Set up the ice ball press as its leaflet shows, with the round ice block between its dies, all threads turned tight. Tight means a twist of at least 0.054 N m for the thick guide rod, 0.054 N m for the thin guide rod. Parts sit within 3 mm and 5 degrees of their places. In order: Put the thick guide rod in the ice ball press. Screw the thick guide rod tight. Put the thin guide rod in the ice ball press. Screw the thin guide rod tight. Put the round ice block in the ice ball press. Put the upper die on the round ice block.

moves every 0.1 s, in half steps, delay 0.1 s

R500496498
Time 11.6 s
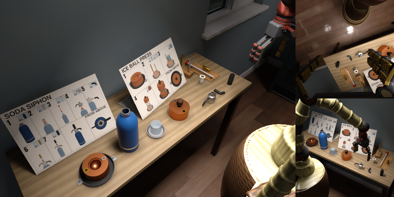C544 R636639454500600500408500462132e626508370

B503500500
B511500500
B519500500
R496500504 B523500500
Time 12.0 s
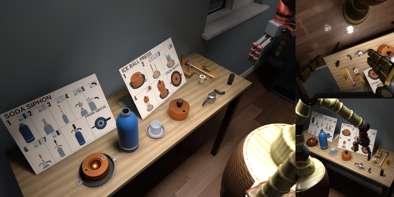C544 R634639457500600501408500462132e624508375

B521500500
B514500500
hold
hold
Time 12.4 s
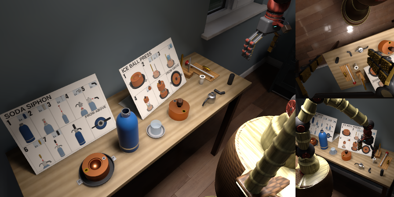C544 R631640464500600500408500462132e622508379

hold
hold
hold
hold
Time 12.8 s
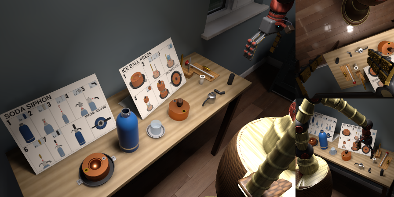C544 R632639463500600500408500462132e622508380

hold
hold
R498496496500498500460
R484502514500490500460
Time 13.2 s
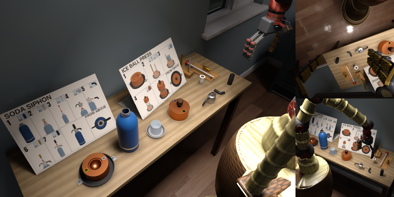C544 R632639463500600500408500461132e622508380

R465512533500482500460
R446520552500474500500
R434524566502470500500
R426526572502470502460
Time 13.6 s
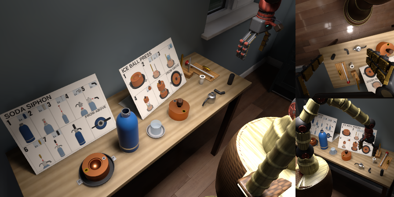C544 R622643474501600499416500446120e619512390

R424526574502472502460
R424526574502472502460
R422528574502472502460
R422528576502472502460
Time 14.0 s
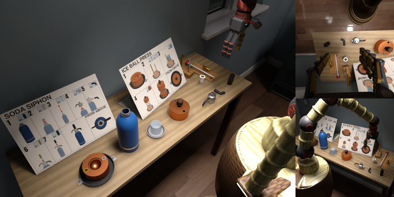C544 R603650492501600499430500428079e613520405

R422528578502474502460
R424528576502474502466
R424526576504474502500
R424526576504476502500
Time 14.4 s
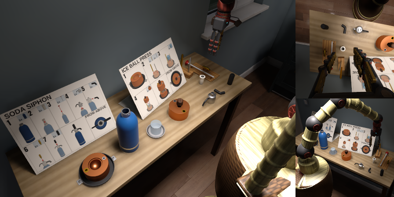C544 R589656507500600499443499418047e605532420

R422526576502476502500
R422528578502476500500
R424528578504478500500
R424530578504478502500
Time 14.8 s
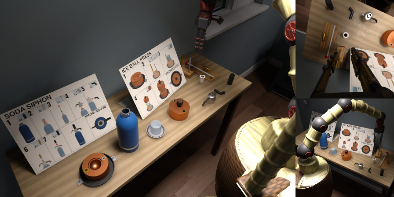C544 R572662524501600499458500409041e596547433

R428530574502478502500
R436538566502480502500
R448546555502482502500
R469548529504484502500
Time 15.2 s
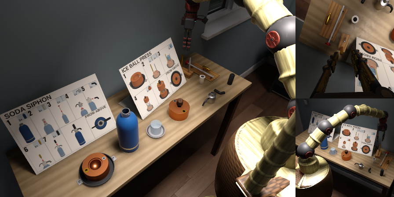C544 R558671538501600498472499404040e588568444

R490542510504486502500
R504520498
R506504496
hold
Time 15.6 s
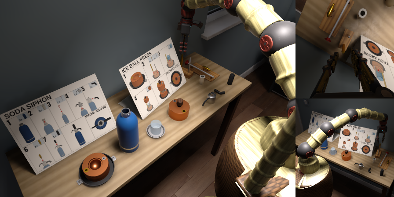C544 R557677540500600500478500402040e587571445

hold
hold
hold
R504492496
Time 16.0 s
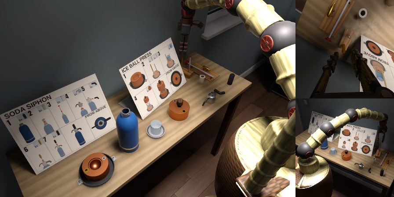C544 R557678540500600500478500402040e587572445

hold
hold
hold
hold
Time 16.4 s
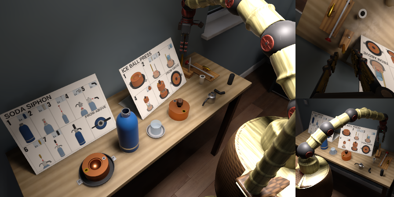C544 R557677540500600500478500402040e587571445

hold
R502508502500500500494
R500524506
R500544506
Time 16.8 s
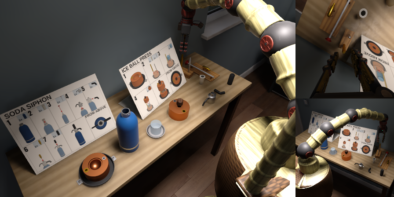C544 R557679541500600500478500402040e587574446

R502556502
R502558498500500500500
R502552496
R502538494
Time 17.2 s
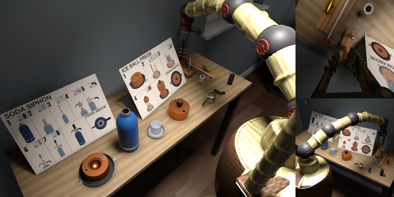C544 R557692542500600499478499402034e586583449

R502524496
R502510496
R502502496
hold
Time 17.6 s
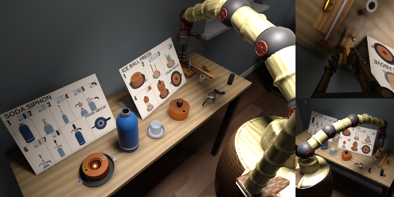C544 R557696541500600500478500402035e586585449

hold
hold
hold
hold
R502496496
hold
hold
R502496496500500500466
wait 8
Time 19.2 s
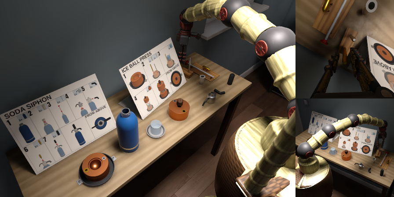C544 R557696541500600499478500402028e586584449

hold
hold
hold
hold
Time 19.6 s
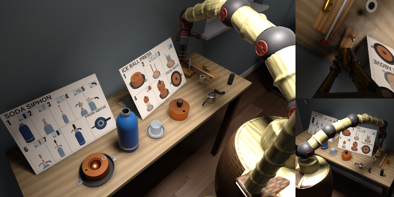C544 R557696541500600499478500402013e586584449

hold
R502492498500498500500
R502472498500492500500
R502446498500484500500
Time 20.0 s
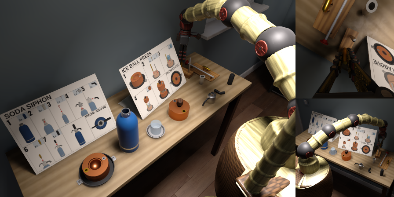C544 R557694541501600499480499402012e586584449

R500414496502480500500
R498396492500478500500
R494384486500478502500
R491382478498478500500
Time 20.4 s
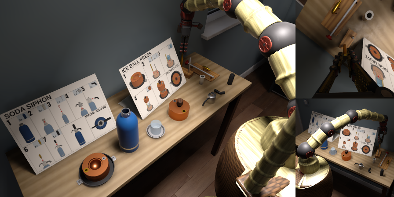C544 R556672539500600500498500400008e587571445

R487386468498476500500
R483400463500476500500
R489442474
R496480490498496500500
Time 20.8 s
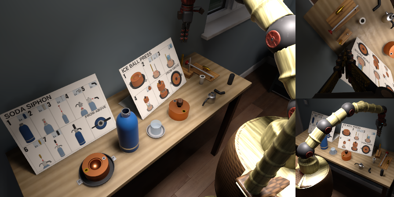C544 R553655534500600501510501401000e587557438

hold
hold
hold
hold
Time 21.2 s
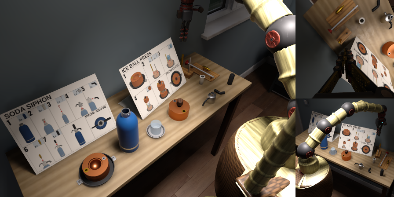C544 R553656535500600499510499401000e587558438

hold
R506510504500510500540
R510526514500518500500
R515546522500522500500
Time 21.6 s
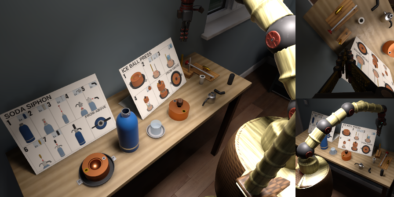C544 R554658536500600500504499400000e587561440

R519556529500524500500
R517564523500524500500
R514562512502522500500
R508550502502520500500
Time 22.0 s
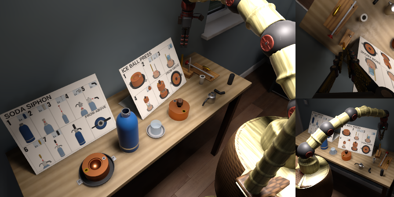C544 R557672541500600499487499401020e587571445

R504532498502520500500
R502516496
R500504496502504500500
hold
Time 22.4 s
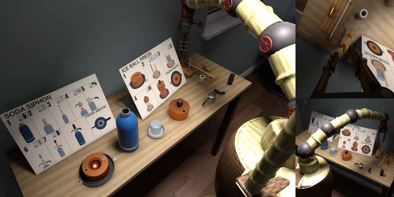C544 R557677541500600500478500402040e587574446

hold
R504516498500500502494
R504540498
R504564498500500500500
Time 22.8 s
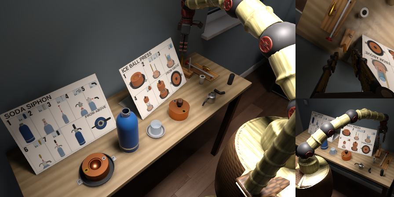C544 R557681541500600500478499402040e587576447

R500572498
R500564496
R502542496
R502516496
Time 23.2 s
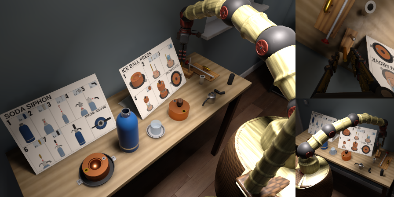C544 R557695542500600500478500402034e587584449

R504504494
hold
hold
R500496498500500500466
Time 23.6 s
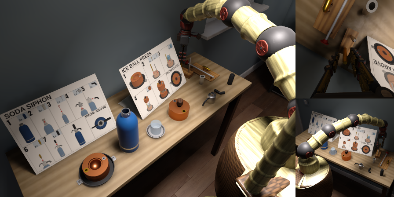C544 R557695541500600500478500402034e587584449

hold
hold
hold
hold
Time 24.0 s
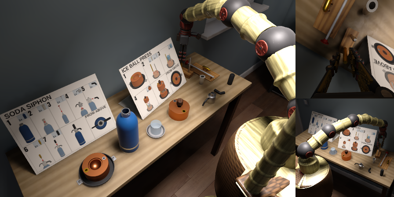C544 R557695542500600500478500402021e586584449

hold
hold
hold
hold
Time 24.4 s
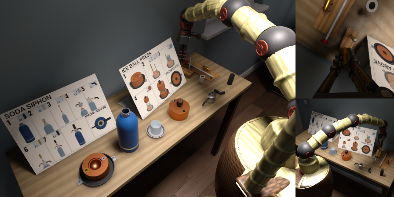C544 R557695542500600500478500402012e586584449

hold
R502494496
R502474496500492500500
R502448498500484500500
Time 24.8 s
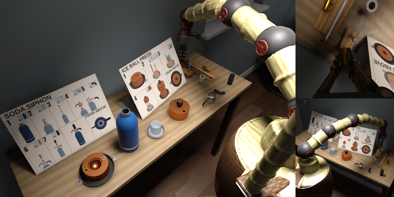C544 R557693541500600500482500402012e587583449

R502414498502480502500
R502394494500480502500
R500382488500480500500
R497384482500480498500
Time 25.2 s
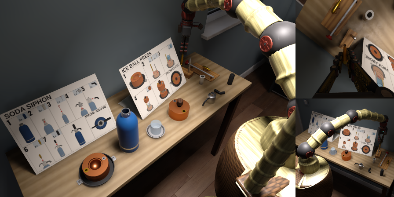C544 R557672540499600501496501400012e588571445

R493388472500478500500
R489390460498476500500
R486396446498476500500
R484406431498474500500
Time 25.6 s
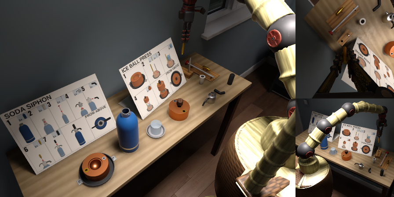C544 R555653533499600501511501401012e588554436

R480418417498472500500
R477428409498472500500
R475442401498472498500
R473454395498470498500
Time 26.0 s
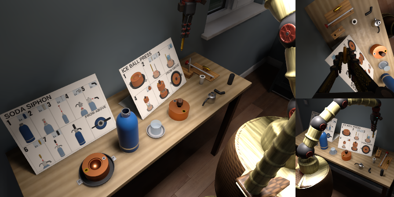C544 R550638515500600501531501405012e588536421

R471464393498468500500
R469468391498468500500
R465472393498466500500
R463474393498466500500
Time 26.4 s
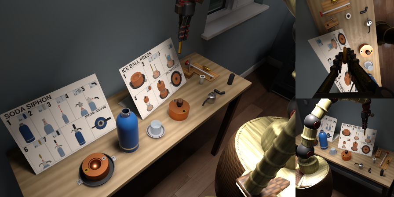C544 R542632490500600501555501416012e588524405

R459478395498464500500
R457480395498462500500
R453482397498462500500
R451482399498462502500
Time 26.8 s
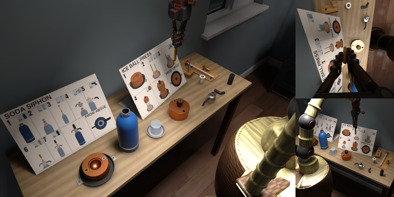C544 R532628468500600501575501434012e588516391

R447486398498460500500
R445488400498458500500
R441490402498458500500
R439490404498458502500
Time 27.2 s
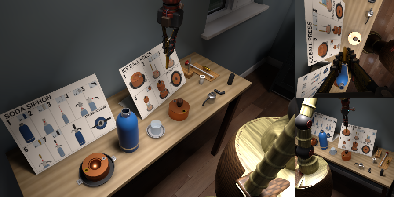C544 R521627450501600501590500456012e586513380

R437490404498458502500
R437492404498456502500
R435494406498456500500
R433496410498456500500
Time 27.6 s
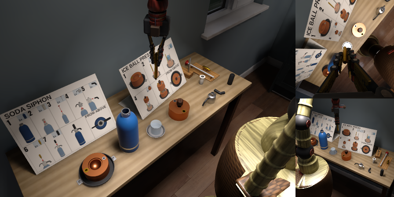C544 R506626428501600501599499490012e583512373

R429498412498456502500
R427500412498456502500
R427500412498458502500
R427502412498458502500
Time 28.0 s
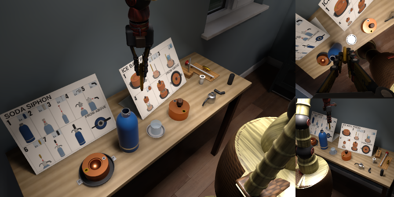C544 R492627412501600500598499517012e576513368

R427502414498458502500
R424504416500460502500
R422504418500460502500
R422504418498460502500
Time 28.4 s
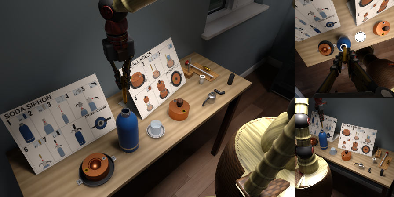C544 R475628395501600501589499546012e566517364

R422506418498462502500
R422508420498464502500
R422514420500464502500
R424522422500464502500
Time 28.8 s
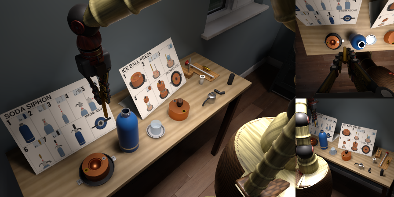C544 R456631376501600501571499570012e554523359

R430536424498466502500
R434550430498466502500
R442568438498468502500
R451582449500472502500
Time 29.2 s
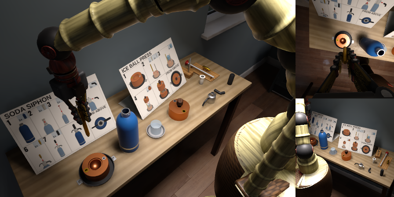C544 R443641363501600500554499584012e541534354

R465596461500474504500
R477602471500476504500
R489602482498478502500
R496598490500478502500
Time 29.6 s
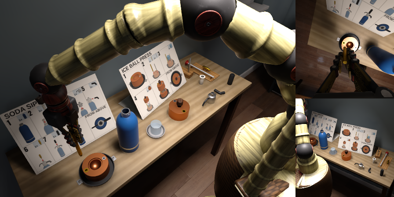C544 R437663357501600500538500592012e531546351

R500580496500480502500
R502556498500482502500
R502526500
R504506500500496502500
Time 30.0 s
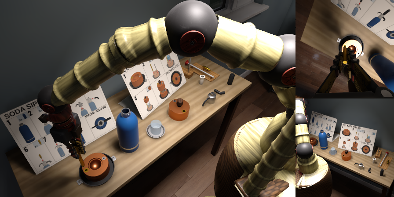C544 R436676356500600500527500596012e527552351

hold
hold
hold
hold
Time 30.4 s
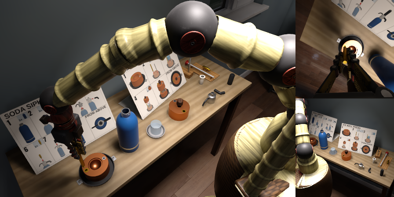C544 R436676356500600500526500597012e527552351

R504496500
hold
hold
hold
R506508500
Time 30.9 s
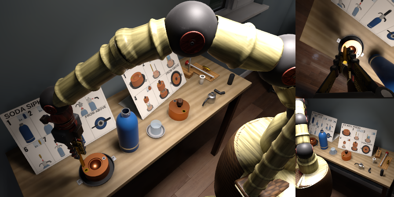C544 R436676357500600500526500596012e527552352

R508522498
R508526498
R506518498
R504512500
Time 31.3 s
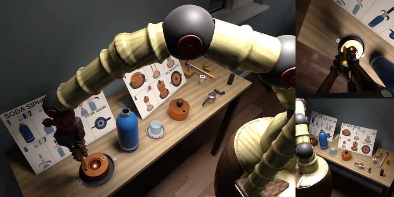C544 R437682357500600500526500596012e526555352

R504510500
R504508498
R504506498
R502506498
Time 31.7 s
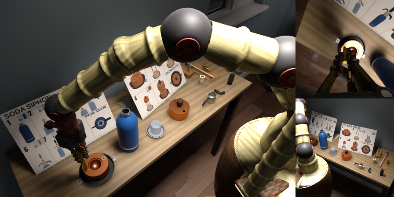C544 R437684357500600500526500596012e525556352

R502510498
hold
hold
hold
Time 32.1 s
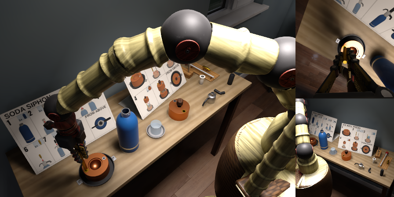C544 R437684357500600500526500596012e524557352

hold
R506496498
R506484498
R506470500
R506460500
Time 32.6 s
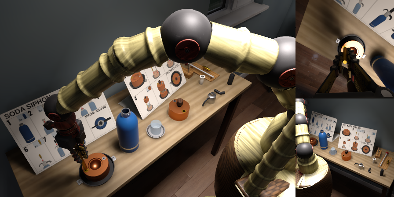C544 R437683357500600500526500596012e526555352

R506470498
hold
R502496498
hold
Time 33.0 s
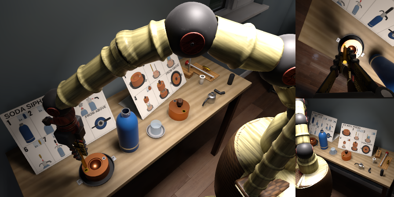C544 R437679357500600500526500596012e526553352

hold
hold
R506494500500500500500
hold
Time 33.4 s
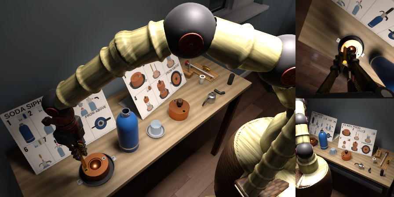C544 R437679357500600500526500596012e527553352

hold
hold
R500500496
R498504496
R500510496
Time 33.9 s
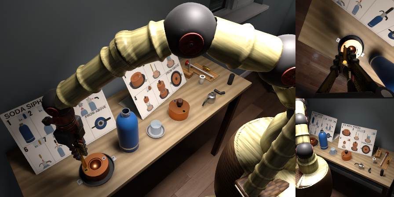C544 R437679356500600500526500596012e526554352

R502514498
R504514498
R504510498
R504506498
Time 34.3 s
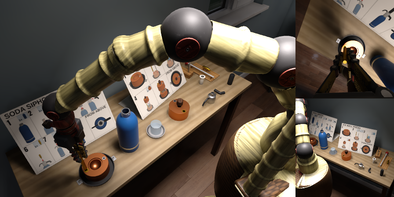C544 R436683356500600500526500596012e525556352

R504506500
R504506500
R504506500
hold
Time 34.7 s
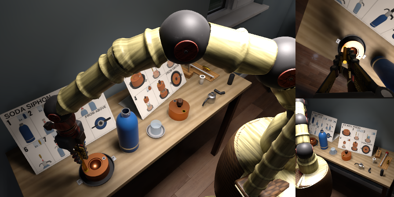C544 R437685356500600500526500596012e524557352

hold
R500498500500546500500
R500498500500592500500
R500500498502614500500
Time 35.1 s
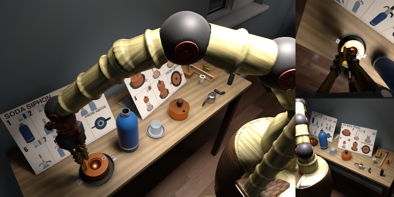C544 R437685356500600500546500589012e524557352

R500500498502616500500
R500498498502616500500
R500498498500616500500
R500498498500616500500
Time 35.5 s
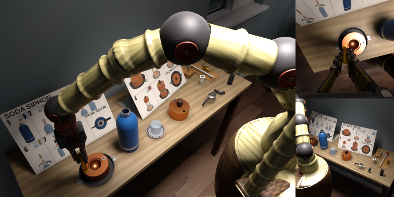C544 R437685356500600500599500516012e524558352

R500498498502618500500
R500498498502618500500
R500498498500616500500
R500498498500616502500
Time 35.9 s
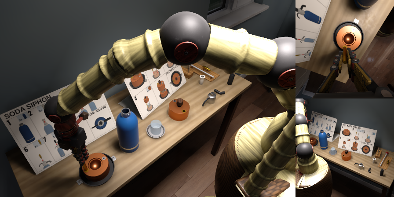C544 R437685356500600500583500445012e524558352

R500498498500616502500
R500498498500616502500
R500498498500616500500
R500498498500616500500
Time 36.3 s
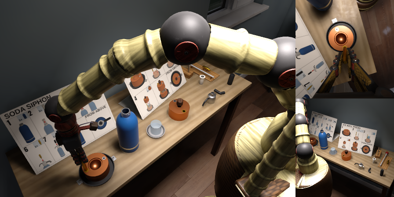C544 R437685357500600500515500401012e524558352

R500498496502616500500
R498498498502618502500
R498500498502618502500
R498498498500616502500
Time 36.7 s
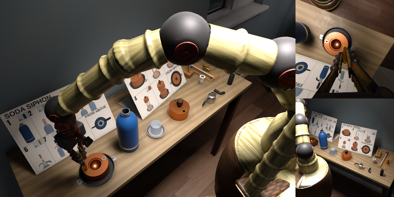C544 R437685356500600500437500423012e524558352

R498498498500616502500
R498498498500616502500
R498498498500616502500
R498498498502616500500
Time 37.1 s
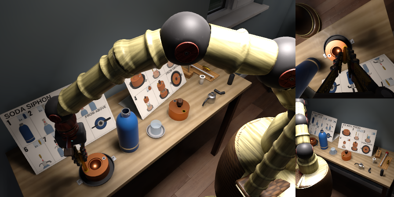C544 R437685356500600500400500505012e524558352

R498498498502616500500
R498498498502616500500
R498498498500618502500
R498498500500618502500
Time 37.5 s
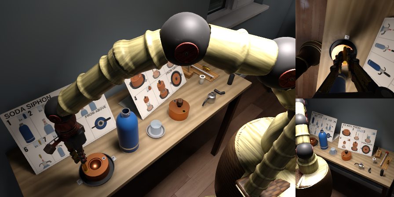C544 R437686356501600500437500578012e524558352

R498500500500608502511
R498500500500570502500
hold
R500500500502506502500
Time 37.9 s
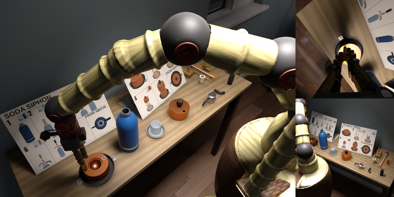C544 R436686356500600500484500599016e524558352

hold
R506492496500500500500
hold
hold
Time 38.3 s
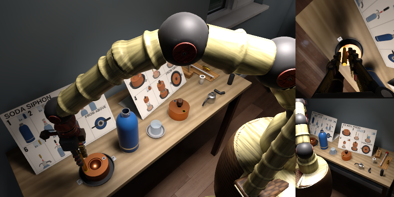C544 R436686356500600500485500599023e524558352

hold
hold
hold
R504496500500454500500
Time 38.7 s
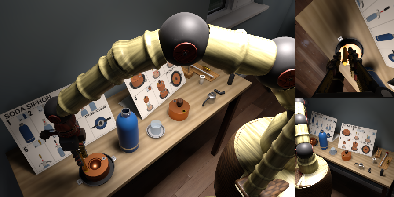C544 R436686356500600500485500599023e524558352

R504496500500408502500
R504496498500386502500
R504496498500386500500
R504496498500384500500
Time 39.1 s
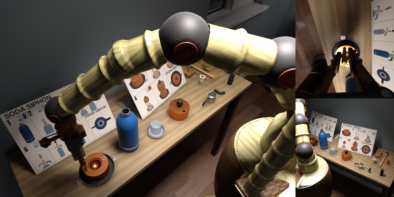C544 R437686356500600500429500571023e524558351

R502496500500384500500
R504496500500386500500
R504496500500386500500
R504496498500384500500
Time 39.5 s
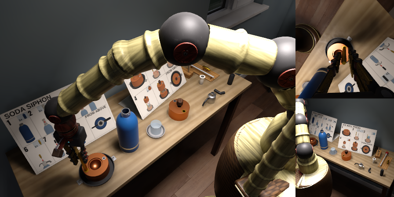C544 R437686356500600500400500495023e524558351

R504496498498384500500
R504496498498386500500
R502496500500386500500
R502496500500384502500
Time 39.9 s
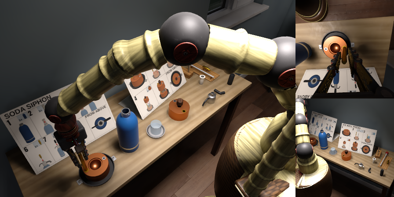C544 R437686356500600500437500422023e524558352

R504496498500384502500
R504496498500386500500
R504496498500386500500
R502496500500384500500
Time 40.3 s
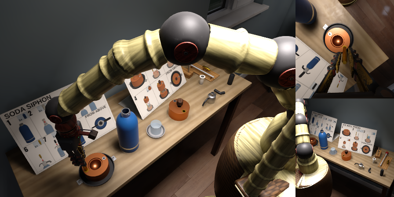C544 R437686356500600500515500401023e524558352

R504496500500384500500
R502496498500386502500
R504496498500386502500
R504496498500384500500
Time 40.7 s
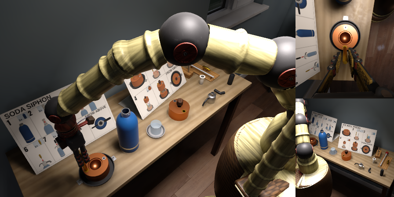C544 R437686356500600500584500445023e524558352

R504494500500384500500
R502496498500386500500
R502496498500386502500
R504496498500384502500
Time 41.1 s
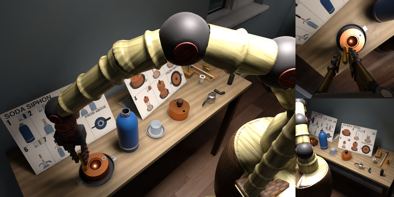C544 R437686356500600500597500526023e524558351

R504494500500384500500
R504496500500386500500
R502496498500394500500
R504496498500432500500
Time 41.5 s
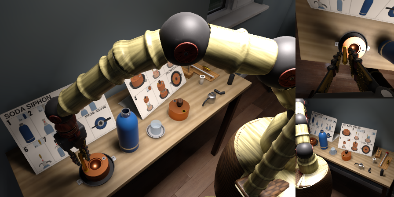C544 R437686356500600500546500589023e524558351

R502494498500472500500
R504496500
R504496500500500500477
hold
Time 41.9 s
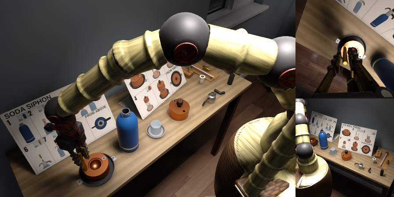C544 R437686356500600500526500597023e524558351

hold
hold
hold
hold
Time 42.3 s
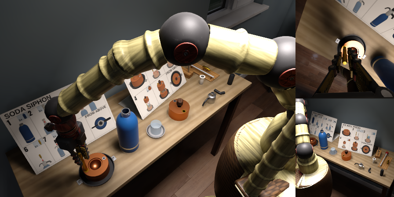C544 R437686356500600500526500596013e524558351

hold
hold
R504496500500508502500
R504496500500548500500
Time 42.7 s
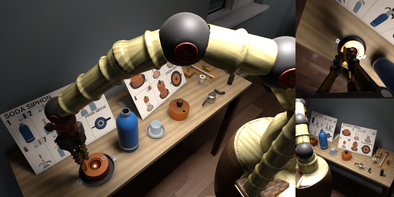C544 R437686356500600500527500596012e524558352

R504496498500590500500
R504496498500610500500
R504496498500614500500
R504496498500614500500
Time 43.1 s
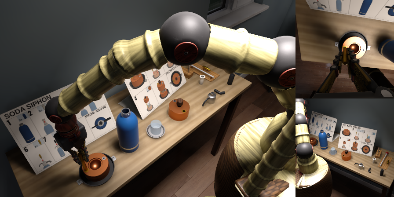C544 R437686356500600500585500553012e525557352

R504496498500616500500
R502496498500616500500
R502496498500614500500
R502496498500614500500
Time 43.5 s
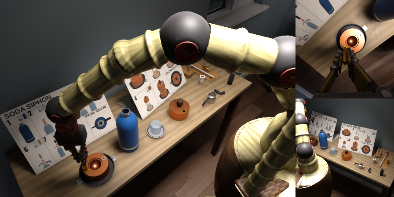C544 R437686357500600500596500473012e525557352

R502496498500616500500
R502496498500616500500
R502496498500616500500
R502496498500614500500
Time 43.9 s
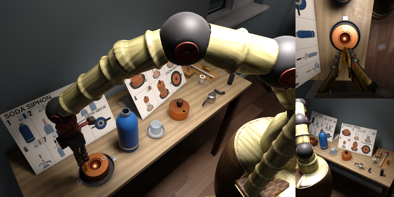C544 R437686357500600500553500415012e524558351

R502496498500614500500
R502496498500616500500
R500496498500616500500
R500496498500616500500
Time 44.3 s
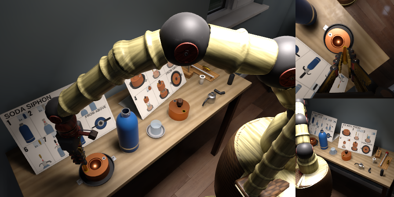C544 R437686356501600500463500407012e524558351

R500496498500614502500
R500496498500614502500
R500496498500616502500
R500496498500616500500
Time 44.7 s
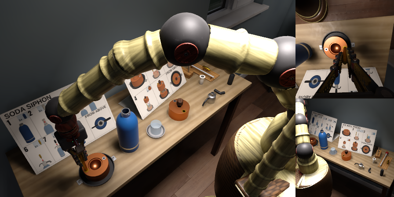C544 R437686356500600500406500466012e524558352

R500496500502616500500
R500496500502614500500
R502496500502614500500
R502496500500616502500
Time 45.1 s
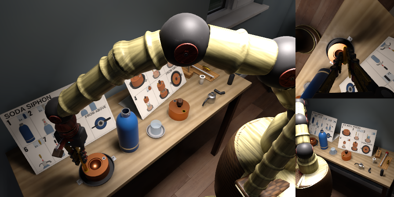C544 R437686356500600500407500537012e524558352

R502496500500616502500
R502496500502616500500
R502496500502608500511
R502496500500568500500
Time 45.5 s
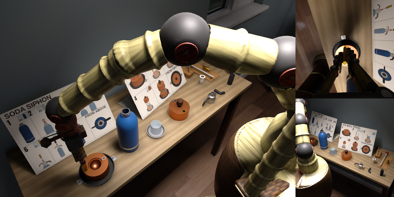C544 R437686356500600500465500594012e524558352

R502496500500526500500
Re486504498
hold
hold
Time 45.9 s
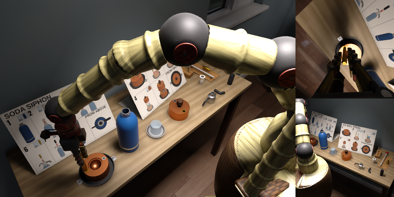C544 R437686357500600500485500599023e524558352

hold
hold
hold
R504496498500454500500
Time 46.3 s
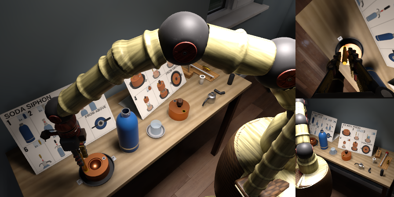C544 R437686356500600500485500599023e524557352

R504496498500408502500
R504496498500386502500
R504496500500386500500
R504496500500386500500
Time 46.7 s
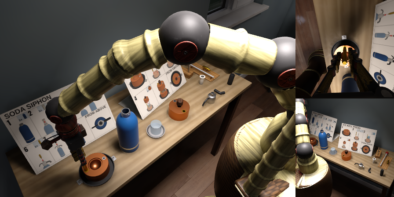C544 R437686356500600500416500555023e524557352

R502496498500386500500
R502496498500384500500
R504496498500384500500
R504496500500384500500
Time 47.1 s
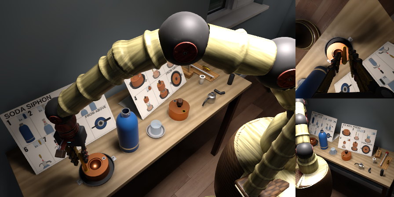C544 R437686356500600500403500474023e524557351

R504496500500386500500
R502496498498386500500
R504496498498384500500
R504496500500384500500
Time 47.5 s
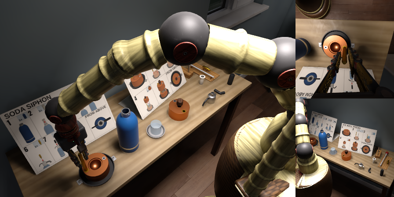C544 R437686356500600500445500416023e524558352

R504496500500386502500
R502496498500386502500
R502496498500384500500
R504496498500384500500
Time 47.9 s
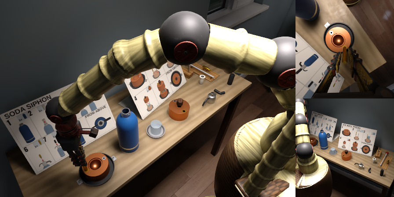C544 R437686356500600500526500403023e524557352

R504496498500386500500
R504496500500386502500
R504496498500384500500
R504496498500384500500
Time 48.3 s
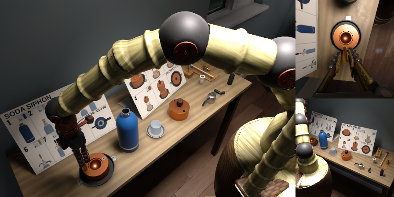C544 R437686356500600500589500454023e524557352

R502496498500386500500
R502496500500386502500
R502496500500384502500
R504496498500384500500
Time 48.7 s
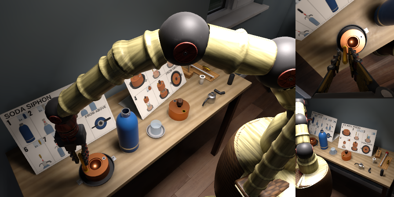C544 R437686356500600500594500535023e524557352

R504496498500386500500
R504496498500386500500
R504496500500392500500
R504496498500430500500
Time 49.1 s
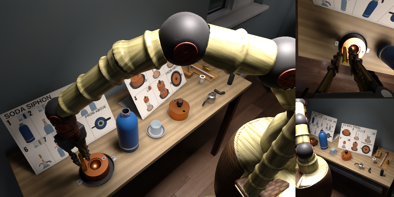C544 R437686356500600500538499592023e524558351

hold
hold
R502496500500500500477
hold
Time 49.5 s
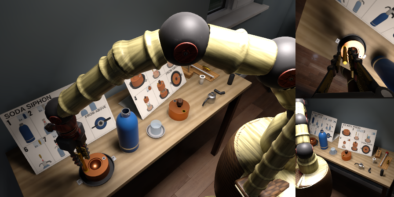C544 R437686356500600500527499596023e524558351

hold
R504496498
hold
hold
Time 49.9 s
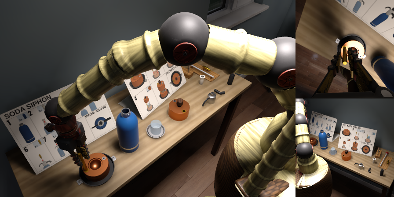C544 R437686356500600500527500596016e524558351

hold
hold
hold
hold
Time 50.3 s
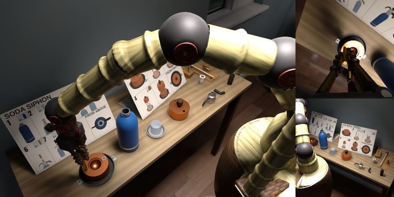C544 R437686356500600500527500596012e524558351

R504496500500508502500
R504496500500546502500
R504496498500590500500
R502496498500612500500
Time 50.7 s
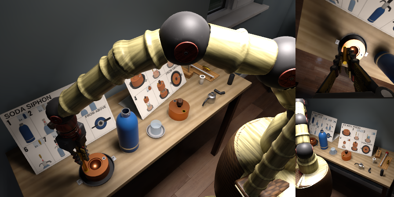C544 R437686356500600500556500583012e524557352

R504496498500614500500
R504496498500614500500
R504496498500614498500
R504496498500616498500
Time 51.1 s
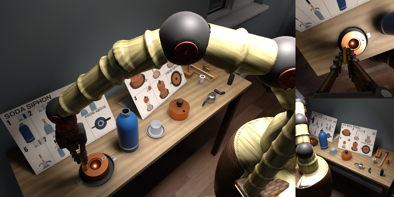C544 R437686356500600500599500514012e524557351

R504496498500616500500
R504496498500616500500
R504496498500614498500
R504496498500614498500
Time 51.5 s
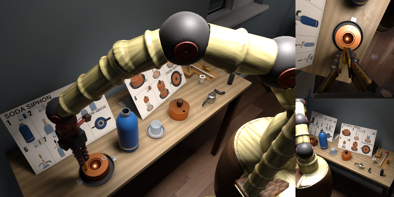C544 R437686356500600500576500436012e524558351

R504496498500616500500
R504496498500616500500
R504496498500614500500
R504496498500614500500
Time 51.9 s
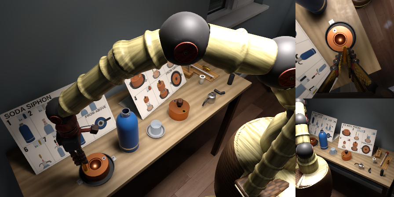C544 R437687356500600500493500400012e524557351

R502496498500616500500
R502496498500616500500
R502496496500616500500
R502496498500614500500
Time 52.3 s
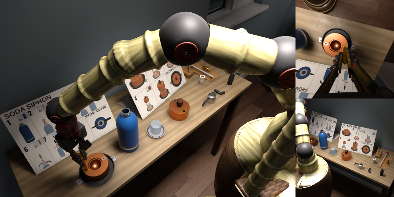C544 R437687356500600500421500439012e524558351

R502496498500614500500
R502496498500616500500
R502496498500616500500
R502496498500616500500
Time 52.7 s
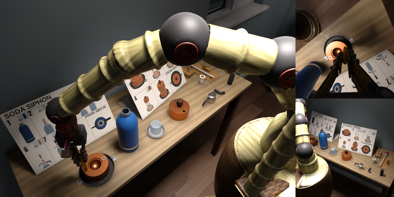C544 R437687356500600500400500507012e524558352

R502496498500614500500
R502496498500614500500
R502496498500616500500
R502496498500616500500
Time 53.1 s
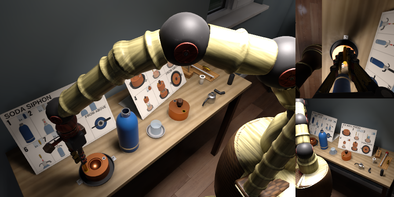C544 R437687356500600500447500585012e524558352

R502496498500608500511
R502496498500568500500
R502496500500528500500
hold
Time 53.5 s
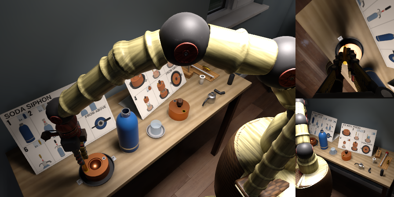C544 R437687356500600500486500599014e524558352

hold
R504496498
hold
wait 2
R504496500500452500500
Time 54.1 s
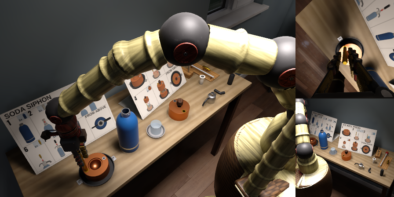C544 R437687356500600500486500599023e524558352

R504496500500406500500
R504496498500386500500
R502496498500386500500
R502496498500386500500
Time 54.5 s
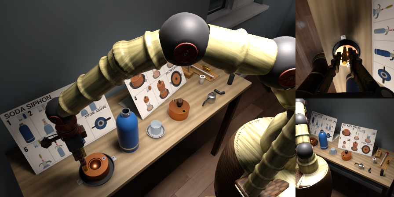C544 R437687356500600500430500571023e524558351

R504496500500384502500
R504496498498384502500
R504496500500386500500
R502496500500386500500
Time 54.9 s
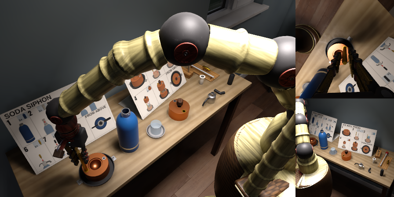C544 R437687356500600500400500496023e524558352

R502496498500384500500
R502496498500384500500
R504496498500386500500
R504496498500386500500
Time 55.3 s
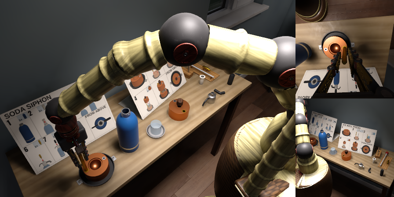C544 R437687356500600500436500423023e524558351

R504494500500384500500
R504496500500384500500
R502496500500386502500
R502496498500386502500
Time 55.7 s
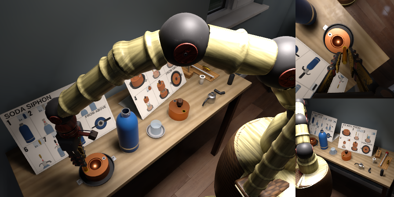C544 R437687356500600500525500403023e524558352

R502494498500384500500
R504496498500384500500
R504496498500386500500
R504496500500386500500
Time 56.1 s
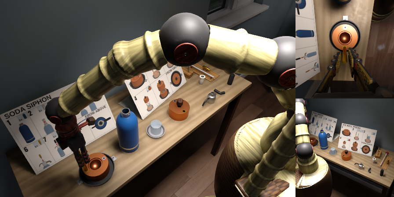C544 R437687356500600500583500445023e524558352

R502496500500384500500
R502496498500384500500
R504496498500386500500
R504496498500386502500
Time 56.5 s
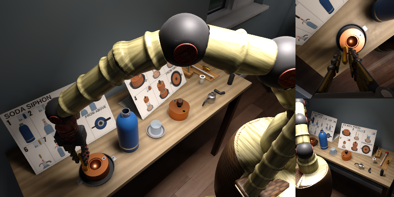C544 R437687356500600500597500525023e524558351

R504496498498384502500
R504496500498384500500
R502496500500392500500
R502496500500432500500
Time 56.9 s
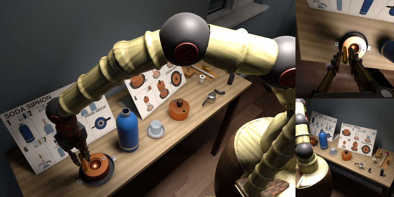C544 R437687356500600500547500588023e524558352

R504496498500474500500
R504496498
R504496498500500502477
hold
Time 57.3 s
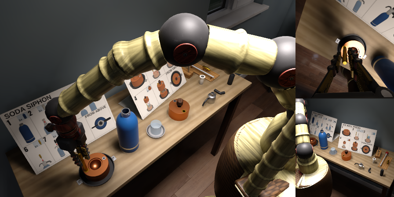C544 R437687356500600500527500596023e524558352

hold
hold
hold
hold
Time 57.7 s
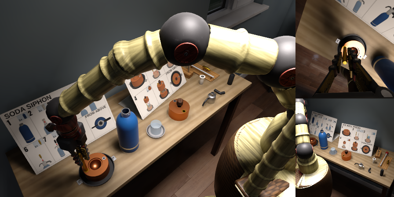C544 R437687356500600500527500596013e524558352

hold
hold
R502496498500508500500
R502496498500546500500
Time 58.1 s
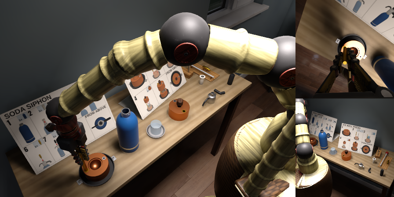C544 R437687356500600500528500596012e524558352

R504496500500588500500
R504496500500610500500
R504496498500616498500
R504496498500616498500
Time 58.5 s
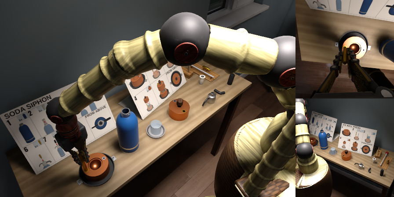C544 R437687356500600500585501552012e524558352

R504496498502616498500
R504496498502614500500
R504496498500614500500
R504496498500616500500
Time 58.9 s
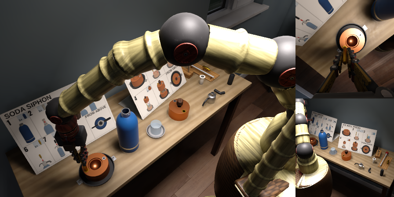C544 R437687356499600500598501482012e525558352

R504496498500616498500
R504496498500614498500
R504496498500614500500
R504496498500616500500
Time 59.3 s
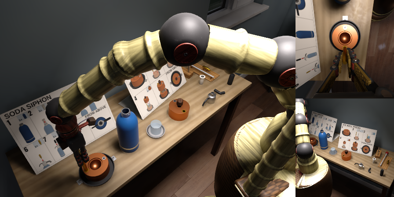C544 R437687356500600500553501415012e524558351

R504496498500616500500
R504496498500616500500
R502496498500616500500
R502496498500614500500
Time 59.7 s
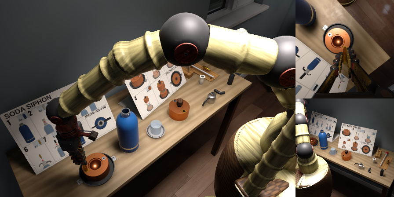C544 R437687356500600500462500408012e524558351

R502496498500614500500
R502496498500616500500
R502496498500616500500
R502496498500614500500
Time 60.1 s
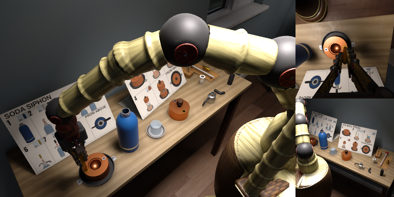C544 R437687356500600500410500457012e524558351

R502496498500614500500
R502496498500616500500
R502496498500616500500
R502496498500616500500
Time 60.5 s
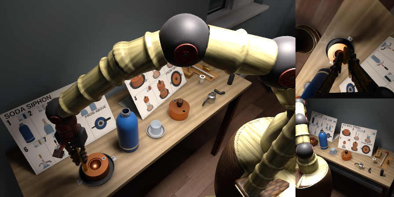C544 R437687356500600500407500538012e524559352

R502496498500616502500
R502496498502618502500
R502496498502610500510
R502496498500570500500
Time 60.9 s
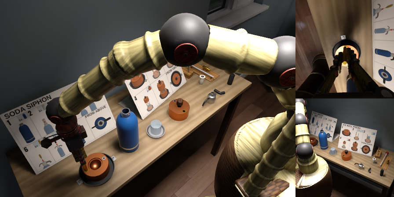C544 R437687356500600500466500594012e524558351

R502496500500528500500
hold
hold
hold
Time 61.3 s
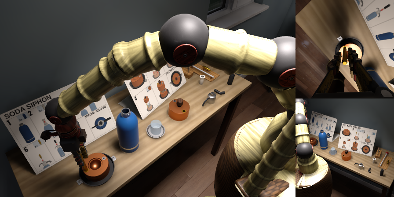C544 R437687356500600500487500599023e524559351

hold
R504496498
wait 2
R504468498500486500500
R504438500500470502517
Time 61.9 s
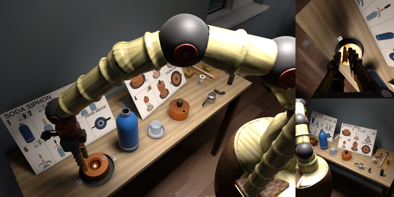C544 R437686356501600500483500599023e525558351

R502408500500464502500
R506400502500464500500
R511406520500466500500
R525424547500470498500
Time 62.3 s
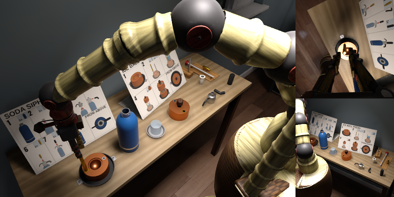C544 R438667358499600500458499591032e531547352

R540446575500476498500
R547458593500480500500
R553468600500482500500
R555470600500482498500
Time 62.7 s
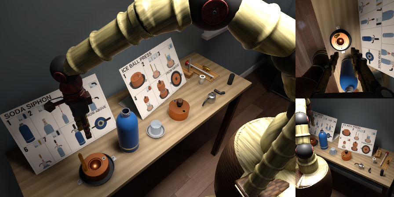C544 R448657379499600500443500582040e539539360

R557474598500482498500
R555476598500484498500
R557478598502484500500
R559478600502484500500
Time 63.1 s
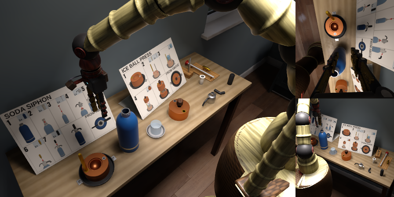C544 R460653400499600500433500574040e547534369

R563480598502482500500
R563482598502484498500
R563486596502484498500
R563488596500484498500
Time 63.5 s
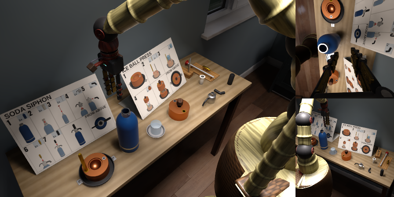C544 R471650418500600500426500567040e554530378

R565490596500484500500
R567490596502484500500
R569492594502484500500
R569492592502484500500
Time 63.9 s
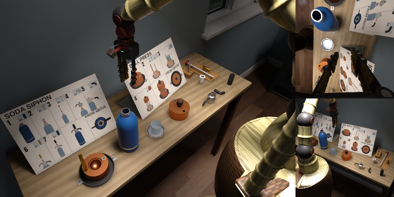C544 R485649438499600499418500557040e561529386

R569496592502484498500
R571498590502484498500
R571500590500484500500
R573500590500484500500
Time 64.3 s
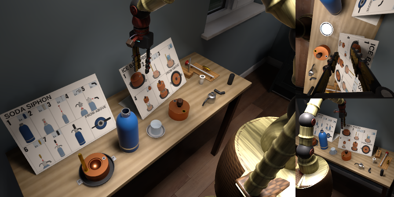C544 R501650460499600499411500546040e567530395

R575502590502484500500
R575506586502484500500
R577508586502484498500
R577508586502484498500
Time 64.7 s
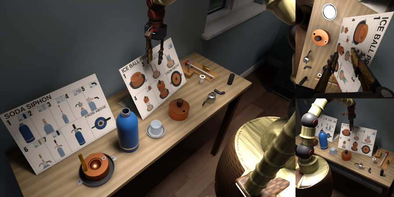C544 R515651477500600499407500536040e573533404

R578510584502484500500
R578512584502482500500
R580514582502482500500
R582516582502482500500
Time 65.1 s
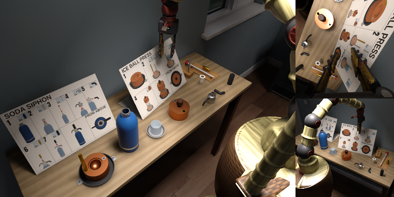C544 R533655497500600499403500523040e579537415

R582518580502482500500
R582520578502482500500
R584522578502480500500
R584522578502480500500
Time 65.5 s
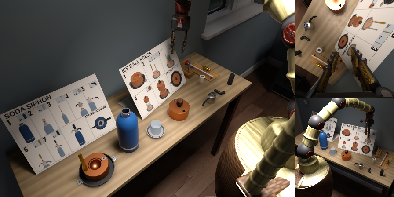C544 R548659512499600499401499511040e585545425

R584526576502480500500
R582530572502480498500
R574540564502478498500
R561548552502474500500
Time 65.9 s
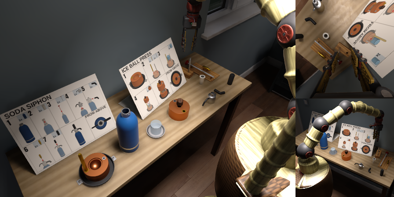C544 R564666528500600499400500495040e592555436

R535554527502470500500
R514550508502468500500
R500530496502478500500
hold
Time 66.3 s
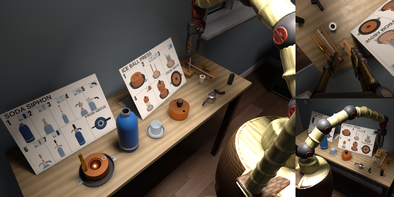C544 R569677532500600499403499475040e594562440

hold
hold
hold
Re496506512
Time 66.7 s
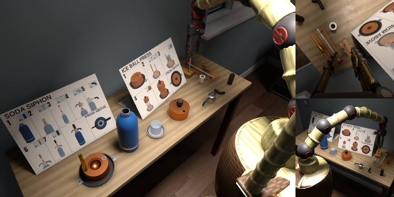C544 R569677532500600500403500475040e594562440

hold
hold
R500518496502500500490
R500540494
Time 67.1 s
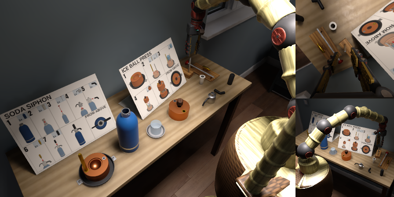C544 R569678532500600500403500475040e594562441

R500566492
R500574498
R502566498
R502544496
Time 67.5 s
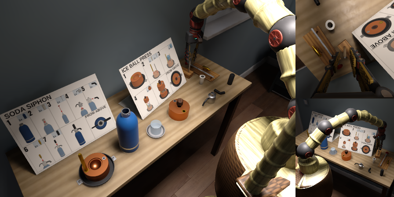C544 R569694532500600500403500475030e593570444

R502516496
hold
hold
R500498498
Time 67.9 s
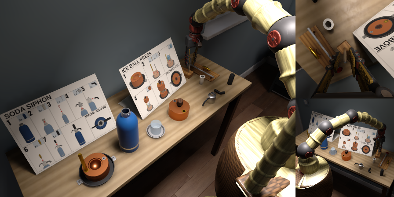C544 R569695532500600501403500475030e593571444

R500498498500500500470
hold
hold
hold
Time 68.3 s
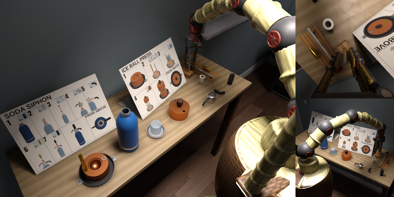C544 R569696532500600500403500475030e592571444

hold
hold
hold
hold
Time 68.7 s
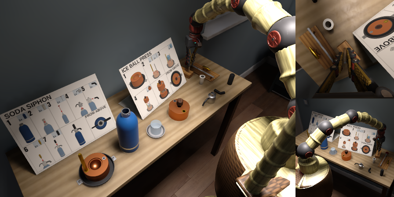C544 R569695532500600500403500475008e592571444

hold
hold
R500494498500498500500
R500476498500486500500
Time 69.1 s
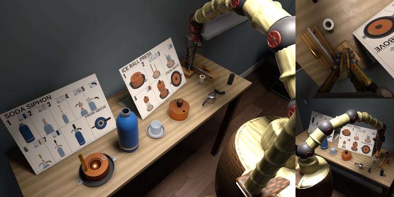C544 R569695532500600500404500474007e592571444

R500450498500474500500
R498418496502466500500
R494400492500464500500
R481392479500462500500
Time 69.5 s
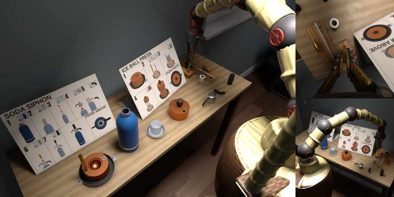C544 R568681531500600501411500454006e593562440

R467396467498458500500
R451408453498456500500
R442420444498454500500
R434432436500452498500
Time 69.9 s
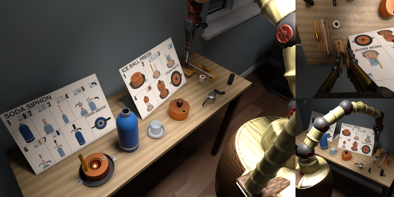C544 R557661521500600501433501425006e590549431

R430438432500450500500
R428444430498450500500
R430446430498450500500
R430450428498450500500
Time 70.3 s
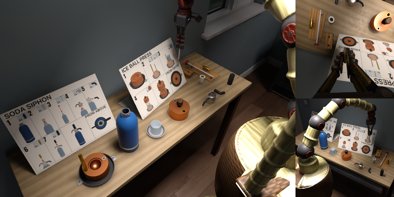C544 R543651508500600501460501408006e584539420

R430452426498450500500
R430454424498450500500
R430454424498448500500
R430456422498448502500
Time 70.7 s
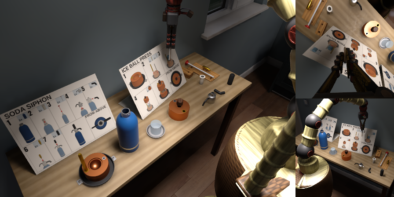C544 R528642493501600501496501400006e579532410

R432458420498448502500
R434460420498448500500
R432462418500448500500
R432468416498446502500
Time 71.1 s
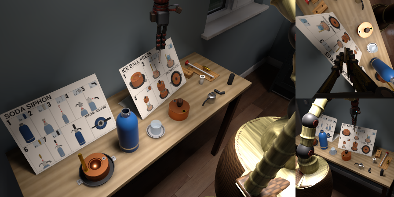C544 R513634476501600501534501406006e575526400

R435468414498446502500
R437472414498446500500
R439474412500446500500
R439480408498446500500
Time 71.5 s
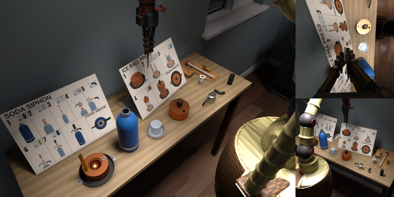C544 R498629458501600501568500427006e571523390

R441482408498446502500
R441488406498446502500
R443492406498446502500
R447498402498446500500
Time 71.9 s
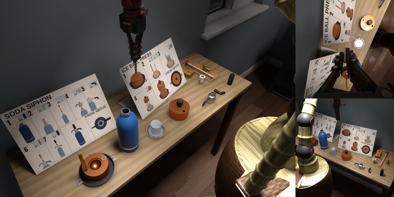C544 R484627436501600501593500463006e566522382

R449502402498446500500
R451508401500446502500
R455512401498446502500
R459518399498446502500
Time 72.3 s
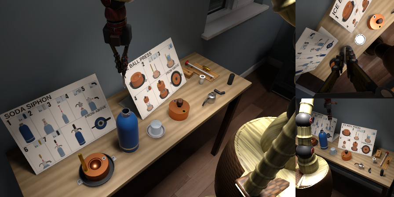C544 R473630415501600501600499502006e562522374

R459524401498446500500
R459530401498446500500
R459534403498446502500
R463542407498448502500
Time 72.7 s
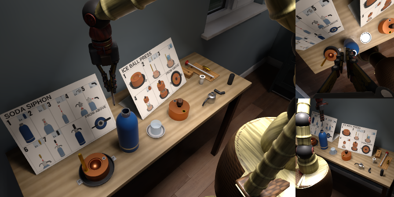C544 R464636397501600500593499537006e555525367

R467548411498448502500
R468560415498450502500
R470568423500452502500
R476582433500454502500
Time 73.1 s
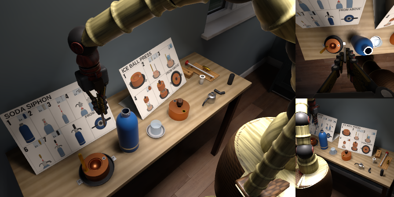C544 R457649379501600501574499568006e547531361

R480588445498454502500
R489596462498458502500
R495592478498462502500
R502576490500464502500
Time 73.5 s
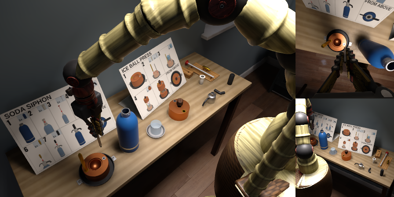C544 R452669371501600500549499587006e538540358

R504554498500468502500
R504524500500480502500
R504504500
hold
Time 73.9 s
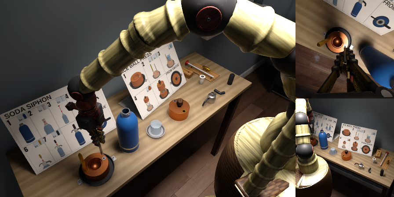C544 R452677370500600500535500594006e536544358

hold
R504510498
R506524498
R508528498
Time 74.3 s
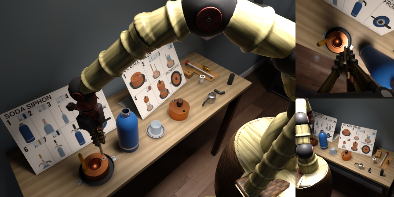C544 R453680370501600500535500594006e535545358

R504518498
R504506498
hold
hold
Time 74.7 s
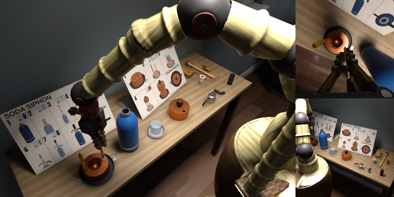C544 R453683370500600500535500594006e534547359

hold
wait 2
Re482506501
R500496498
hold
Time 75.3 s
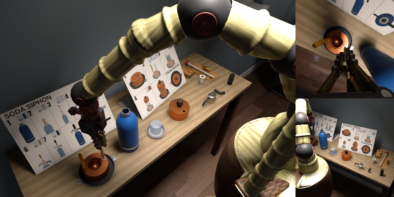C544 R453683370500600500535500594006e533546359

hold
hold
R506498500
R506500500
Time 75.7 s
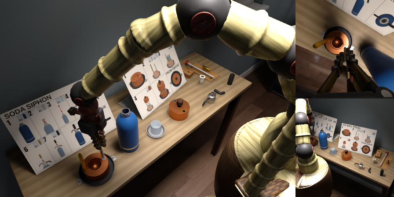C544 R453683370500600500535500594006e533546359

R506502500
R504502498
R504504498
R502504498
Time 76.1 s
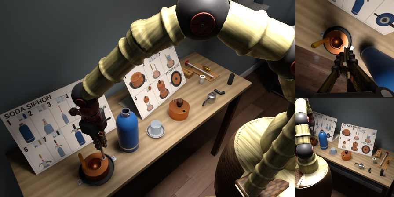C544 R453684370500600500535500594006e533547359

R504506500
R504506500
R504504498
hold
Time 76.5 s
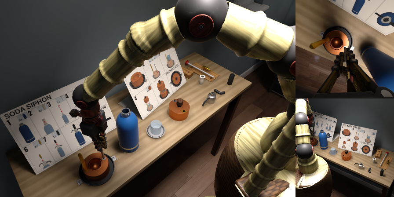C544 R453686370500600500535500594006e532548359

hold
R502500500500546500500
R502500500500592500500
R502500500502614498500
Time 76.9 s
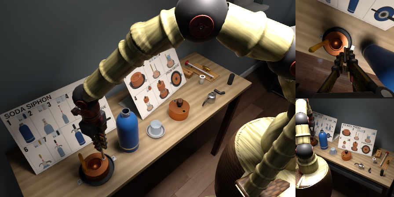C544 R453686370500600500562500578006e532548359

R504500500502616498500
R504500500502616498500
R504500498500616498500
R504500498500616498500
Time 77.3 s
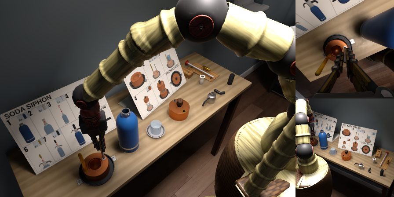C544 R453686370500600500600500506006e532548359

R504500498500616498500
R504500498500616498500
R504500498500616498500
R504500496500618498500
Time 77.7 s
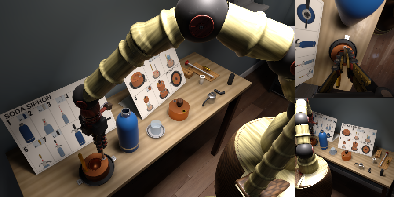C544 R453686371500600500572500430006e532548359

R504500496500618498500
R504500496500616498500
R502500496500616498500
R502500496500616500500
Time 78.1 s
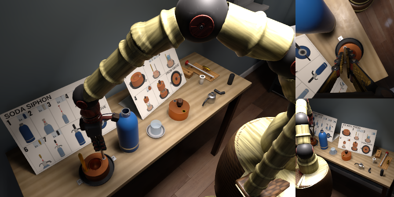C544 R453686371500600500496500400006e532548359

R502500496500616500500
R502500496500616500500
R500500496500616500500
R500500496500616500500
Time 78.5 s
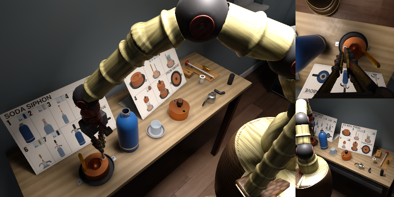C544 R454686371500600500423500436006e532548359

R500500496500616500500
R500500498500618500500
R500500498500618500500
R500500498500616500500
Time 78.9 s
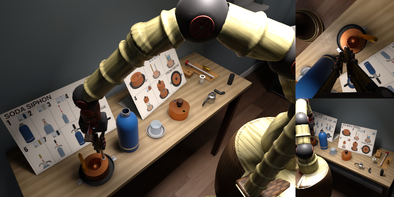C544 R454686370500600500401500515006e532549359

R500500498500616500500
R500500498502616500500
R500500498502616500500
R500500500502616500500
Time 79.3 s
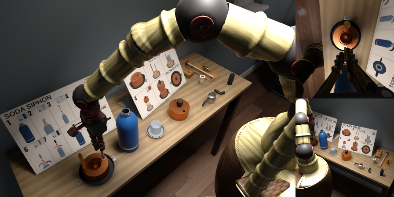C544 R454686370500600500453500588006e532549359

R500502500502610500513
R500500500502570500500
R502500500502528500500
hold
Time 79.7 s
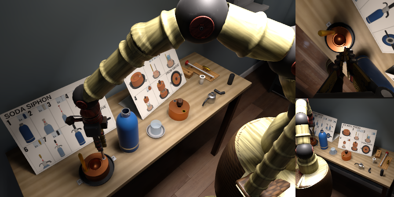C544 R453686370500600500493500600006e532549359

hold
R502500500500500500500
hold
R504494498
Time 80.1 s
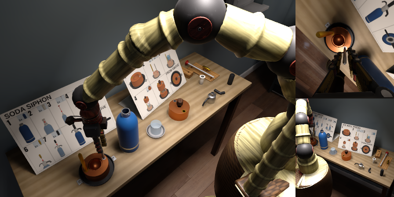C544 R453687370500600500494500600019e532549359

hold
hold
hold
hold
R502496500500454500500
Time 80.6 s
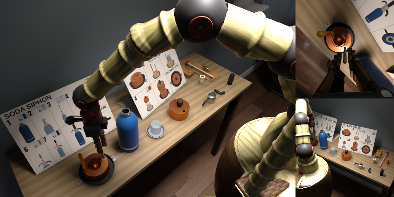C544 R453687370500600500494500600019e532549359

R504496498500408500500
R504496498500386500500
R504496498500384500500
R502496500498384502500
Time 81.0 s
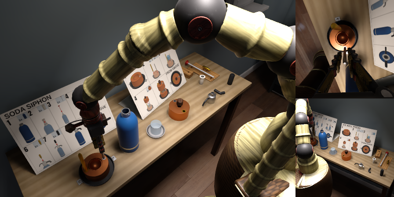C544 R453687370501600500436500577019e532549359

R502496500498386502500
R504496500500386500500
R504496498500384500500
R502496498500384500500
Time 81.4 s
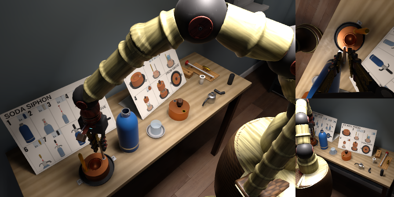C544 R453687370500600500400500493019e532549359

R502496498498386500500
R502496498498386500500
R504496500500384500500
R504496500500384502500
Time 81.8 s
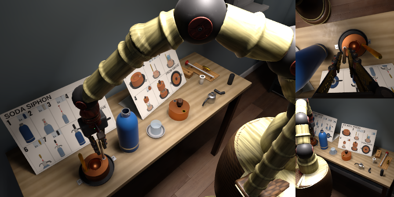C544 R453687370501600500430500428019e532549359

R504496498498386502500
R502496498498386500500
R502496500500384500500
R502498500500384500500
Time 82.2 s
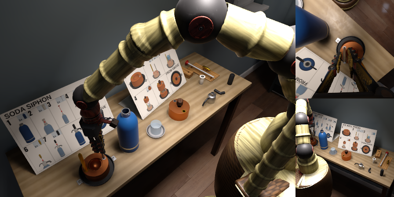C544 R453686370500600500507499400019e532549359

R504496498500386502500
R504496498500386502500
R504496498500384500500
R504496498500384500500
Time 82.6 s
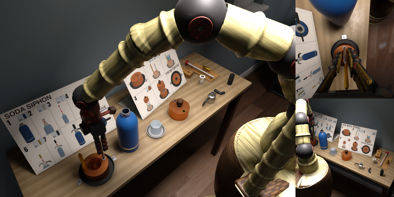C544 R453687370500600500579500438019e532549359

R502496498500386500500
R502496500498386500500
R504498498498384500500
R504496500498384502500
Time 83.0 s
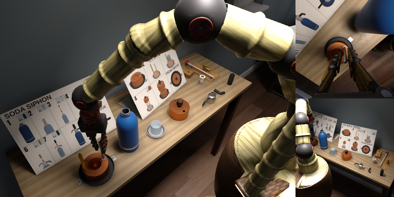C544 R453687370501600500599499517019e532549359

R504496498500386502500
R502496498500386502500
R504496498500392500500
R502496500500430500500
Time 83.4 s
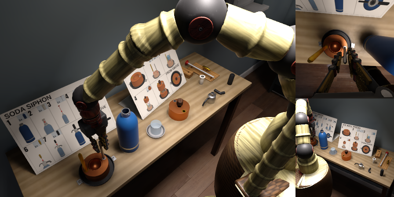C544 R453687370500600500554500584019e532549359

hold
hold
R504496498500500500481
hold
hold
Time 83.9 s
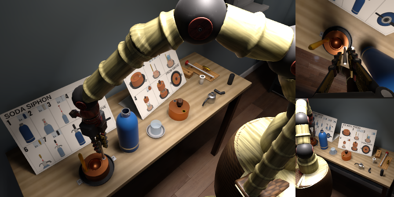C544 R453687370501600500535500594019e532549359

hold
hold
hold
hold
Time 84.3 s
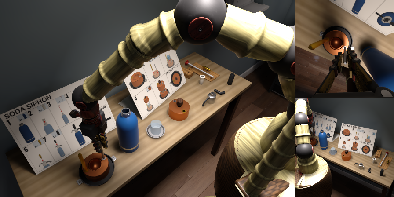C544 R453687370501600500535500594009e532549359

hold
hold
hold
R502496500500508500500
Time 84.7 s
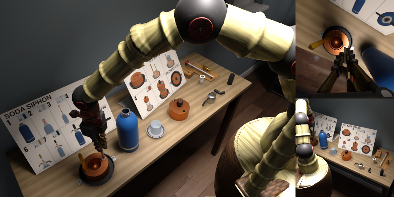C544 R453687370500600500535500594007e532549359

R502496500500548500500
R504496500502588500500
R504496500502610500500
R504496498502614498500
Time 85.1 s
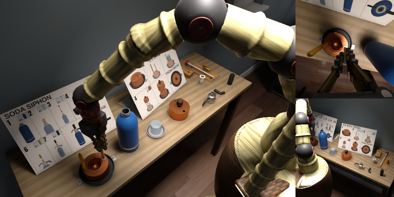C544 R453687370500600500571500571006e533549359

R504496498500616498500
R504496498500616498500
R504496498500616498500
R504496498500614498500
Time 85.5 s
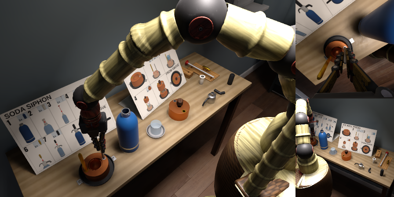C544 R453687370500600500600500495006e533549359

R504496498500614498500
R504496498500616498500
R504496498500616500500
R504496496500616500500
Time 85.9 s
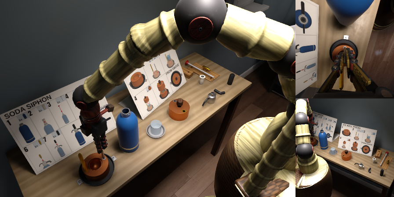C544 R453687371500600500563500422006e533549359

R502496496500614498500
R502496496500614498500
R502496496500616500500
R502496496500616500500
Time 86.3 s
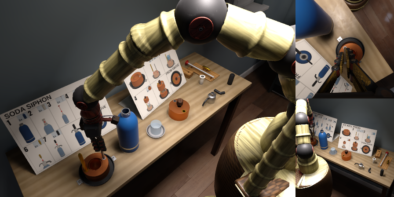C544 R453687371500600501485501401006e532549359

R502496496500616500500
R500496496500614500500
R500496496500614500500
R500496496500616500500
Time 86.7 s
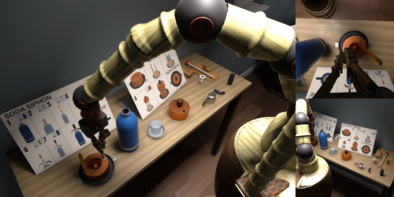C544 R454687370500600500416501445006e532549359

R500496498500616500500
R500496498500616500500
R500496498500614500500
R500496498502614500500
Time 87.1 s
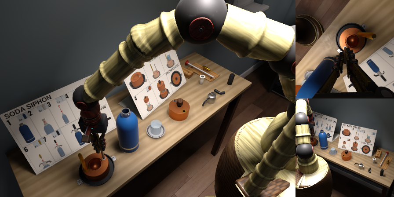C544 R454687370501600500407501536006e532549359

R500496498502616500500
R500496500502616500500
R500496500502616500500
R500496500502608500513
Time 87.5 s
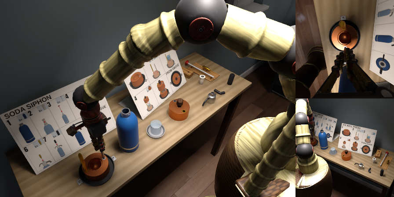C544 R454687370500600500454501589006e532549359

R500496500502568500500
R502496500502526500500
hold
R502496500500500500500
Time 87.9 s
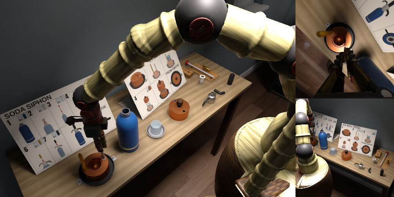C544 R453687370500600500494500600013e532549359

hold
hold
hold
hold
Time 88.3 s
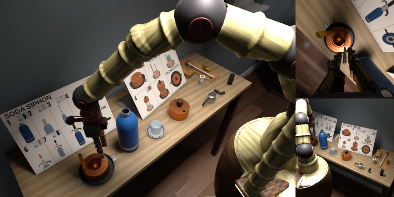C544 R453687370500600500494500600019e532549359

R502496498500454500500
R502496498500408500500
R502496498500386500500
R504496500500384502500
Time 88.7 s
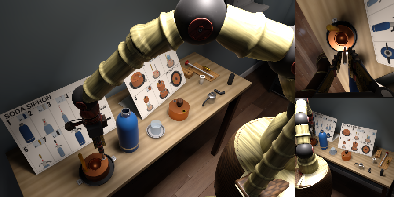C544 R453687370501600500445500583019e532549359

R504496500498384502500
R504496500498386500500
R502496498500386500500
R502496498500384500500
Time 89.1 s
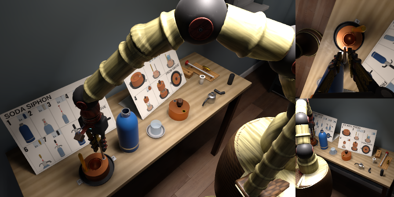C544 R453687370500600500401500515019e532549359

R504496498500384500500
R504496498498386500500
R504496498498386500500
R502496500500384502500
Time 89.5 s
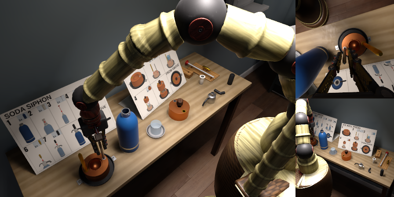C544 R453687370501600500423500436019e532549359

R502496500500384502500
R502496498500386500500
R502496498500386500500
R504496498498384500500
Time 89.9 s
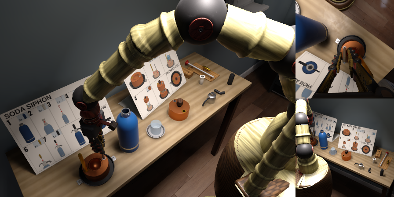C544 R453687370500600500506500400019e532549359

R504496500498384500500
R502496500500386502500
R502496498500386502500
R504496498500384500500
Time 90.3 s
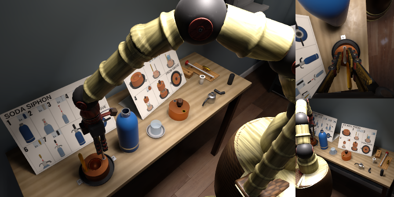C544 R453687370500600500571500430019e533549359

R504496498500384500500
R502496498500386500500
R502496498500386502500
R502496500498384502500
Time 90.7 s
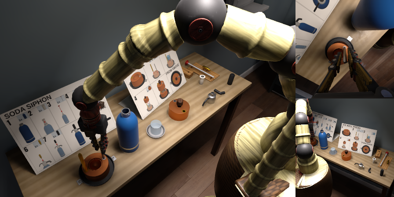C544 R453687370500600500600500506019e532549359

R504496500498384500500
R504494500500386500500
R504496498500386502500
R502496498500392502500
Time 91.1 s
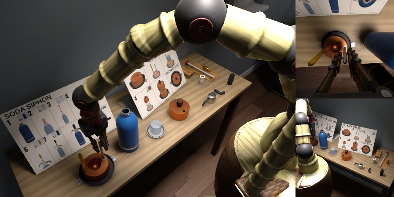C544 R453687370500600500562500578019e533549359

R504496498500430500500
hold
hold
R502496498500500500481
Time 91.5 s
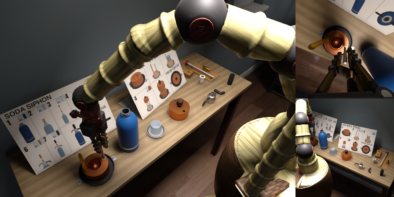C544 R453687370500600500535500594019e533549359

hold
hold
hold
R504496500
hold
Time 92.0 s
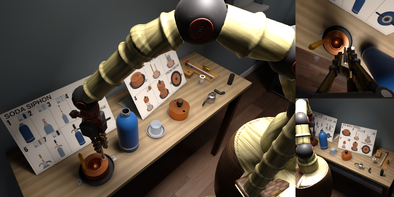C544 R453687370501600500535500594009e533549359

hold
hold
hold
hold
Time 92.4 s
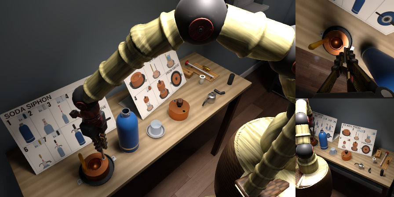C544 R453687370500600500535500594007e533549359

R504496498500508500500
R504496498500546500500
R504496498500588500500
R504496498502610498500
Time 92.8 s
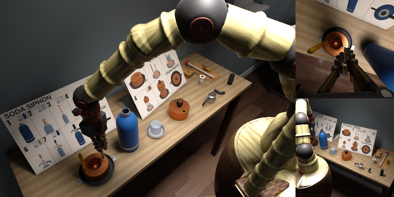C544 R453687370500600500563501577006e533549359

R504496498502616498500
R504496498500616498500
R504496498500614498500
R504496498500614498500
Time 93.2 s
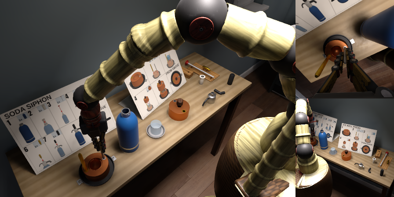C544 R453687370499600500600501495006e533549359

R504496498500616498500
R504496496500616498500
R504496496500616498500
R504496496500616498500
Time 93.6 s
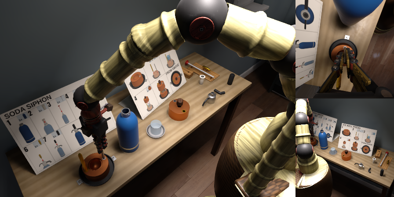C544 R453687370499600501570501429006e533549359

R504496496498614498500
R504496496498614498500
R502496496498616498500
R502496494498616498500
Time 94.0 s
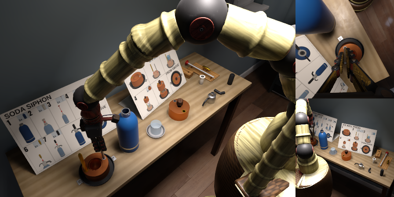C544 R453687371500600501494501400006e533549359

R502496494498614500500
R502496494498614500500
R500496496498616500500
R500496496500616500500
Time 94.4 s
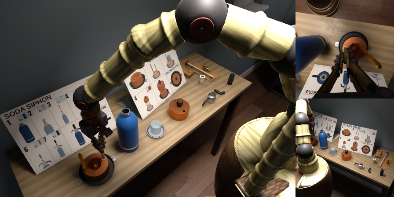C544 R454687370500600501422500437006e533549359

R500496496500616500500
R500496496500614500500
R500496496500614500500
R500496496500616500500
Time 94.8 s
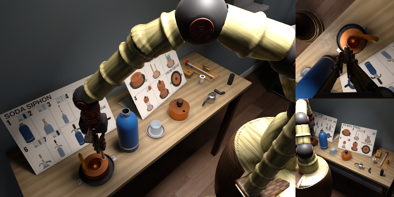C544 R454687370501600500401501516006e532550359

R500496498500616500500
R500496498500616500500
R500496498502616500500
R500496498502614500500
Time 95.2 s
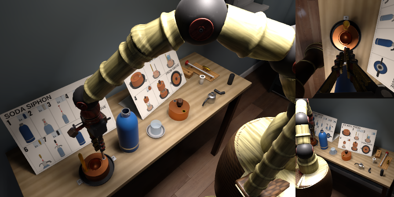C544 R454687370500600500446500584006e533550359

R500496498502606500513
R502496498502570500500
R502496500500528500500
hold
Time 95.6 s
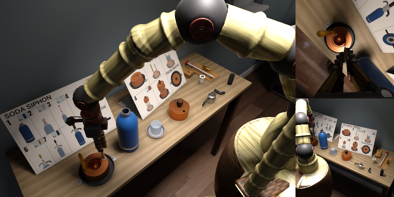C544 R453687370500600499495501600011e533550359

R502496500
hold
hold
hold
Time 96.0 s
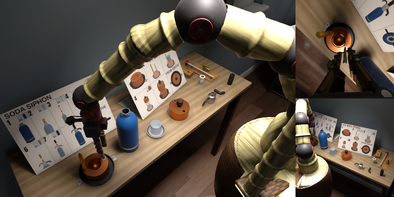C544 R453687370500600500495500600019e533550359

hold
hold
R502496498500454500500
R502496498500408500500
R502496500500386500500
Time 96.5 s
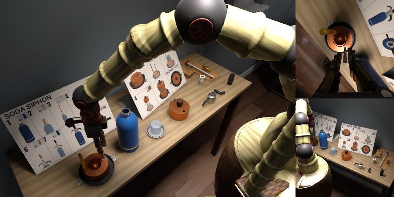C544 R453687370501600500454500589019e532550359

R504496500500384502500
R504496498498384502500
R504496498498386500500
R502496500500386500500
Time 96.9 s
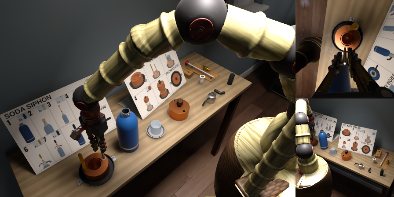C544 R453687370500600500406501535019e533550359

R502496500500386500500
R504496498500384500500
R504496498498384502500
R504496498498386502500
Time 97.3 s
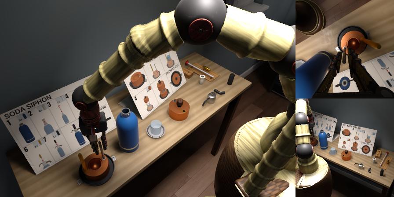C544 R453687370500600500416500445019e533550359

R504496500500386500500
R502496500500384500500
R502496498500384500500
R502496498500386500500
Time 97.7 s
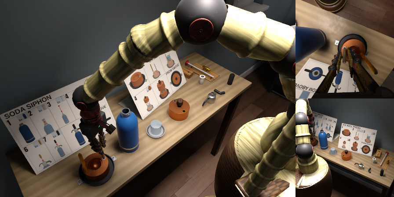C544 R453687370500600500475500403019e533550359

R504496498500386500500
R504496500498384500500
R504496500498384502500
R502496500498386502500
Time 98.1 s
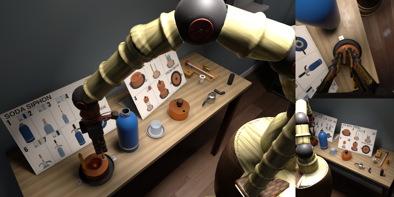C544 R453687370500600500563500423019e533550359

R502496498500386500500
R502496498500384500500
R502496498500384502500
R504496498500386502500
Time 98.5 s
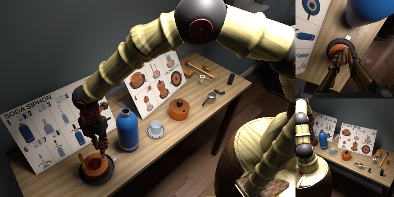C544 R453687370500600500600500495019e533550359

R504496498500386500500
R504496498500384500500
R502496500498384500500
R502496500498386500500
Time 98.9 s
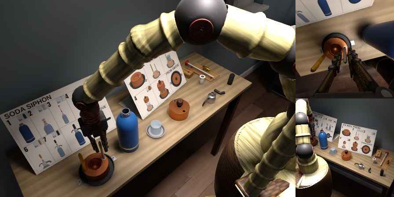C544 R453687370501600500577499563019e532550359

R502496500498394502500
R504496498500432502500
R504496498500472500500
R504496498
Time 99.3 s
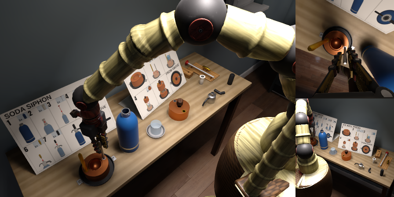C544 R453687370501600500536500593019e533550359

R502496498500500500481
hold
hold
R504496500
hold
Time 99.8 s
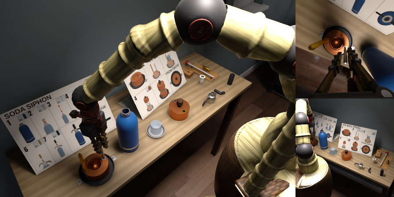C544 R453687370501600500536500593015e533550359

hold
hold
hold
hold
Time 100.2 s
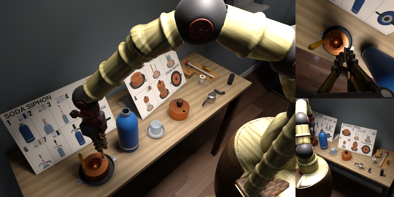C544 R453687370501600500536500593007e533550359

hold
R502496498500508500500
R502496498502546500500
R504496498502588500500
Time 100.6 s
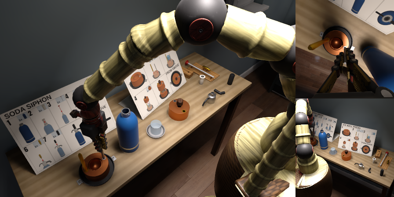C544 R453687370500600500548500588006e533550359

R504496498502610498500
R504496498502616498500
R504496498500616498500
R504496498500614498500
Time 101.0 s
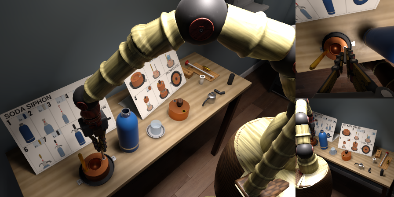C544 R453687370499600500594501535006e533549359

R504496498500614498500
R504496498500616498500
R504496496500616498500
R504496496500616498500
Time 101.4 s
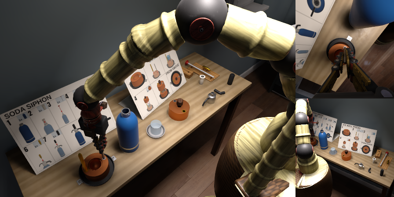C544 R453687370499600500589501454006e533549359

R504496496498616498500
R504496496498616498500
R504496496498614498500
R502496496498614500500
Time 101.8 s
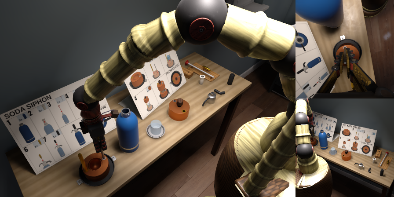C544 R453687371500600501525501403006e533549359

R502496496498616500500
R502496494498616500500
R502496494500616500500
R500496496500616500500
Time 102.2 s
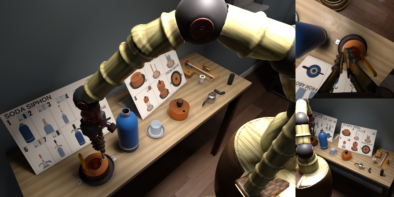C544 R454687371500600501436501423006e533550358

R500496496500614500500
R500496496500614500500
R500496496500616500500
R500496496500616500500
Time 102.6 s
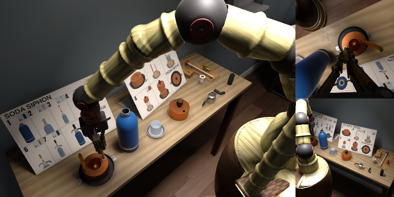C544 R454687370501600500401501485006e533550359

R500496496500616500500
R500496498500616500500
R500496498500616502500
R502496498500616502500
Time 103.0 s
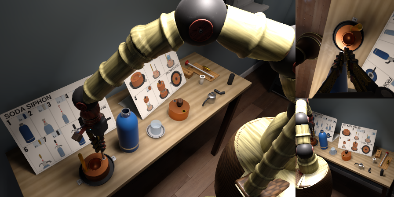C544 R453687370501600500422501563007e533550359

R502496498500616500500
R502496498500610500511
R502496498500572500500
Re484496502
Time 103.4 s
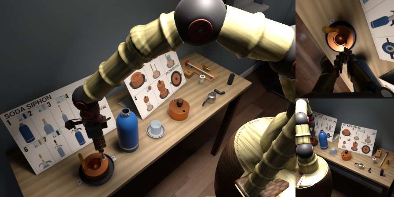C544 R453687370501600500490500599007e532550359

R504494498500506502500
hold
hold
R504496500
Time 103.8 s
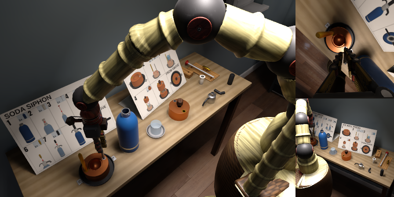C544 R453687370500600500496500600019e532549359

hold
hold
hold
hold
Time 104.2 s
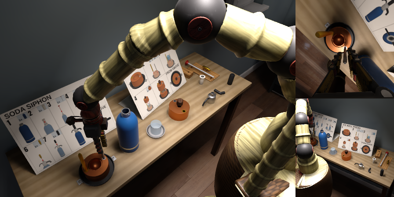C544 R453687370500600500496500600020e532549359

R502476498
R502452500500498500500
R502422500
R508408500500498500540
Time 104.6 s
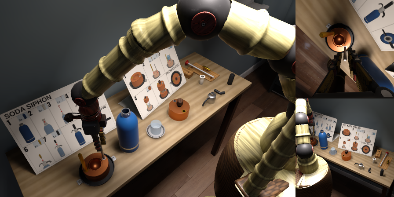C544 R453679370500600500495500600020e535544358

R514396508500498500540
R525398519500500500540
R543410533500506498540
R561424546500508498540
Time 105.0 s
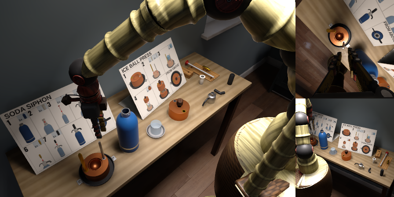C544 R458659374499600500496500600026e546532359

R572438554500510498540
R578448558500512500540
R582458560500514498540
R582468562500514498537
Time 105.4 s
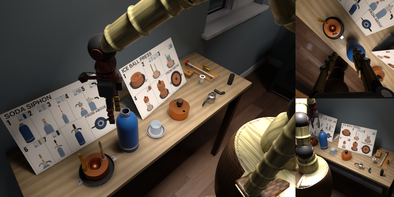C544 R476647388499600499505501600065e560522363

R584484565500514498500
R584500565502516498500
R582524562502516498500
R576546556500516498500
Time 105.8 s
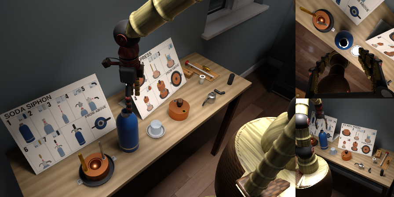C544 R491648399499600500515500599088e570518367

R572562552500514498500
R567568548502514498500
R561574544502512500500
R557580540502512500500
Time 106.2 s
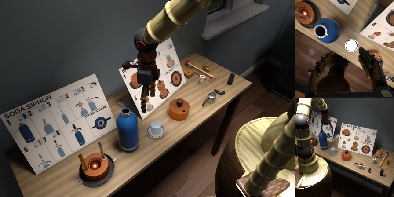C544 R504663410500600499525501597088e570521373

R547586533502510500500
R539592525502508500500
R530594517
R520590511
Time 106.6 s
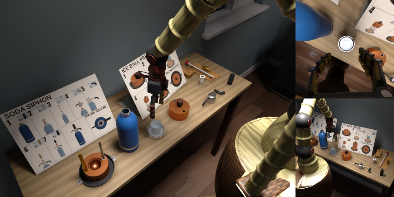C544 R512685416500600499530501595088e564530382

R510574502
R504552498
R502524498
hold
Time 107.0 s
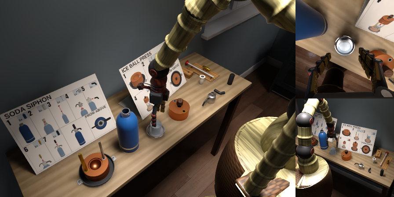C544 R513695417500600499530501595088e559537386

hold
hold
R498516498500500500494
R494538500
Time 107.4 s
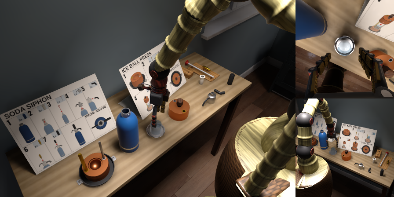C544 R512697417500600500530500595088e558538386

R496560498
R500566498
R504556498
R504538498
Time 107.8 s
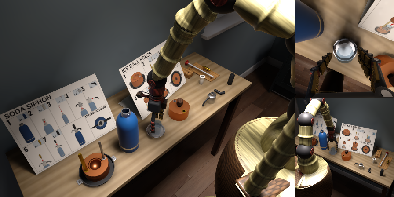C544 R511709417501600499530501595082e552548390

R504516498
R504504498
hold
hold
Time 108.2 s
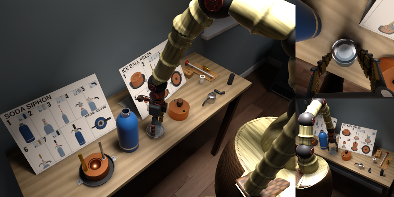C544 R512712417500600500530500595082e551549391

R502496500500500500462
hold
hold
Re484502506
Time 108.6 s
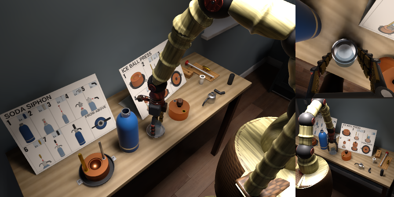C544 R511712417500600500530500595082e551550391

hold
hold
hold
hold
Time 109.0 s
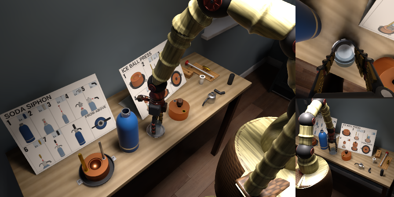C544 R511712417500600500530500595055e550549391

hold
hold
hold
hold
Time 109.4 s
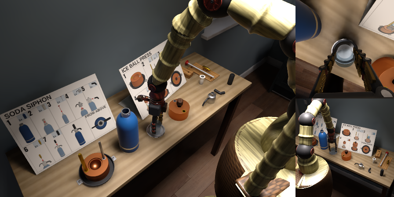C544 R511712417500600500530500595054e550549391

R502484498
R502462498500498500500
R500432498502496500500
R500406498502492500500
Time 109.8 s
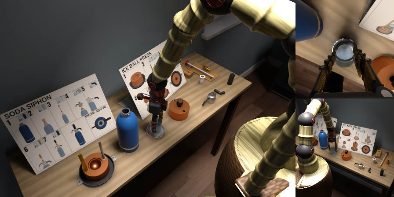C544 R511705417500600500529500596054e553544389

R498390496500488500500
R492384494498486500500
R488384490498484500500
R482384485498484498500
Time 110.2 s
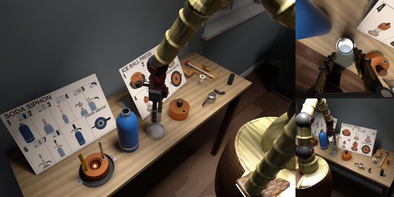C544 R510680415499600500518500598054e563530381

R479386481500482498500
R471388477500480500500
R463392469498478500500
R457396463498476500500
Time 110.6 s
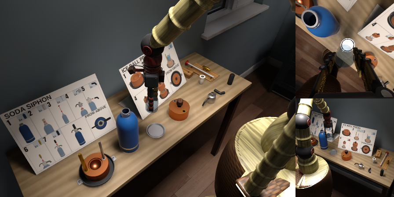C544 R504660410500600501506499600054e571520372

R447404458498474500500
R441412450498474500500
R432424444500472500500
R426440438500470500500
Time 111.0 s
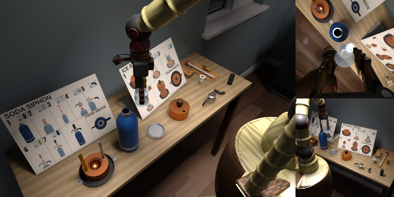C544 R492642400500600501487499599054e573516365

R420462432498470500500
R418486430498470500500
R416508429498470502500
R418524430498470502500
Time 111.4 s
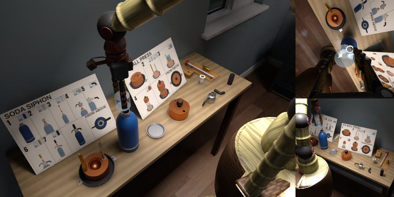C544 R474639386501600501465500594054e562519361

R422534430500472502500
R424540432500474502500
R426548434500474504500
R428556438498476504500
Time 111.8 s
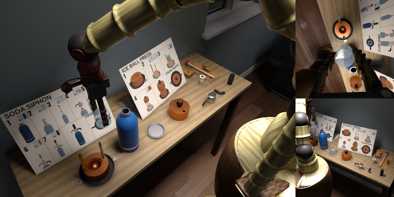C544 R457647372501600501447500585054e548529357

R438568446498478502500
R453584459500480502500
R473598475500486502500
R492608490500492504500
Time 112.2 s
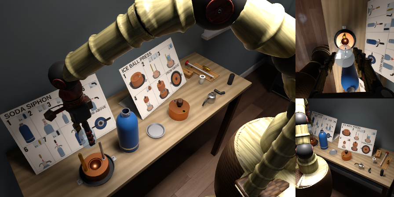C544 R445665363501600501436500577054e535542354

R504608498
R506606500
R504592502
R504572502
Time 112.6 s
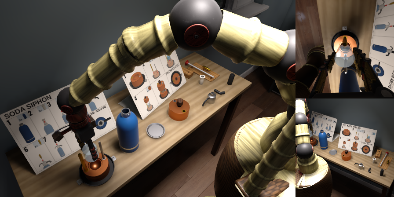C544 R445687363500600500434500575054e528553355

R504542500
R506516500
hold
hold
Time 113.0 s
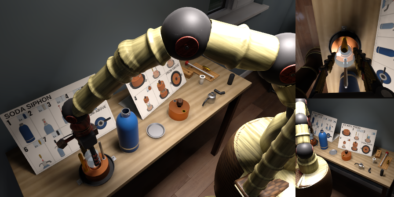C544 R445693363500600501435499576054e526556355

hold
R502506500
R502518502
R504522502
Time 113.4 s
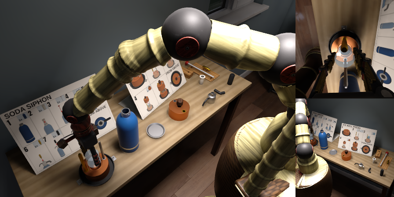C544 R445696363500600501435500576054e525558355

R504520500
R504512500
R504508498
R502504498
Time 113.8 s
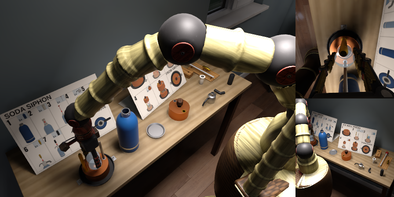C544 R445700364500600501435499576054e524560356

R504504498
R504502500
hold
hold
R504498498500500500518
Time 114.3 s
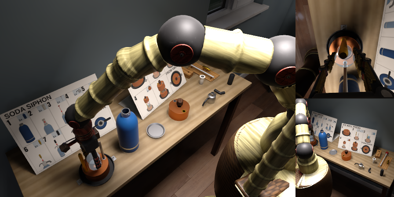C544 R445701363500600500435500576054e524561356

hold
hold
hold
hold
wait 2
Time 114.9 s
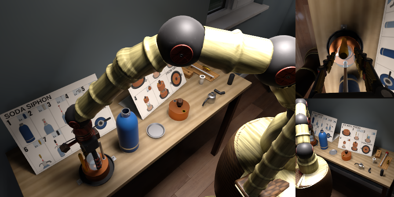C544 R445701363500600500435500576070e524561356

hold
R502484500
R502464500
R502436500
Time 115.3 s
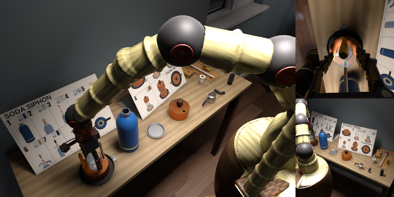C544 R445698363500600500435500576072e525559356

R502410498
R500392498
R500386498
R506388504500492498492
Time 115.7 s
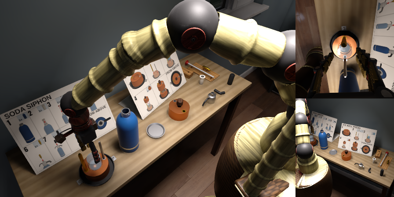C544 R445678363499600500435499576072e531548355

R514390510500478498500
R529398525500468498500
R549410539500466498500
R566430554498468498500
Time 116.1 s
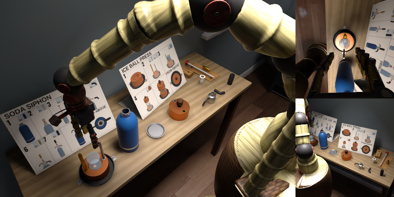C544 R449660367500600501423499564064e542535356

R576446562498470500500
R582464566500470500500
R584474569502472498500
R586482569500474498500
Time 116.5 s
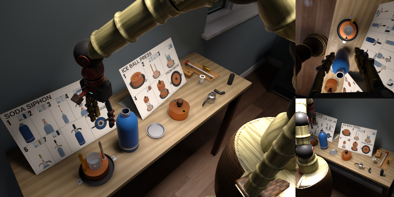C544 R467650382499600500410499543064e555525361

R586488569500474498500
R588496571500476498500
R588502571502476498500
R588508571502476498500
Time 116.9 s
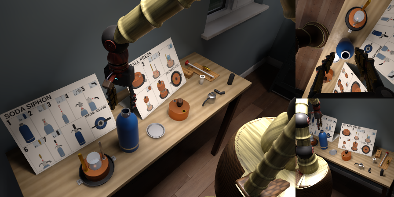C544 R485649397499600499403499526064e566520366

R586512569502478498500
R584516569500478498500
R584522567500478498500
R584526567502480500500
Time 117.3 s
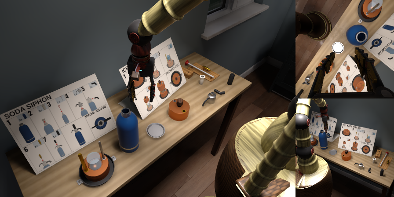C544 R500652410500600499401500512064e573518372

R584530567502480500500
R584532567502480498500
R582536564502480498500
R580540564502480500500
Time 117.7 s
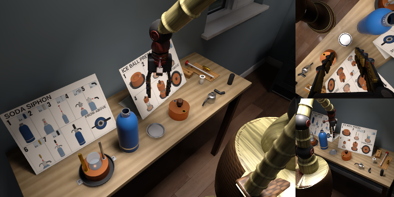C544 R518660424500600499400500497064e578519379

R580544562502480500500
R580546562502480498500
R576546562502480498500
R570552556502478500500
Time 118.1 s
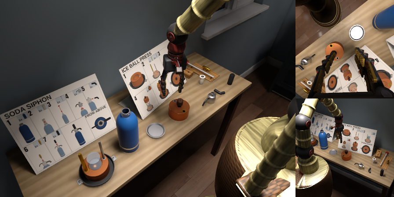C544 R534669438500600499402500482064e581523388

R563560548502474500500
R545560531502470498500
R522552515502464498500
R506534504502468500500
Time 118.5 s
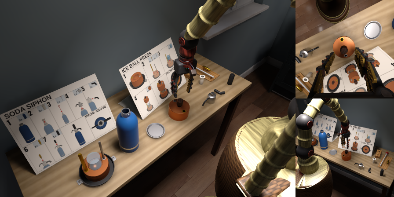C544 R545682447500600499407500463064e581530398

R502514498
R502502496502496500500
hold
hold
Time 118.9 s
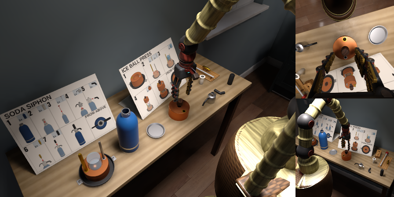C544 R545685447500600500412500452064e580531398

R500514502500500500496
R500534504
R500554502
R500560502
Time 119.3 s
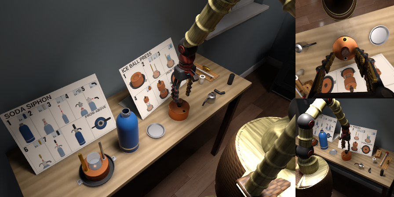C544 R544692447501600500412500452060e577535402

R502554498
R504536498502498502500
R504514498
R504502498
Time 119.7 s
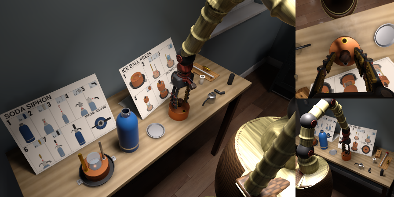C544 R544701448500600500412500452060e575541406

hold
hold
R502496500500500500460
hold
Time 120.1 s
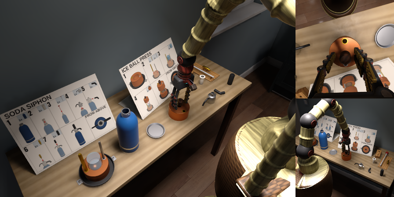C544 R544701448500600500413500452060e575541406

hold
hold
R502498498
Re492498516
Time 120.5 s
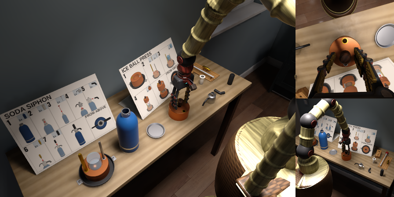C544 R544701448500600500413500452054e575541406

hold
hold
hold
hold
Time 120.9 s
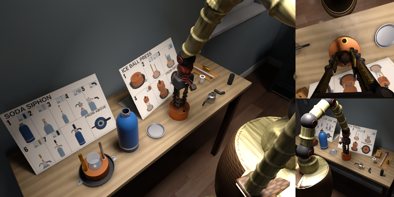C544 R544701448500600500413500451033e574541407

hold
hold
R504494498
R504476498500502502500
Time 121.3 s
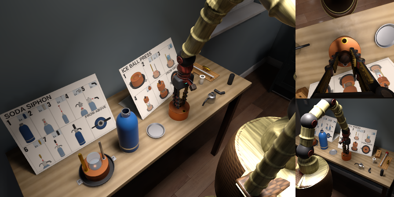C544 R544701448500600500413500451032e574541407

R504450498500506502500
R498416500500516500500
R490384496502526500500
R482378487502528500500
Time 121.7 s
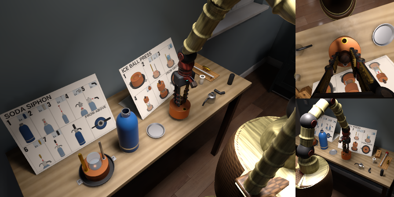C544 R544692447501600499409500459032e578532400

R473384481502528502500
R467396475500526502500
R459400475500524502500
R455402469500522500500
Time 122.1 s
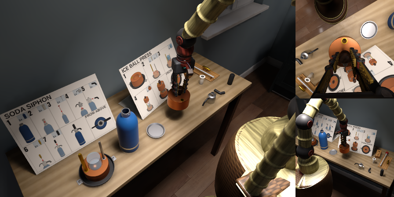C544 R537669441500600499402500480032e583522388

R451406463502520500500
R449410456502520502500
R445412454502518502500
R443416452500518502500
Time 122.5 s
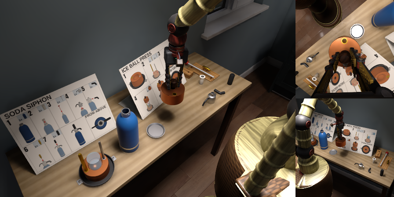C544 R528655434501600500400501492032e584515378

R439420452500518502500
R437426450500518502500
R434428448502516502500
R432434444502516502500
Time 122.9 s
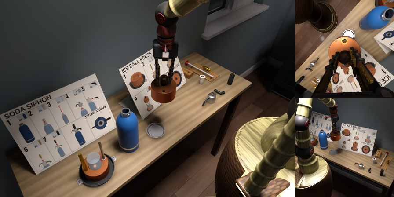C544 R514641422501600500400501507032e584512371

R430438442500516504500
R430446440500516504500
R430454438500516502500
R428462436500516502500
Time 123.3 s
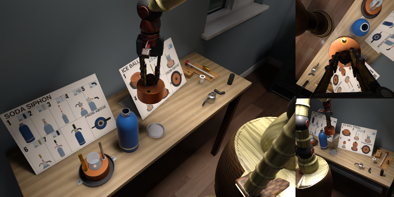C544 R501633411500600500401500517032e580512366

R424468436500516502500
R426476434500516502500
R426482434500516502500
R428488434500518502500
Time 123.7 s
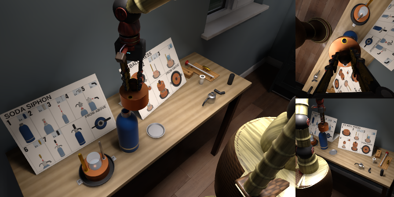C544 R483630396501600500405501530032e571514363

R426494436500518502500
R428500436500518502500
R428504434500520502500
R430508436500520502500
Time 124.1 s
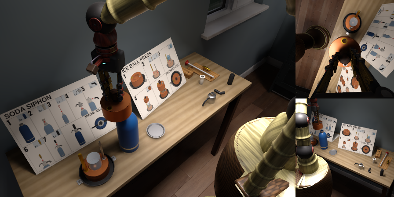C544 R467632382501600500410501543032e560520360

R430512436500520502500
R432520438500522502500
R436528440500524502500
R445542450500526502500
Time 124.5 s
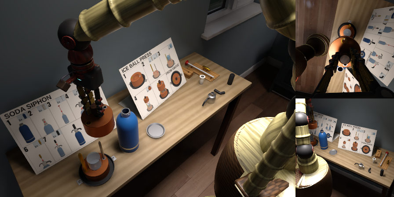C544 R453638371501600500417501556032e548528356

R459552461500528502500
R479550477500530502500
R494538490500530502500
R504514500500520502500
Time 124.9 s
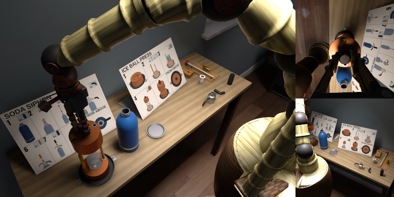C544 R445652364500600500432500574032e540535354

hold
hold
hold
R500496496
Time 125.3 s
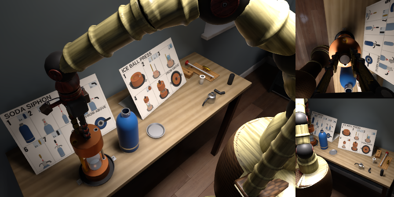C544 R445653364500600499435500576032e540536354

R500502494
R502506494
R504502498
R506500500
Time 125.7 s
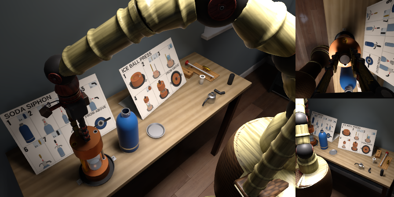C544 R444656363500600499435500576032e539537354

R506498500
R504504498
R504510498
hold
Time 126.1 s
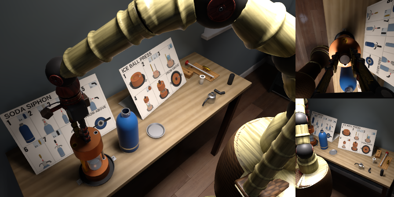C544 R445656363499600499435500576032e538538354

hold
R504504498
R504496498
R506488498
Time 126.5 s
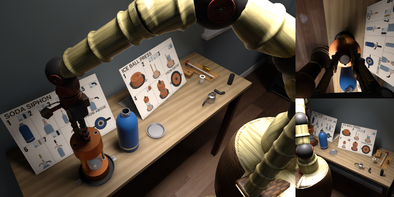C544 R444656363500600499435500576032e538538354

R506480498
R506472498
R504466498
R504468498
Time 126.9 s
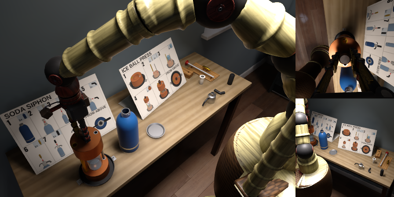C544 R445654363500600499435500576032e539537354

hold
hold
R502490500
hold
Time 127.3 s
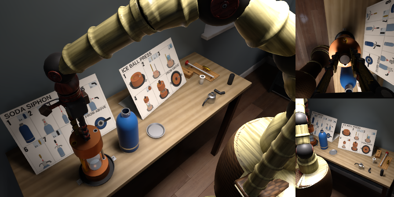C544 R445653363500600499435500576032e539536354

hold
R504492498500498500500
R504496498
R504502498
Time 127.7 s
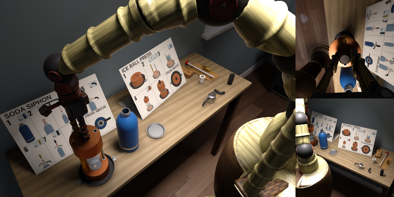C544 R445654363500600499434500575032e539537354

R502500500
R504500500
R504498500
R504502498
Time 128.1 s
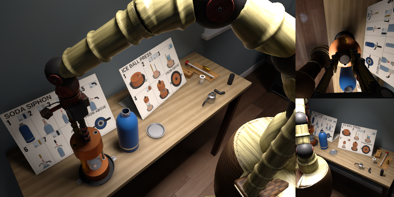C544 R444656363500600499434501575032e538538354

R504508498
R504510498
hold
hold
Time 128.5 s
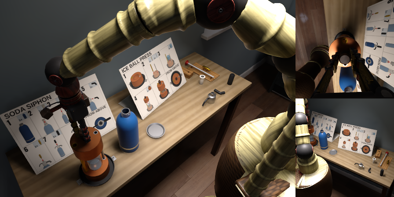C544 R444656363500600499434500575032e537539354

R504502498
R506494498
R506486498
R504478498
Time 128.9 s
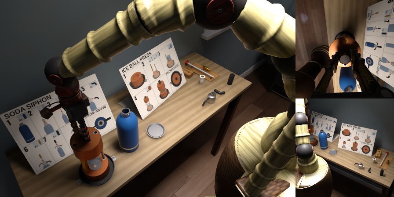C544 R444656363500600499434501575032e538538354

R504470498
R504464498
hold
hold
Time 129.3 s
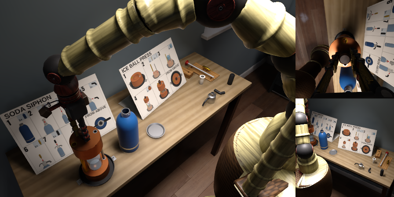C544 R444653363500600499434500575032e539536354

R504488500
hold
hold
R502492498
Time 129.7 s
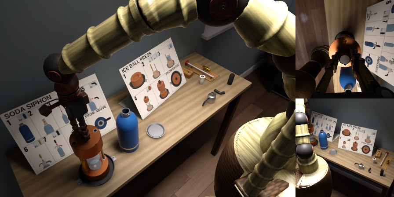C544 R444653363500600499434500575032e539536354

R502498498
R504502500
R502502500
R502500500
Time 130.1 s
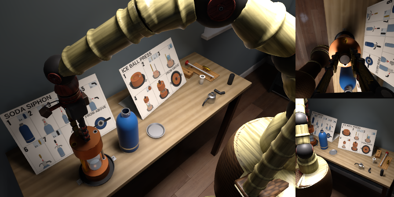C544 R444656363500600499434500575032e538538354

R504498498
R506504498
R506510498
hold
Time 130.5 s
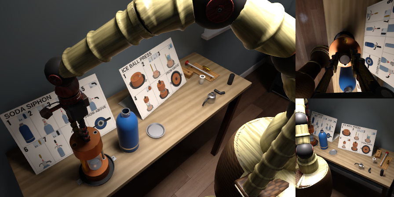C544 R444656363499600500434500575032e538538354

hold
R504504498
R506496498
R506488498
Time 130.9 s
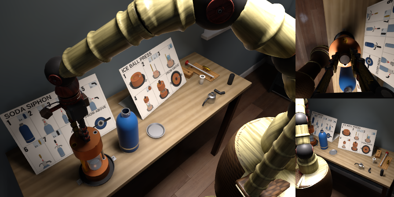C544 R444656364500600499434500575032e537539355

R506480498
R506472498
R504464498
hold
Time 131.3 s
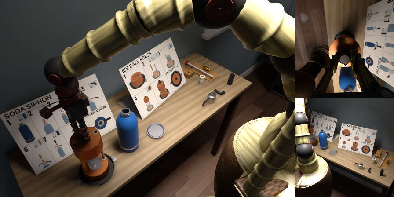C544 R444655363500600499434501575032e539537354

hold
hold
R502488500
hold
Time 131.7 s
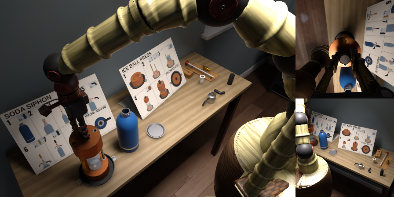C544 R444654363500600499434500575032e539537354

R508490498500502500500
R512494498
R510498498
R504496498
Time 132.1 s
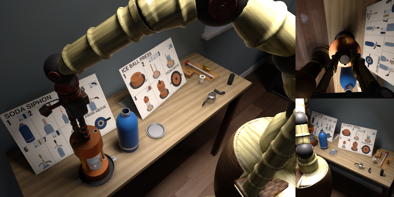C544 R445655363500600499435501576032e539537354

hold
hold
hold
hold
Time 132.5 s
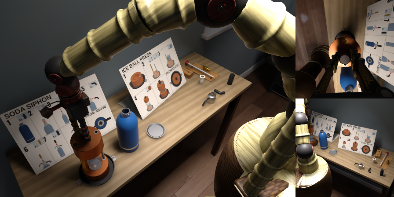C544 R445655363500600499435501576032e539537354

hold
hold
R504488498
R506488498
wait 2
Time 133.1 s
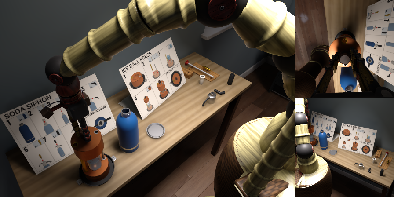C544 R446655363500600499435501576032e539537354

hold
R502490500
R502494500
R502498500
R504500498
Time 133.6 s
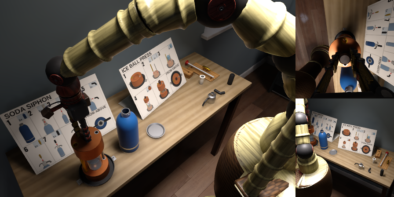C544 R445657363500600499435501576032e538537354

R504500498
R504500498
R504496498
hold
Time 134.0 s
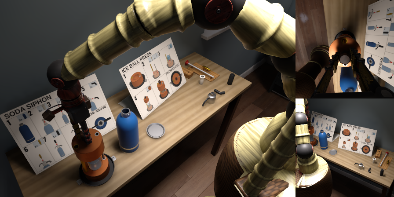C544 R445659363500600499435501576032e538539354

hold
hold
R504498500
R504510500
R504522500
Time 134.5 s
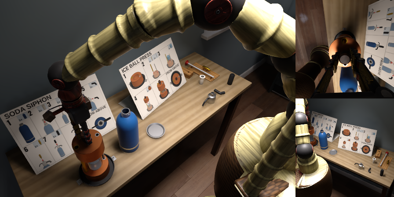C544 R445662363500600499435500576032e537539355

R502526498
R504528498
R504528498
R504524498
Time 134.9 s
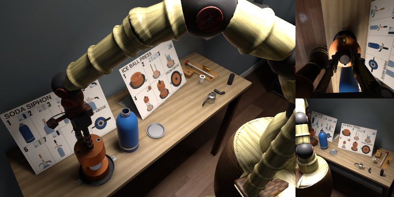C544 R445670363500600499435501576032e534543355

R504522500
R504514500
R504504500
R504494498
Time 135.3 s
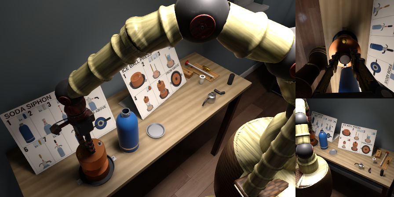C544 R445676363500600499434501576032e532546355

hold
hold
hold
R502498500500500500523
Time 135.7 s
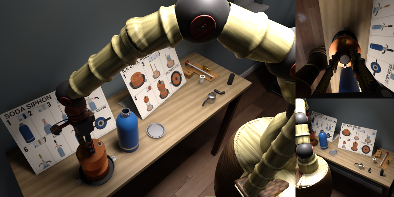C544 R445676363500600499435500576032e532546355

hold
hold
hold
hold
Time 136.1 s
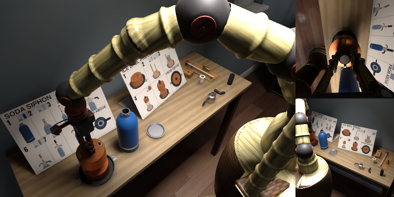C544 R445676363499600500435500576039e532547355

hold
hold
hold
R506486498500500500520
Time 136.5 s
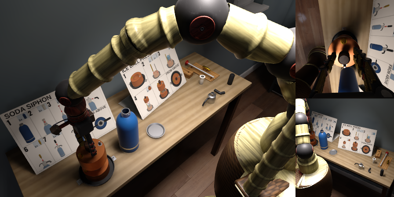C544 R445676364500600499435500576055e532547355

R504466498
R504440498
R504418498
R514408496
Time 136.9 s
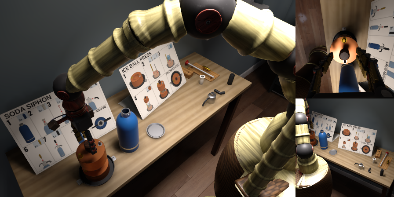C544 R445666363499600499435500576075e536541355

R530408495
R550418493
R568434492
R570452492
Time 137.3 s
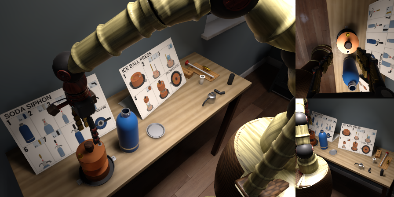C544 R456648362499600499435500576075e547529353

R560466494
R538480495
R518492497
hold
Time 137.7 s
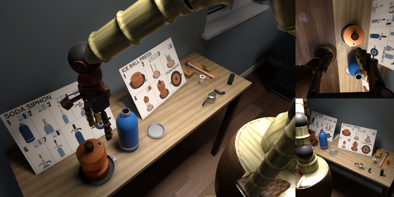C544 R463645361499600499435500576075e554524353

hold
hold
hold
hold
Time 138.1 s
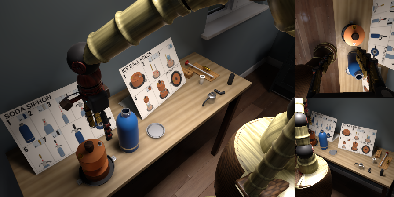C544 R463645361500600499435500576075e554524353

hold
hold
hold
hold
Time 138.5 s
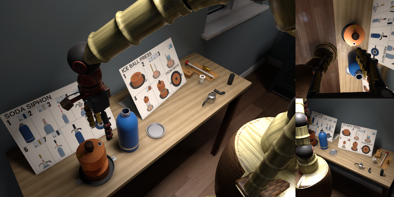C544 R463645361500600499435500576075e554524353

hold
hold
hold
hold
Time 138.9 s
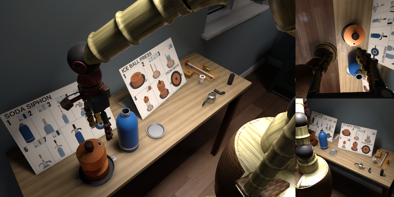C544 R463645361500600499435500576075e554524353

done
